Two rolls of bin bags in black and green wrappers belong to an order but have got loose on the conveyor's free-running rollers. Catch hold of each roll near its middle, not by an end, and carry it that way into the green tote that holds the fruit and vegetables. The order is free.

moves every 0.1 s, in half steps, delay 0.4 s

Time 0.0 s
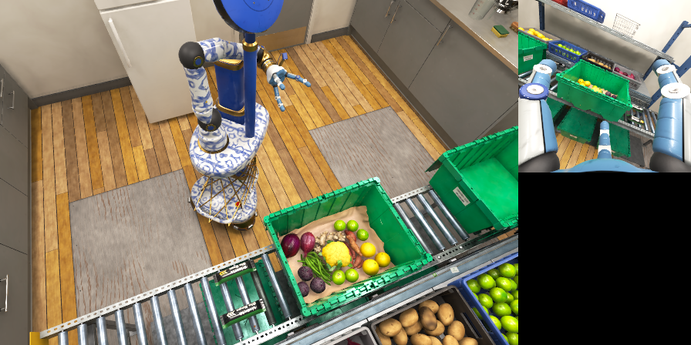C560 R539714469553507415415516449142t500418647i571541647m429541647e444679478

hold
R501498514508498496500t500506500i495497500m505497500
R504496538520492491500t500512500i490494500m510494500
R505494558527488488500t500511500i490494500m510494500
R504492568533486486500t500509499i491495499m509495499
R502490574535486486500t500506500i491495500m509495500
R496486576535486486500t500505500i492495500m508495500
R490482577535486486500t500506500i496498500m504498500
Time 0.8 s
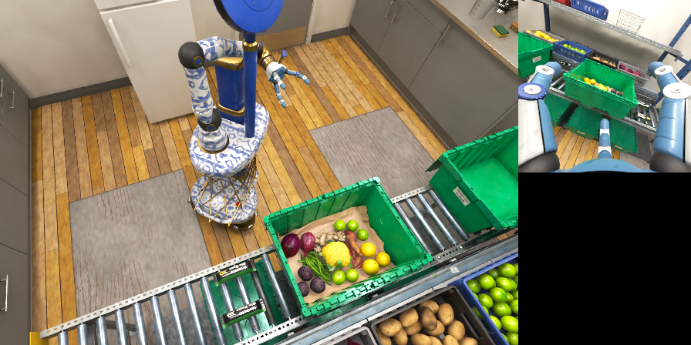C560 R539713476557514419419526448126t500429647i561535647m439535647e443679478

R484480575537486484500i500500499m500500499
R478476573537488486500t500503501i490494500m510494500
R472472574537488486500t500498500i498499500m502499500
R466468572535488486500t500501500i499499500m501499500
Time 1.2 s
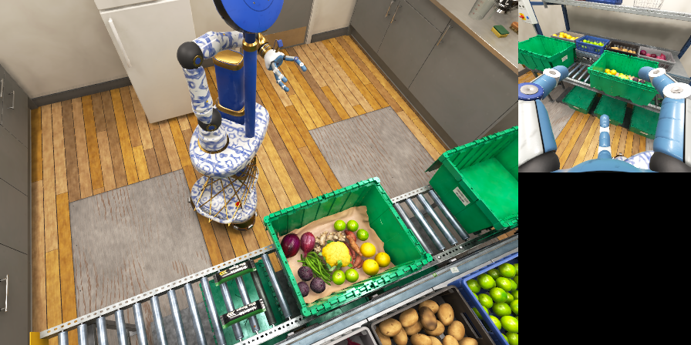C560 R539711490565525428427545449108t500436647i553530647m447530647e442679478

R458464568535488486500t500503499i503502500m497502500e481502485
R449458565537488486500
R441452561537488484500
R429448556535490482500
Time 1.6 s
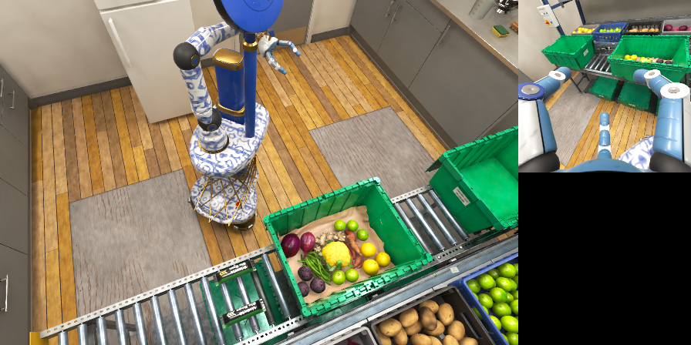C560 R533706507575536445438567459100t500438647i549528647m451528647e438680477

R419444548535492482500
R410440537535496482500e463510480
R403440523533498480500e463512478
R400444507531502478500e449518479
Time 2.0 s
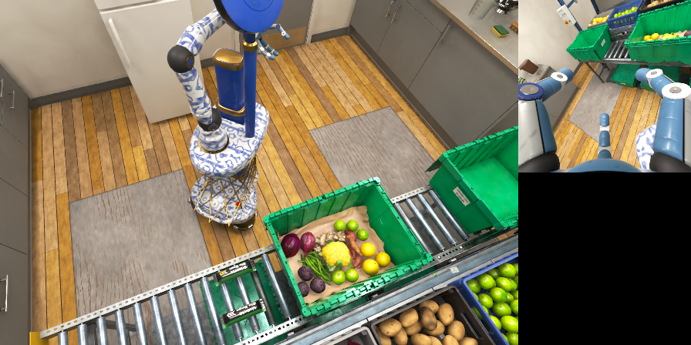C560 R521696521583539461449582474100t500442646i550529647m450529647e432681473

R397446492529506474500e425528486
R399450475527512475500e419534488
R400458463525516473500e427538486
R409466451523520473500
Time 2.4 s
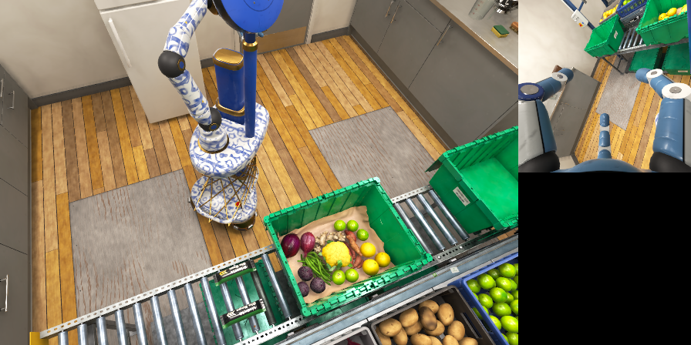C560 R502684527590535472462592494100t500442646i550529647m450529647e423684469

R421472440521522475500e424550494
R433478438519526475500e420554504
R442486437519528475500
R455490438519530477500
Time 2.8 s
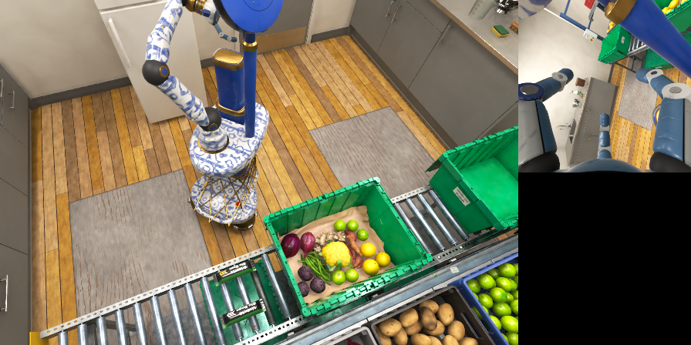C560 R481675520592522469482597515100t500442646i550529647m450529647e407692466

R465492438517532479500e449546523
R469494438517532481500e450548533
R471494440517532481500
R478496435519532481500
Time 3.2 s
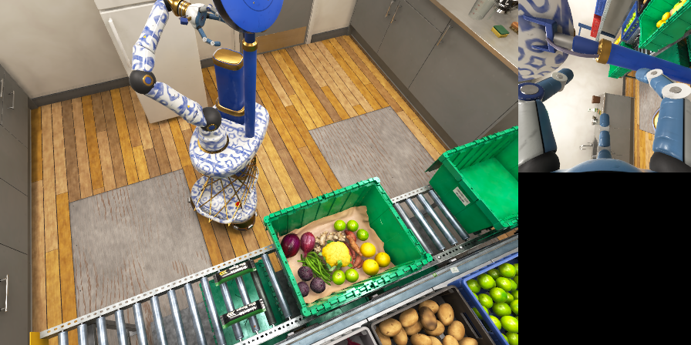C560 R469671506588512454503595530100t500442646i550529647m450529647e393702466

R484498435519532483500
R488498435519532483500e474532541
R490500432519534483500e479530547
R496502430521532485500e490516537
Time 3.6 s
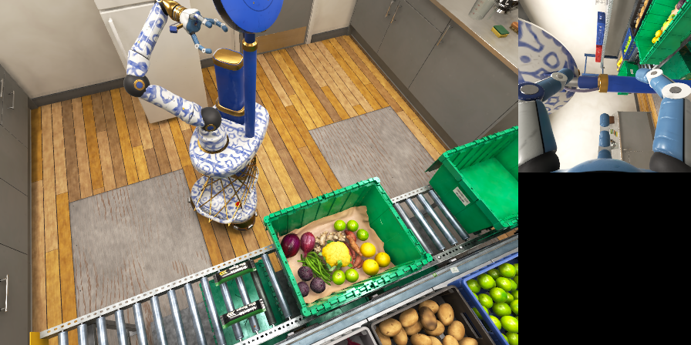C560 R463670494579507439521590538100t500442646i550529647m450529647e386709470

R502504426523532487500
R508504421523532487500
R512508419523532487500
R517510415523530487500
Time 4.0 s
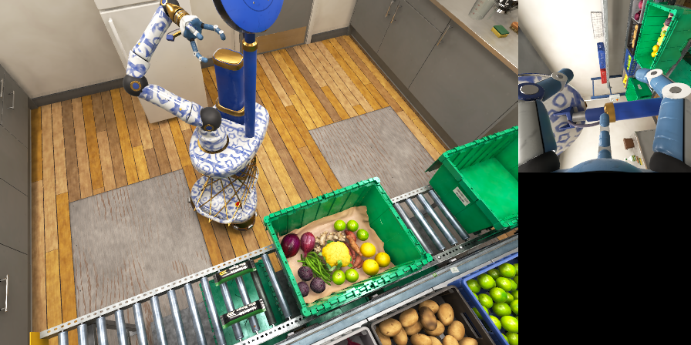C560 R460670480564508423541580543100t500442646i550529647m450529647e381715477

R523514411525530489500e519478511
R529520408525530489500e525470509
R535526408525528489500e529466508
R539532406525528489500e533462510
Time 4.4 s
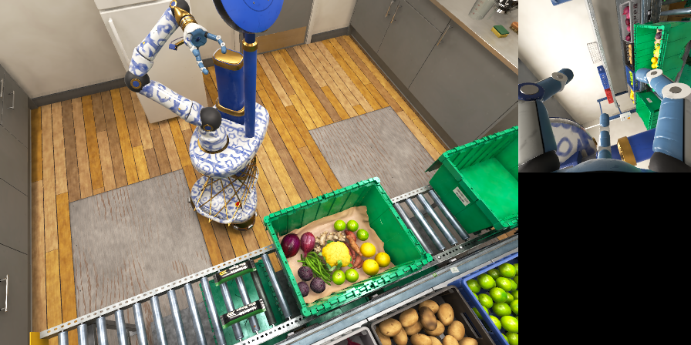C560 R462671460544519412560566545100t500442646i550529647m450529647e382714483

R541536406526528491500e540458508
R543544406528530490500e546454503
R545550407528530490500e552452499
R545556409525528489500e556452497
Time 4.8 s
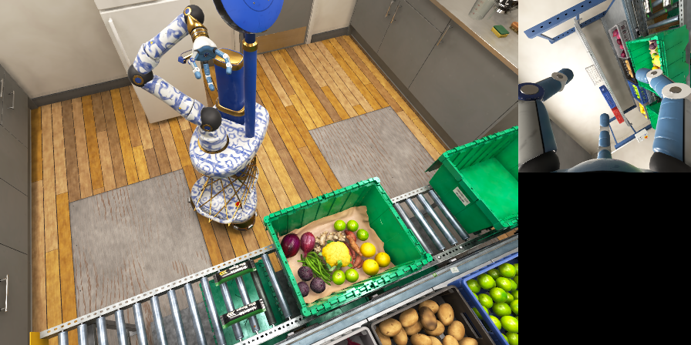C560 R467676444530531410573554543100t500442646i550529647m450529647e386709485

R543560410523528489500e562452495
R541566412523530489500e566454490
R539572414523530489500e573454486
R537576416521532489500e575458484
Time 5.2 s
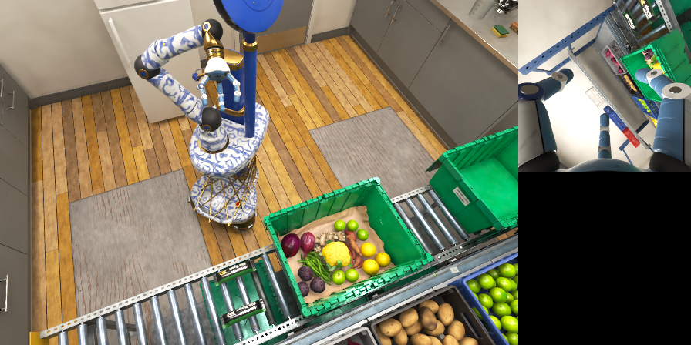C560 R476688421512549414586539534100t500442646i550529647m450529647e399697485

R532578418519532487500e579460480
R530580422517532487500e581466478
R526582422515534485500
R522584425513534485500
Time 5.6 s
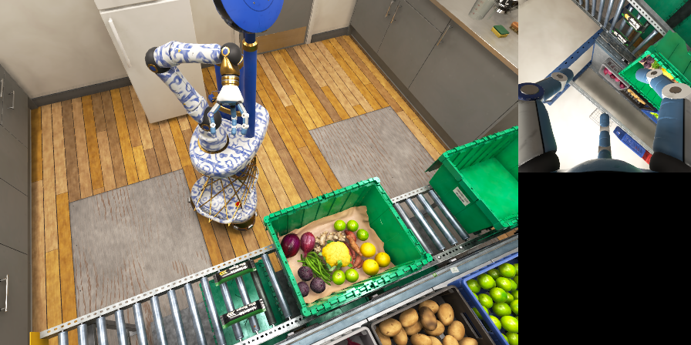C560 R483703403497563422594527518100t500442646i550529647m450529647e414688483

R516584427511536485500
R512584427507536484500
R510584425505536482500
R508584425503534482500
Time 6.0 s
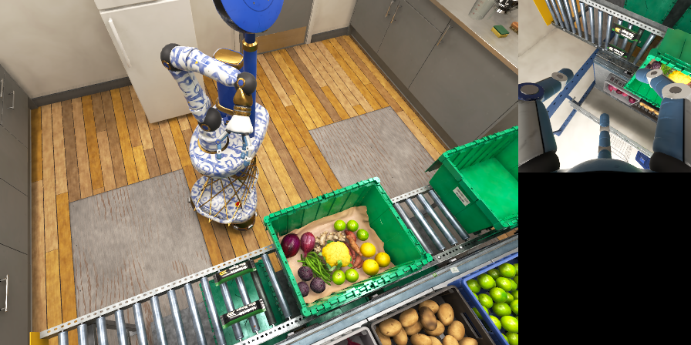C560 R488720387485572432599517497100t500442646i550529647m450529647e431681478

R506584424501534482500
R502586424501534480500
R500588422499534480500
R498588422497534480500
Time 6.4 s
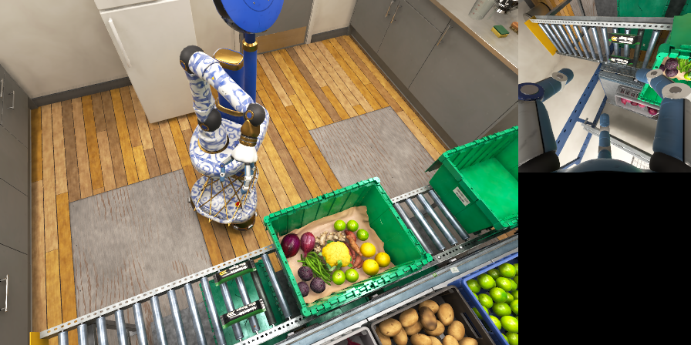C560 R489736374478577440596507474100t500442646i550529647m450529647e446679473

R498592426497530478500e579532438
R496596430499528478500
R494598434499526476500
R493602440499524474500
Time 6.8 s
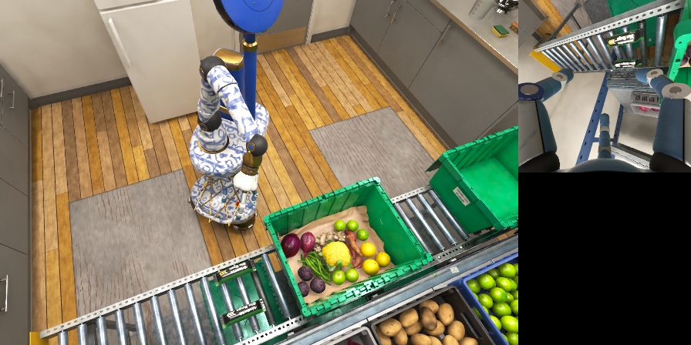C560 R489754358474580447587496450100t500442646i550529647m450529647e464681462

R491604446500522472500
R494608456502518472500
R494612462504516470500
R496608472504516468500
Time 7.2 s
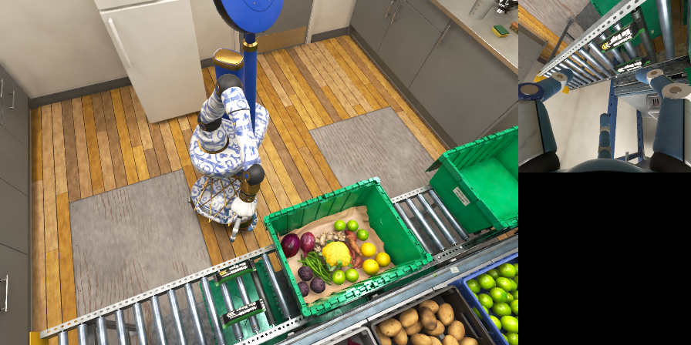C560 R487774344476584452572483433100t500442646i550529647m450529647e479689448

R501596480504514468500
R505566488503508474500
R506532496
hold
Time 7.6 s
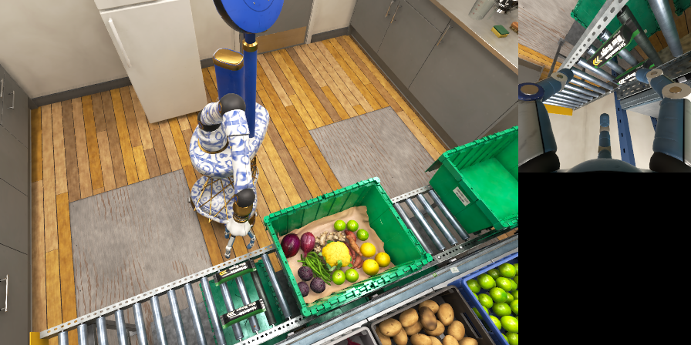C560 R485796335486589457557472423100t500442646i550529647m450529647e482697433

hold
hold
hold
R495522488502502494500t500504500i497498500m503498500
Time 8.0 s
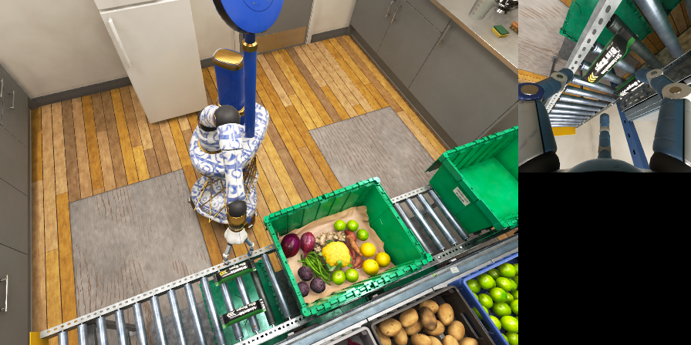C560 R486808333496591459548465420100t500442646i550529647m450529647e477702424

R490546472503504486500i496498500m504498500
R486570459505506476500t500510500i489493500m511493500
R487582453502506470500t500500501i498499500m502499500
R492582454501506474500t500506500i492495499m508495499
R496576460501504480500t500497500i504502500m496503500
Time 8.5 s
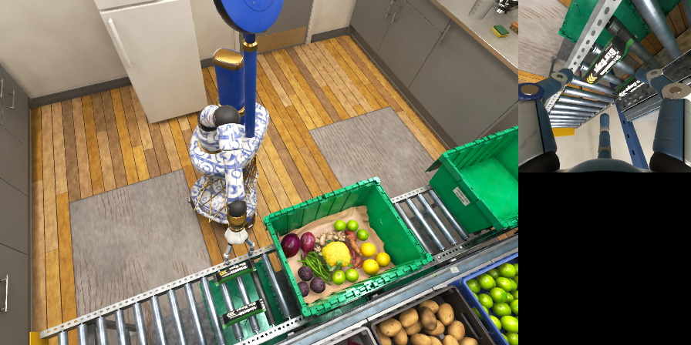C560 R485811332499591459547465419097t500444646i549528647m451528647e475705419

R502564470
R503552474t500502500i497499500m503498500
R505540482t500510500i490494500m510494500
R505530488t500512500
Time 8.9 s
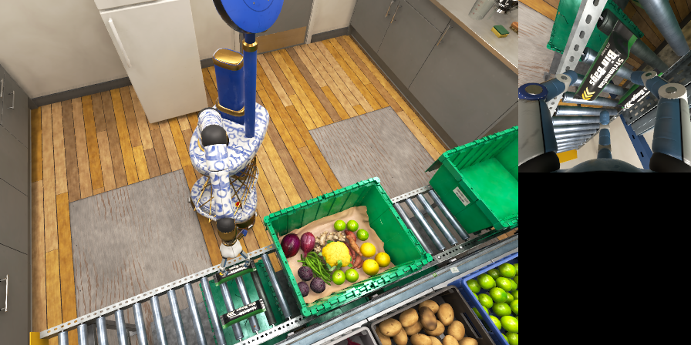C560 R484827323513591461536460416082t500449647i542524646m458524646e463717405

R504516494t500512500i490494500m510494500
R502506496t500512500i489494500m511494500
R502502498t500499500i489494500m500500499
R500504498t500502499i498498499m501498499
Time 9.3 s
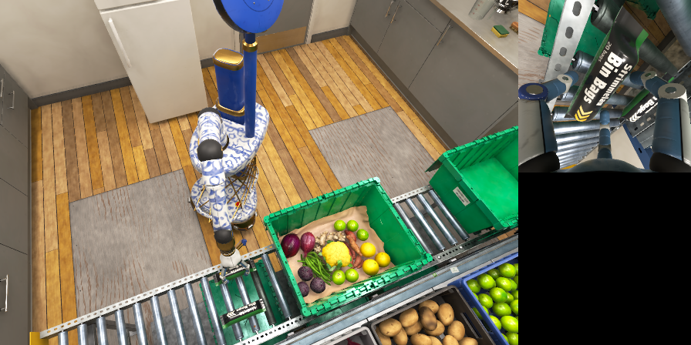C560 R484837318515591462535459416074t500454647i539522647m461522647e462726400

R500504500t500510497i492493496m510492496
R500504500t500519495i484488492m520487493
Rt500523493i478485490m524484490
hold
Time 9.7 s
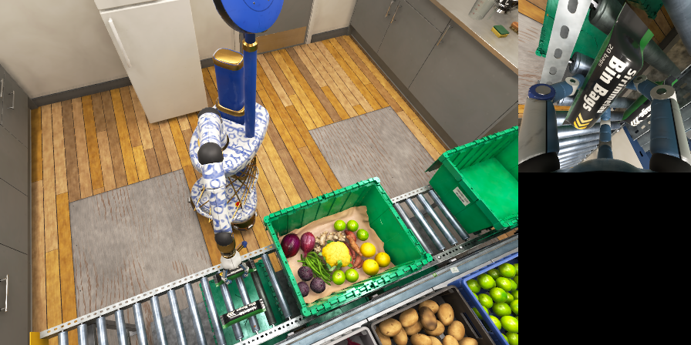C560 R485839317516591461535458416061t500459647i531520647m468521647e463727400

Rt500524493m515486493
Ri489487494
hold
hold
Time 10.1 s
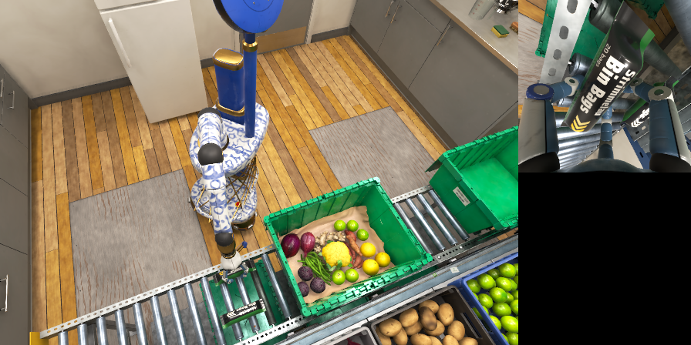C560 R485840317516591461535458416048t500459646i522518644m478518644e463727400

hold
hold
R500496500
hold
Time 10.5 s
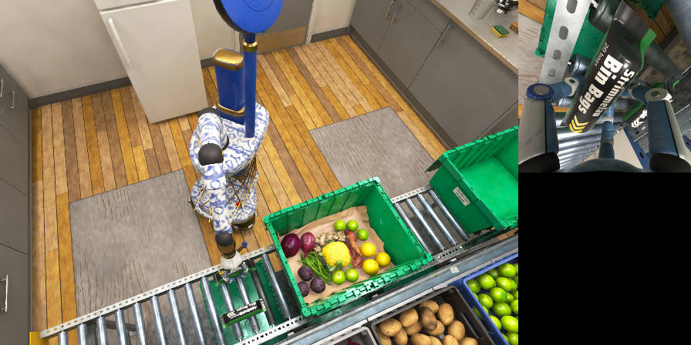C560 R485840317516591461535458416043t500460646i517517643m483517643e463727400

hold
hold
hold
R500482502
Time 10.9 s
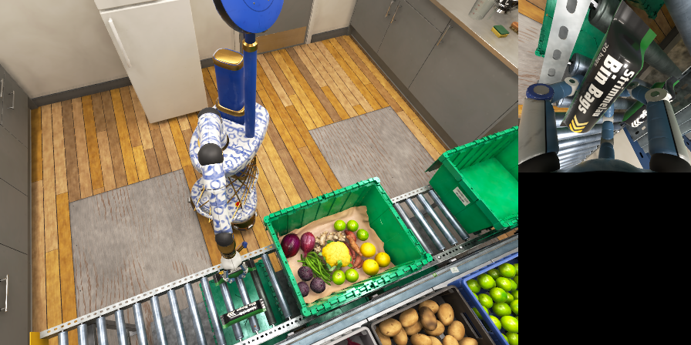C560 R485840317516591461535458416043t500459646i517517643m483517643e463727400

R500464502
R500442502
R498432500
R498430500
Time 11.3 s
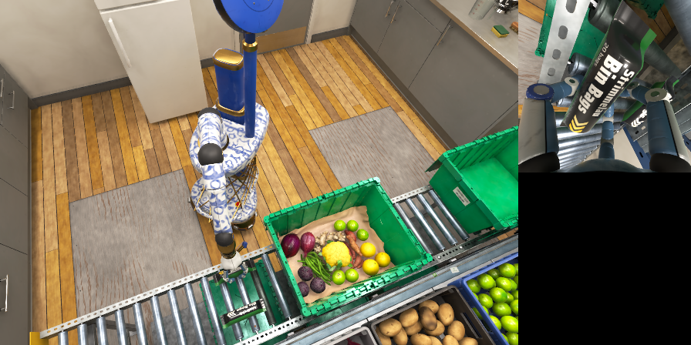C560 R485839317516591461535458416043t500459646i517517643m483517643e463726400

R498442500
R500464500
hold
hold
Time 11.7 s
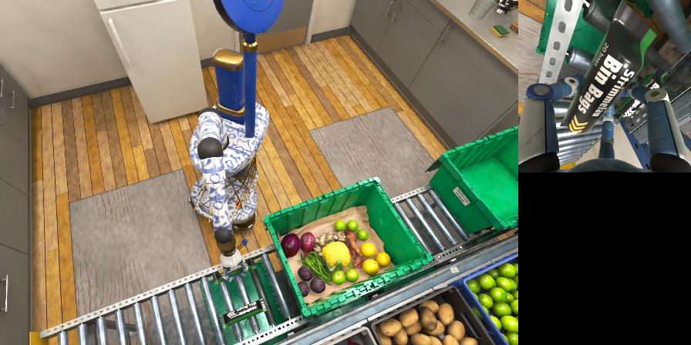C560 R485829317516591461535458416043t500459646i517517643m484517643e462721403

hold
hold
hold
R500500500
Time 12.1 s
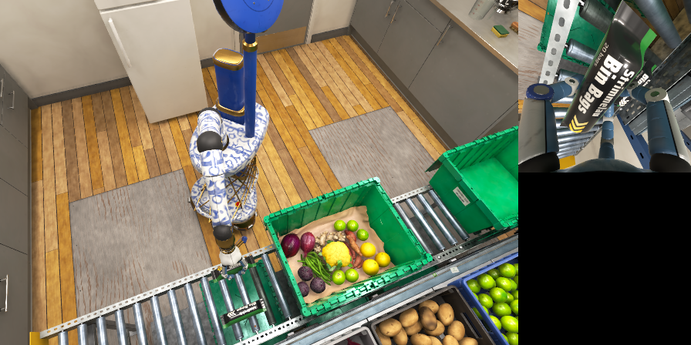C560 R485822317516591461535458416043t500459646i517517643m484517643e462716406

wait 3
R504468502
R508436504
R516406505500496500500
R522394505498492500500
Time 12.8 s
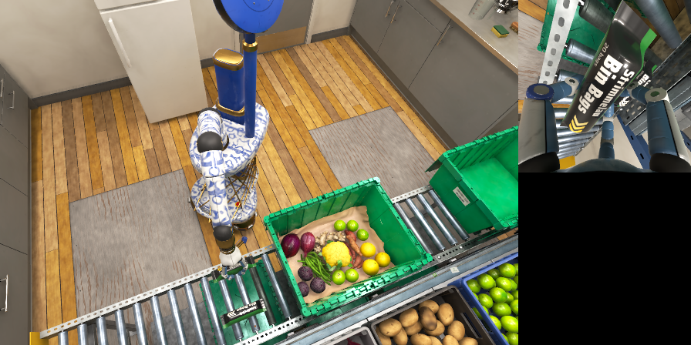C560 R485822317516591461535458416043t500459646i517517643m484517643e462717406

R524386503498490502500e510458538
R528384504498490502500e512462537
R534388506498490502500e512468533
R542394506498490502500
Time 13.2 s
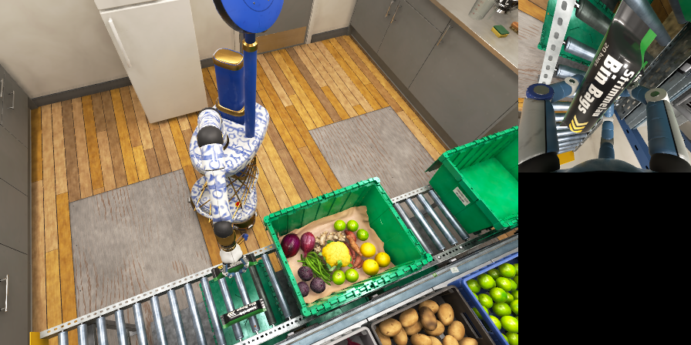C560 R487808317516591461536458417043t500459646i517517643m484517643e463709412

R561404509498488502500
R577416510498488502500
R593434513498488502500
R601448515498488502500
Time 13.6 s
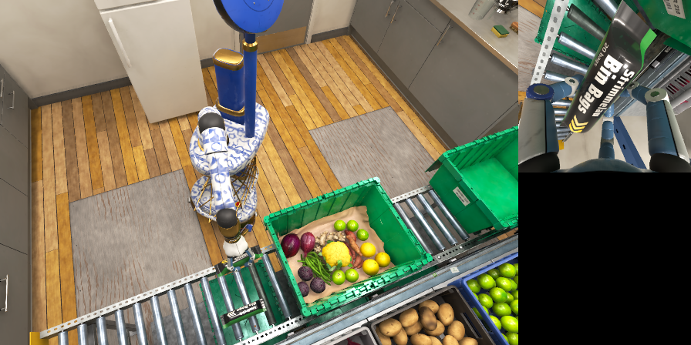C560 R493788318518590461542457420043t500459646i516517643m484517643e465703417

R609466516496488502500
R611478516496488502500
R613488516496488500500
R613496516498488500500
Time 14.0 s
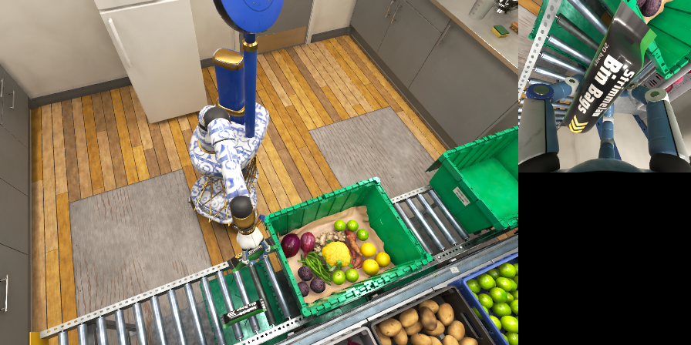C560 R508770320519590461549457424043t500459646i516517643m484517643e470702421

R615506516498488502500
R613514516496488502500
R609528516496488502500
R601542515496488500500
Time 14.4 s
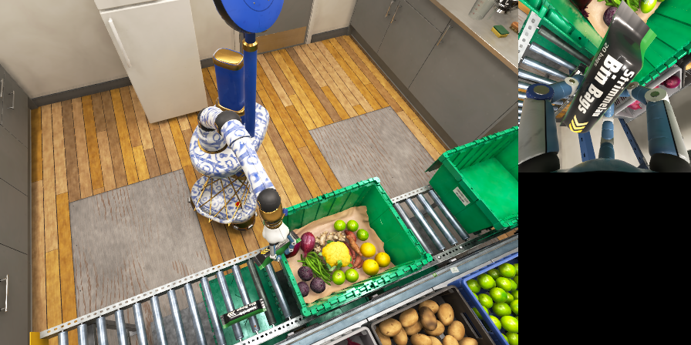C560 R534765324522590461557456430043t500459646i516517643m484517643e483709419

R587566511496488500500
R569584510496490500500
R542598506498490502500
R518608503498490502500
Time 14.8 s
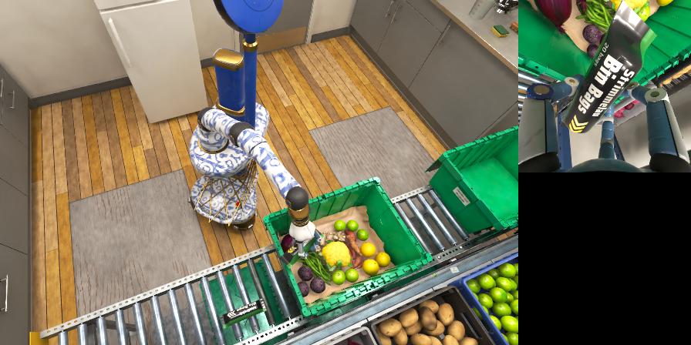C560 R557770327523589461563456436043t500459646i516517643m484517643e496723416

R502608500498490500500
R498602500498490500500
R498592500498492500500
R498584500498494502500
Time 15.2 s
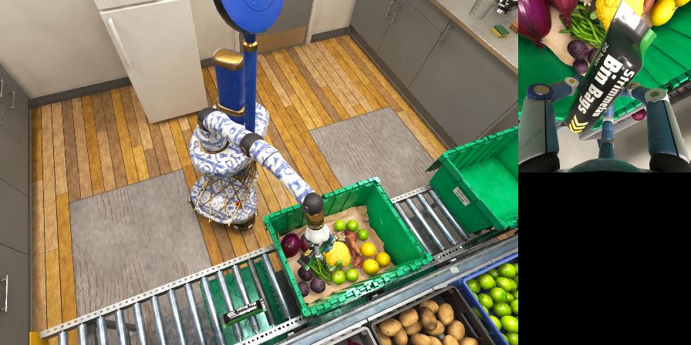C560 R569785329524589461568456441043t500460646i516517643m484517643e501732415

R496570500
R498562500500498500500
R498552500
R498544502t500518496i492492496m508492496
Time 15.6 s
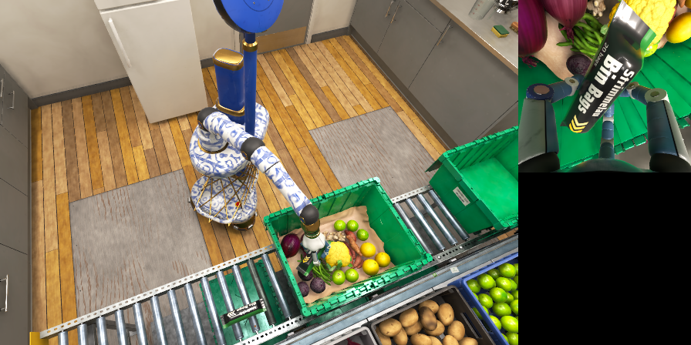C560 R570809329527589462572456447042t500459646i516517643m484517643e502737413

R500530502t500506499i498497499m502497499
R500522500t500499500i501500500m499500500
R500510500t500498500
Rt500498500i504501501m497500501
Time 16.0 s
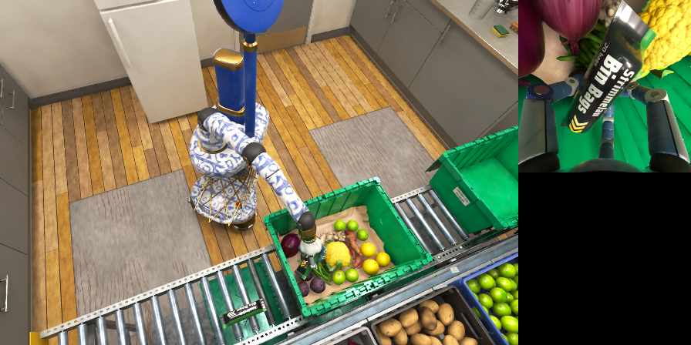C560 R570821329527589462573456448042t500459646i516517643m484517643e503742412

Rt500498500m497501501
Rt500495499i508504501m491503501
Rt500489500i519507503m480507503
Rt500489500i520506503m480506503
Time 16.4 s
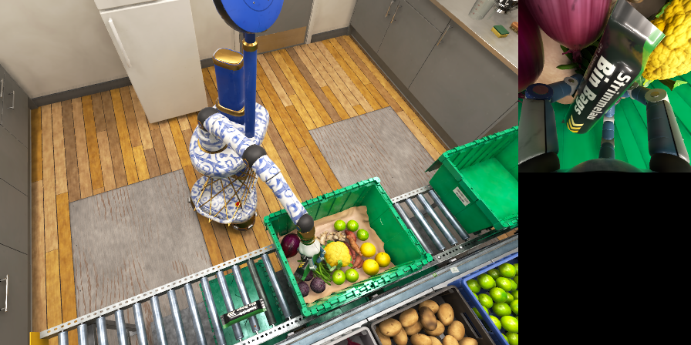C560 R570826329527589462573456448044t500458647i516517642m484518643e503745412

Rt500496500i515504502m485504502
Ri508501501m492501501
Rt500503500i504500500m496500500
Rt500503500
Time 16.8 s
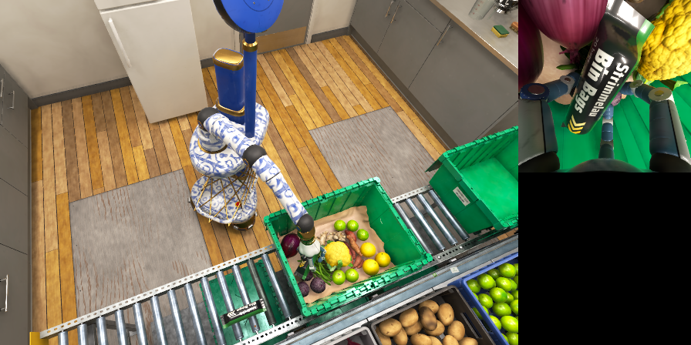C560 R570826329527589462573456448060t500451646i525521644m475521644e503745412

Rt500503500i502500500
hold
Rt500503500
hold
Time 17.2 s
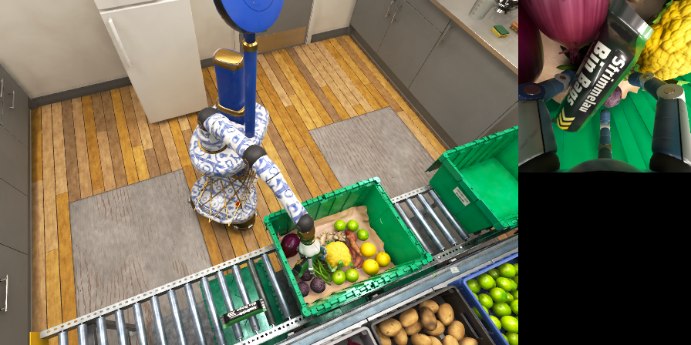C560 R570826329527589462573456448083t500446646i540524646m459524647e503745412

hold
hold
hold
hold
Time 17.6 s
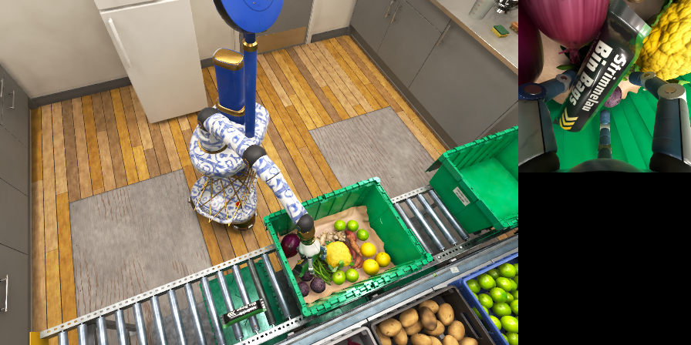C560 R570826329527589462573456448083t500447646i542524646m459524646e503745412

hold
R494482506t500500501
R487460513
R481430513498502500500
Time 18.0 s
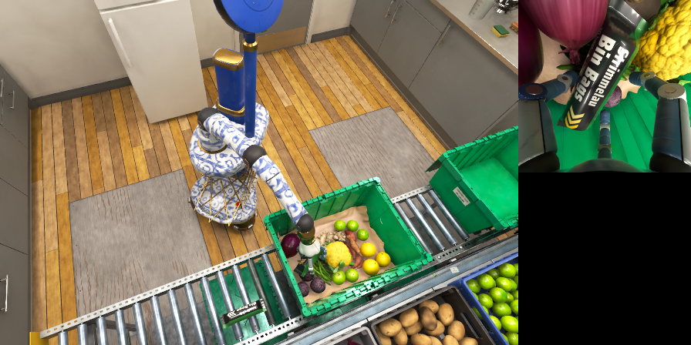C560 R570826329527589462573456448082t500449646i542524646m459524646e503745412

R477412511498504498500
R474400507500506496500t500500499
R472394502500508496500t500501499
R474392495498508496500t500502499
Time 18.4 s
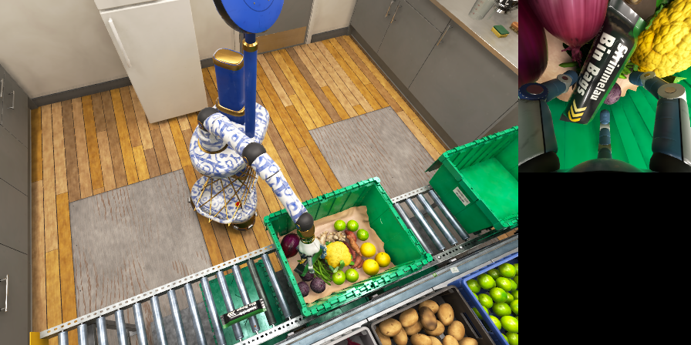C560 R568821330527588462573455448083t500448647i542524646m459524646e501736414

R474392493496510494500t500498500i504502500m496502500
R467394488496510494500t500492500i509505500m491505500e477450523
R459398484498510494500m491505500
R449408479498510494500
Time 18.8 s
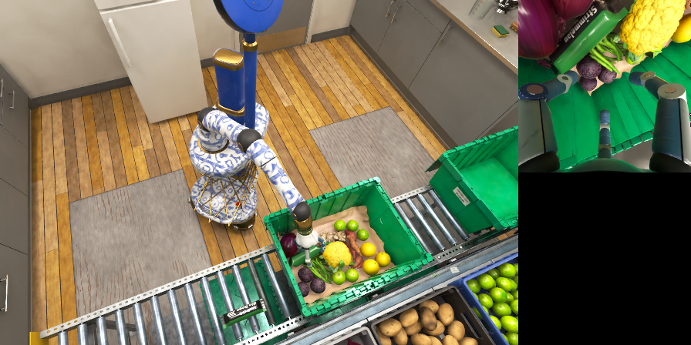C560 R564803331528587460570453446082t500449647i542524646m459524646e497724417

R434418472498512492500
R422436466496512492500i501501500
R410454463496512494500
R402476459496512494500
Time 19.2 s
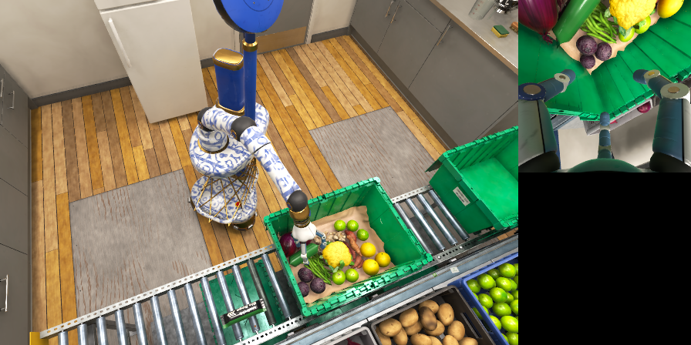C560 R557781329528585455564449443096t500443647i549528647m452528647e492713422

R400492457496512492500
R400510457496512492500
R402524459498512492500
R408540461498512494500
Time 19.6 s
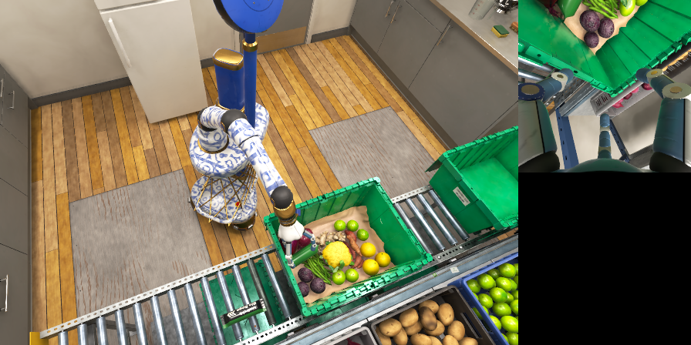C560 R539766321529582450555443439101t500442646i551529647m449529646e480704423

R414556463496512494500
R422570466496512494500
R430580472496512492500
R441588475496510492500
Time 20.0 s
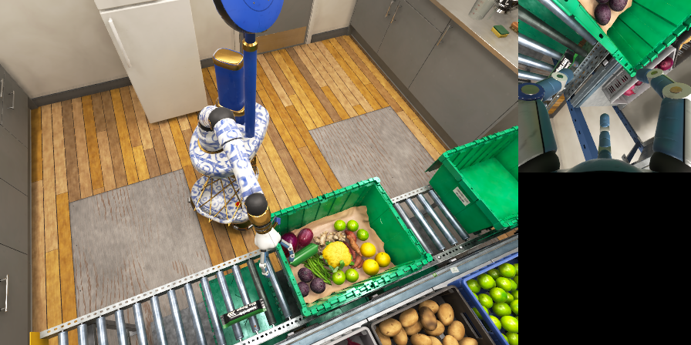C560 R518769312529579446546439436101t500442646i551529647m449530646e470702420

R447594477496510494500
R451598479496510494500
R457600478496510494500
R461596476496510494500
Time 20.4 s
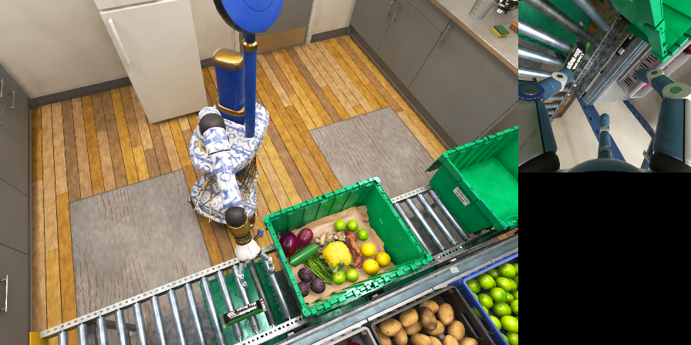C560 R504782306528576442539435434101t500442646i551529647m449530646e464705415

R467592474498508494500
R479574473
R489554475
R497528484
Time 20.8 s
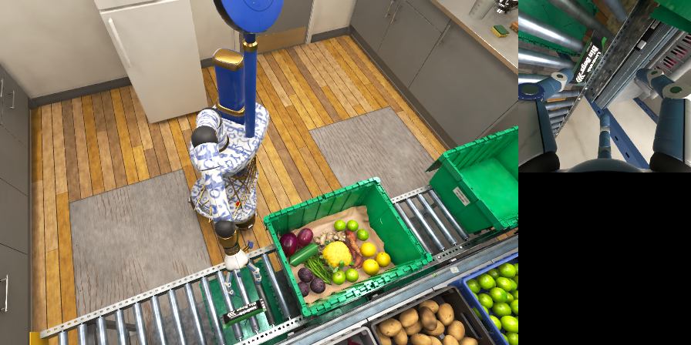C560 R494802301527573437531432434101t500442646i551529647m449529646e457713407

R500510496
hold
hold
R503514486t500503500i498498500m503498500
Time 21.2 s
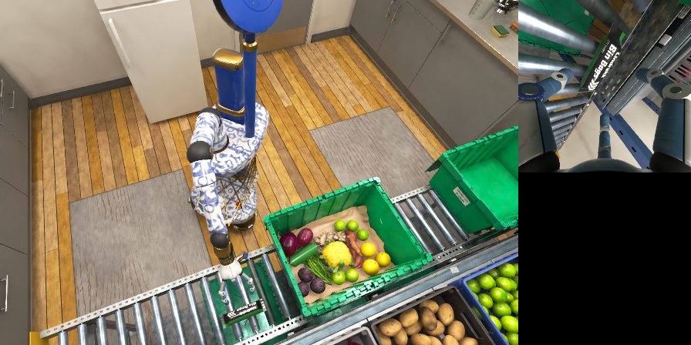C560 R489818295527572436527431433101t500442646i551529647m449529646e453725399

R504530470i496498500m504497500
R507548454t500509500i488493500m512493500
R509552449t500500501i498499500m502499500
R513552451t500506500i492495500m508495500
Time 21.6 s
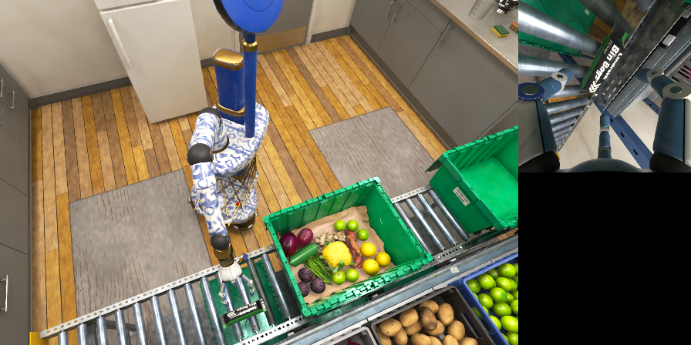C560 R489819295527572436527431433101t500442646i551529647m449529646e453727399

R512546455498502500500t500498500i504502500m496503500
R512540461
R510532469t500502500i497499500m503499500
R511524475t500509500i490494500m510494500
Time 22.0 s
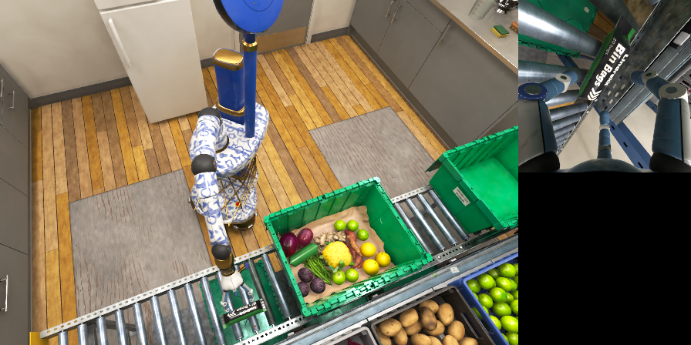C560 R490827286527572436527431433085t500448647i543525647m457525647e456740394

R507518482t500512500
R505510490t500512500i490494500m510494500
R504504496t500512500i500500499m510494500
R502502498t500506500i502501500m510494500
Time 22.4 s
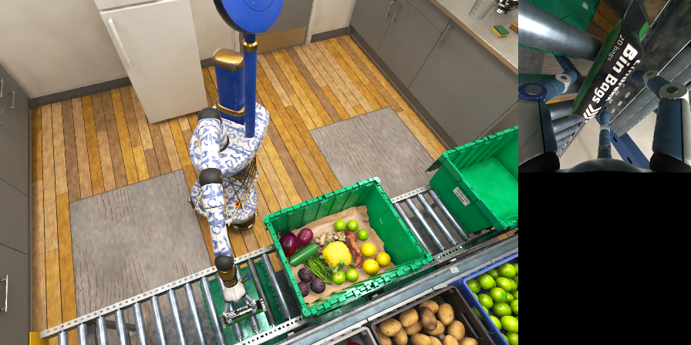C560 R492836278526572436527431433088t500447647i545526647m455526647e461757391

R500502498t500504499i495497499m504497499
R500502498t500511496i484490496m512491495
R500502498t500519494i475485492m520486491
Rt500521493i476484490m522484489
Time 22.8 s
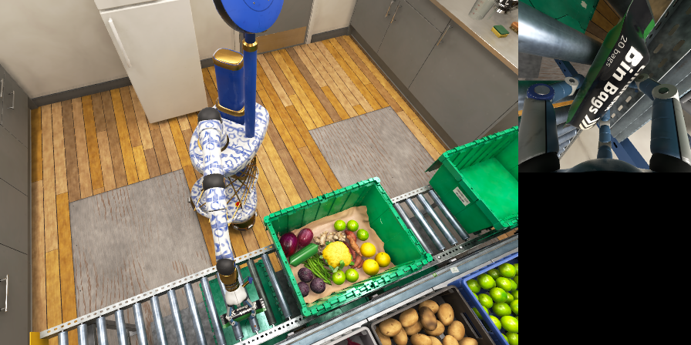C560 R494839276526572436527431433063t500460647i535521647m468520647e463766391

Rt500523493i480485491m518485491
Rt500524493
Rt500523493i491489495m508489495
Rm507489496
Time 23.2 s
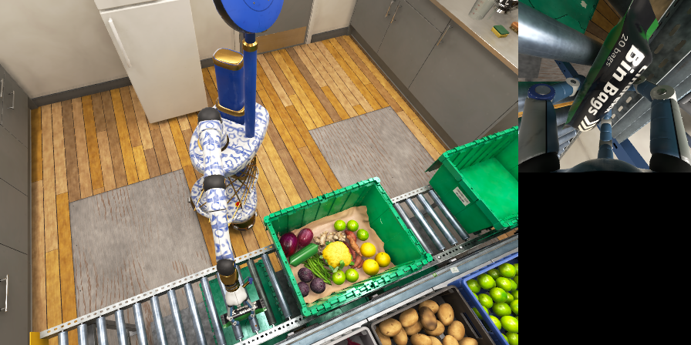C560 R494839275526572436527431433051t500461646i525519645m476518645e463768391

hold
hold
Rt500517495i493489496m507491496
Rt500516496i494490497m506491497
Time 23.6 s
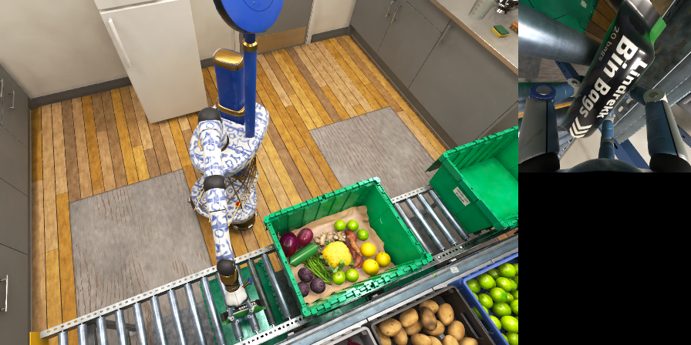C560 R494840275526572435527430433035t500463646i513515641m487515641e463768391

Rm505492498
R500496502t500514496i497491498m503493498
Rt500511497i500493499m500494500
Rt500508498i503494501m497496501
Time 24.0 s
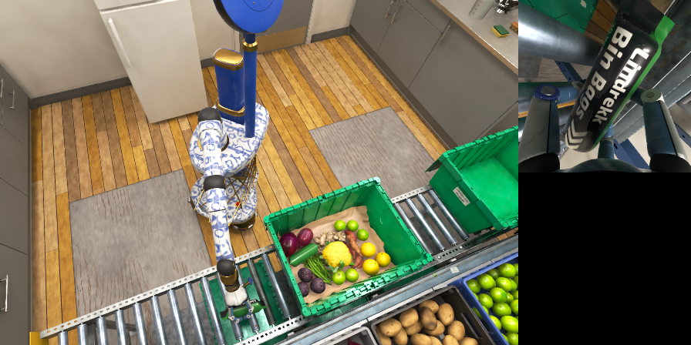C560 R494840275526572435527430433021t500473644i509512640m491511640e463768391

Rt500507498i505496501m495497501
Rt500512496i500492498m501494498
Rt500517493i492488493m509490493
Rt500518493i491489493
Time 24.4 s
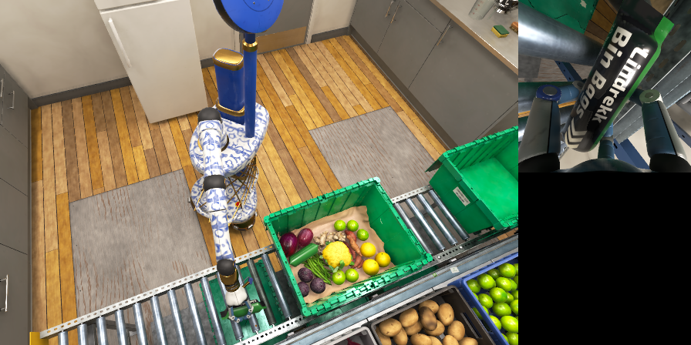C560 R494839275526572435527430433022t500473645i510513641m491511641e463767391

hold
Ri494490496m506491496
hold
hold
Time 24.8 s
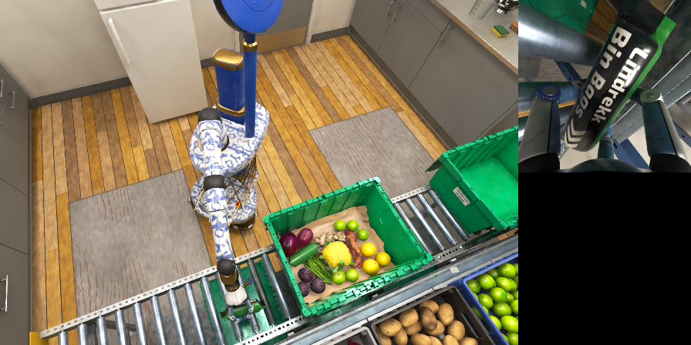C560 R494839275526572435527430433022t500473645i510512641m490510641e463767391

R500482500
R498464500
R498442500
R498430502
R500430502
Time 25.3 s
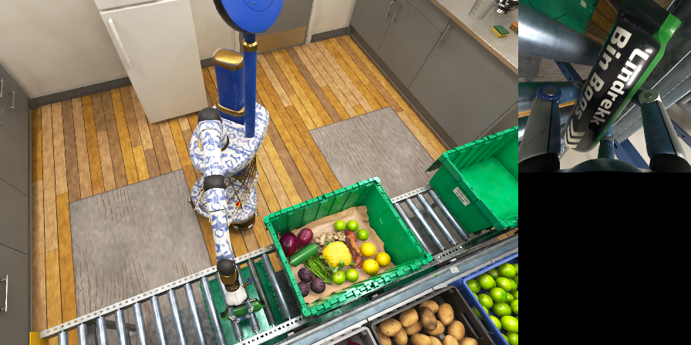C560 R494839275526572435527430433019t500474644i508511641m493511640e463766391

R500442502
R500466502
hold
hold
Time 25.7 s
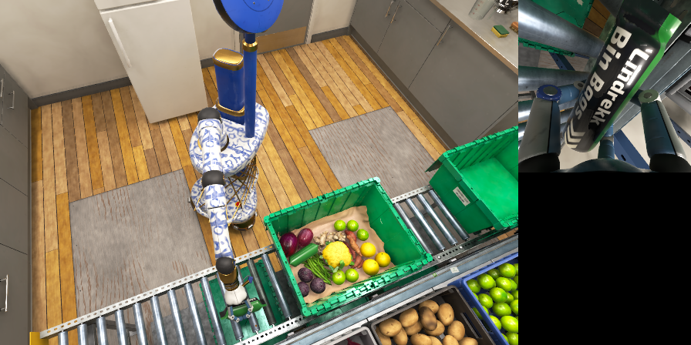C560 R494829275526572435527430434019t500474644i508511641m493510640e462758391

hold
R500498500
R500492500
R504468502
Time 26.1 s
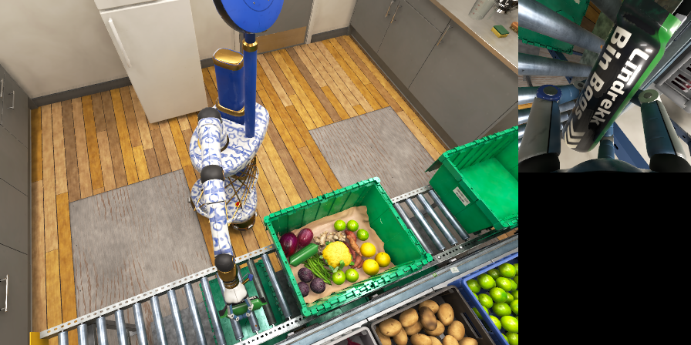C560 R494822275526572435527430433019t500474644i508511641m493510640e462751392

R508438506500498500500
R513408511502496502500
R517392513502494504500
R521384515502492504500
R525386517504492504500
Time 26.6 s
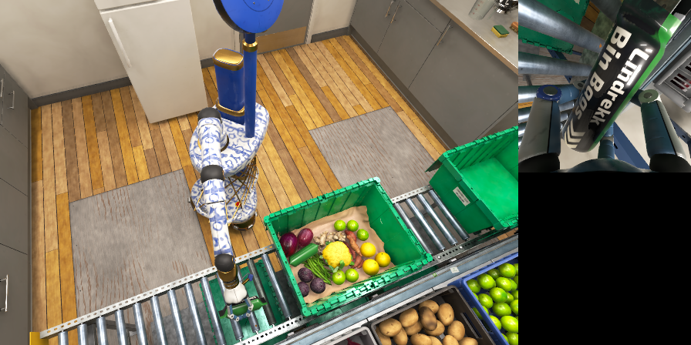C560 R494820275526572435527430433019t500474644i508511641m493510640e462750392

R531388520504492504500
R539392526502492504500
R554402535502492504500
R566416542504490504500
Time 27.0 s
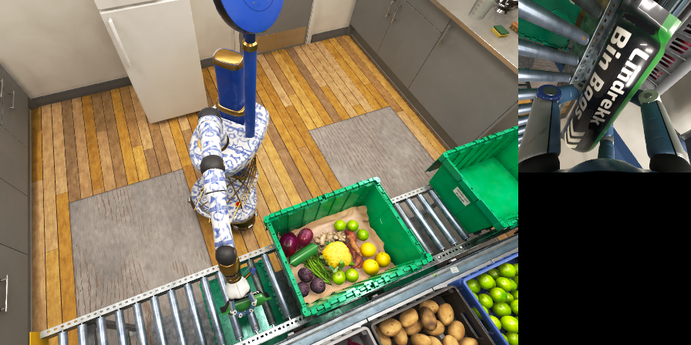C560 R497799278527573437531431434019t500474644i508511641m493510640e464738395

R579434550504490504500
R585450555504490504500
R593464559504490504500
R595476561502490504500
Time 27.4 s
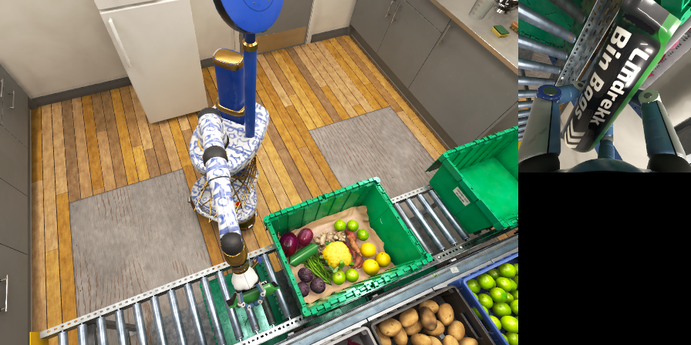C560 R508775284529575440537434435019t500474644i508511641m493510640e469728401

R597486561502490504500
R598492563504490504500
R596502563504490506500
R596512563504490506500e554504531
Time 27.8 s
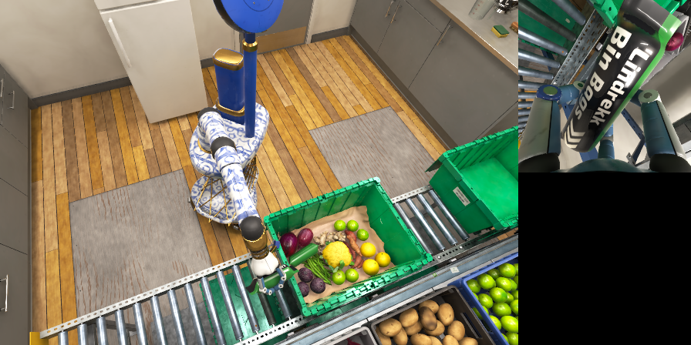C560 R526766295531577444544437436019t500474644i508511641m493510640e478721407

R593522561502490504500e554508527
R591534557502490504500e547516521
R579556550504492504500e539522514
R566574542504492504500
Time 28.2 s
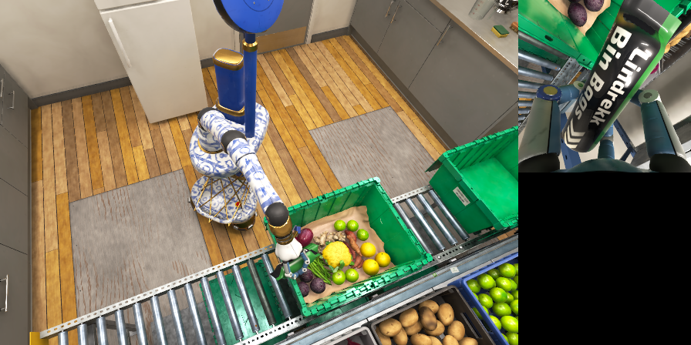C560 R546766308531579448550440438019t500474644i508511641m493510640e488720413

R544594530504492504500
R523604515502492504500
R506606506502492502500
R500602502502492502500
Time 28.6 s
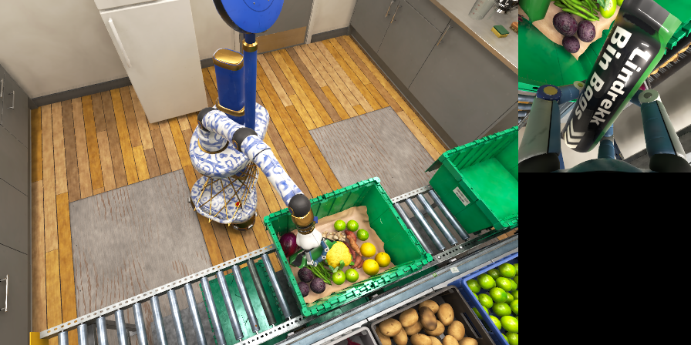C560 R564775320532581452556442440019t500474644i508511641m493510640e497724416

R498592500502494502500
R498584500502494502500
R498572500
R498562500
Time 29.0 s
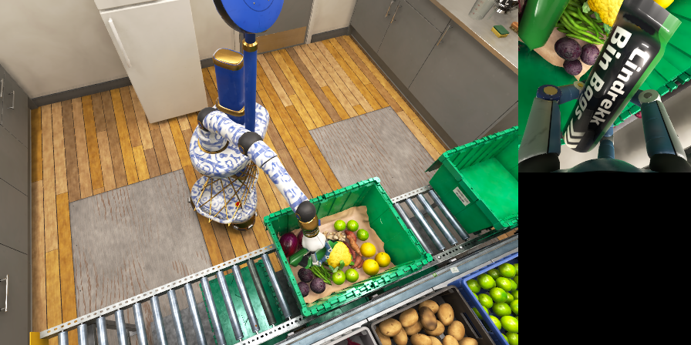C560 R569797323533583455561445443019t500474644i508511641m493510640e499731414

R498552500
R498544502500500502500t500515495i494493496m506493496
R498532502t500507498i502498500m497498501
R500520502t500490502i520505505m480508506
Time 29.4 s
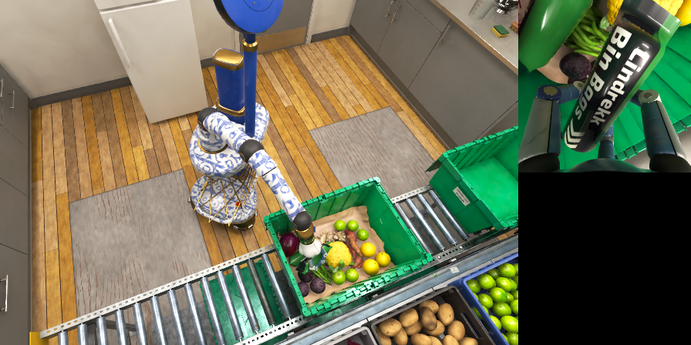C560 R569812323533584457563446444019t500474644i508511641m493510640e500737412

R500510500t500479502i532511506m467512506
Rt500478501i531514504m468514504
Rt500483500i519509501m480508501
Rt500494500i508504500
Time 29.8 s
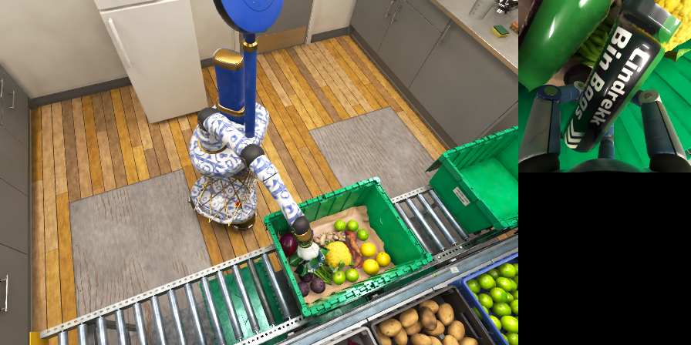C560 R569822323533584457564447444020t500474644i508512641m493511640e501742411

Rt500499500m498500500
Rt500503500
hold
hold
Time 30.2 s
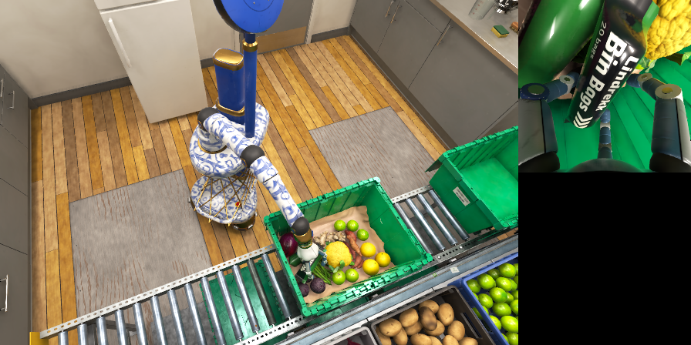C560 R569824323533584457564447444079t500451646i540524646m460524646e501743410

hold
hold
hold
R500500500
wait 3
R492482508
R485462517
R479436527
R478418531500500500500
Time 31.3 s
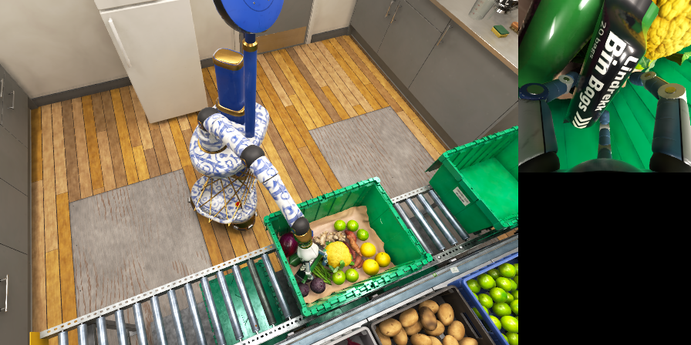C560 R569824323533584457564447444081t500451646i542525647m458524646e501744410

R482402529
R487394527t500497500i503501500m498502500
R492396534t500492500i507504500m493504500
R493400546t500487500i512507500m488507500
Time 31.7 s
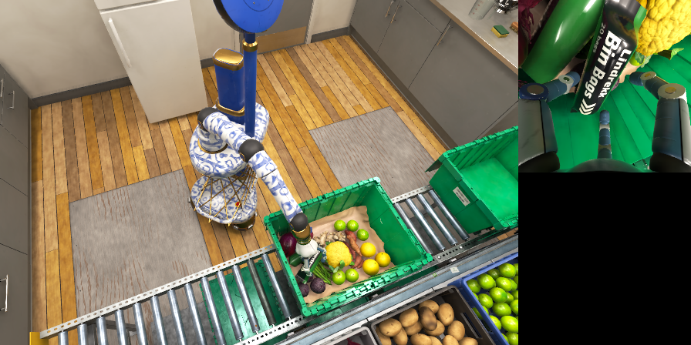C560 R566817326533584456564446445081t500451646i542525647m458524646e499734413

R493402556t500484500i515508500m485508500
R491404561t500482500i515509500m485509500
R491410561t500490500
R491416559t500494500
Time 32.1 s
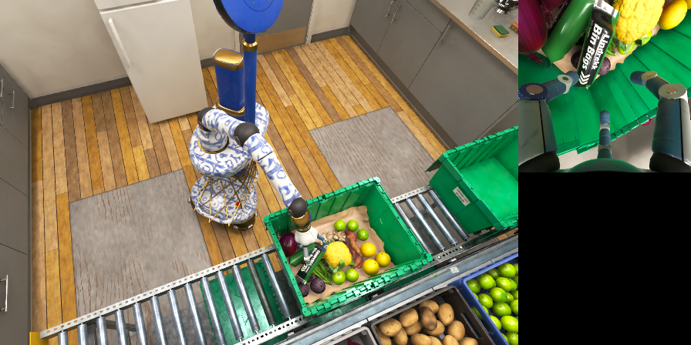C560 R564796332533584456564446445087t500448646i545526647m456526646e495717420

R493430550
R496446538t500499500i501500500
R497472520
R500490506
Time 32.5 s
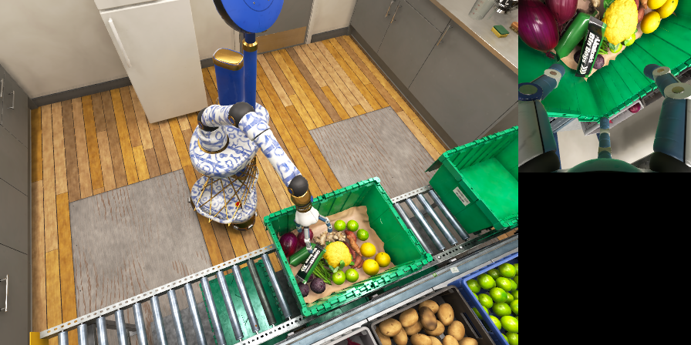C560 R562774345533583456564446445128t500428647i562536647m438536647e489700434

hold
hold
hold
hold
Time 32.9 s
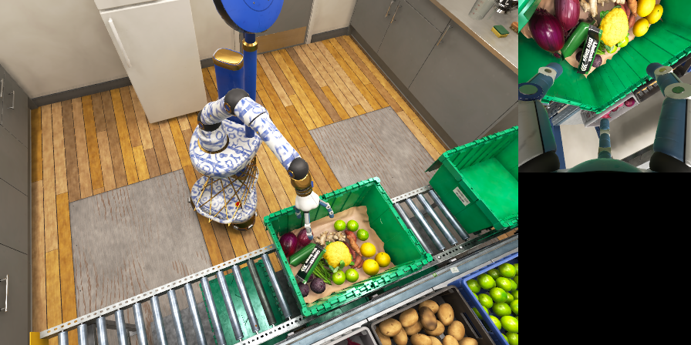C560 R561765352533584456564446445130t500427647i564537647m437537647e486696439

hold
hold
hold
hold
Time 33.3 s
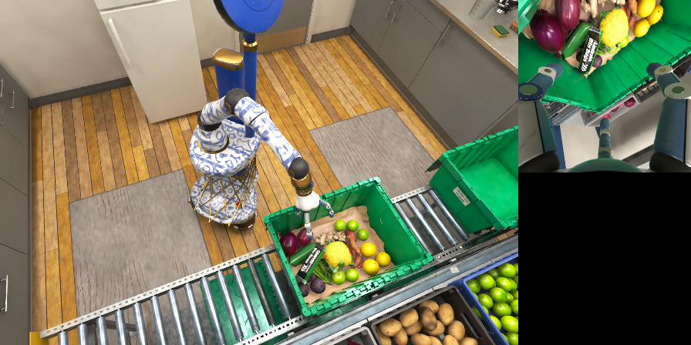C560 R561765352533584456564446445130t500427647i564537647m437537647e486696438

hold
hold
hold
hold
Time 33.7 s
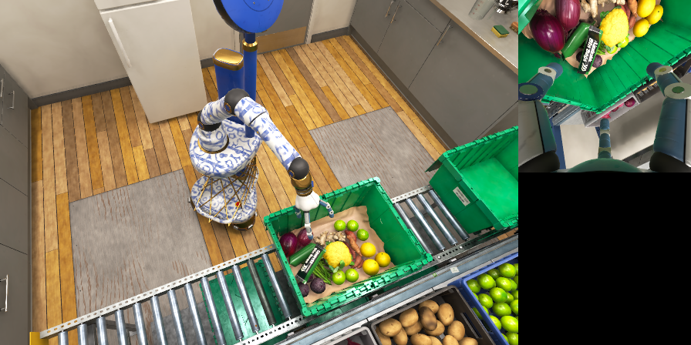C560 R561765352533584456564446445130t500427647i564537647m437537647e486696438

done
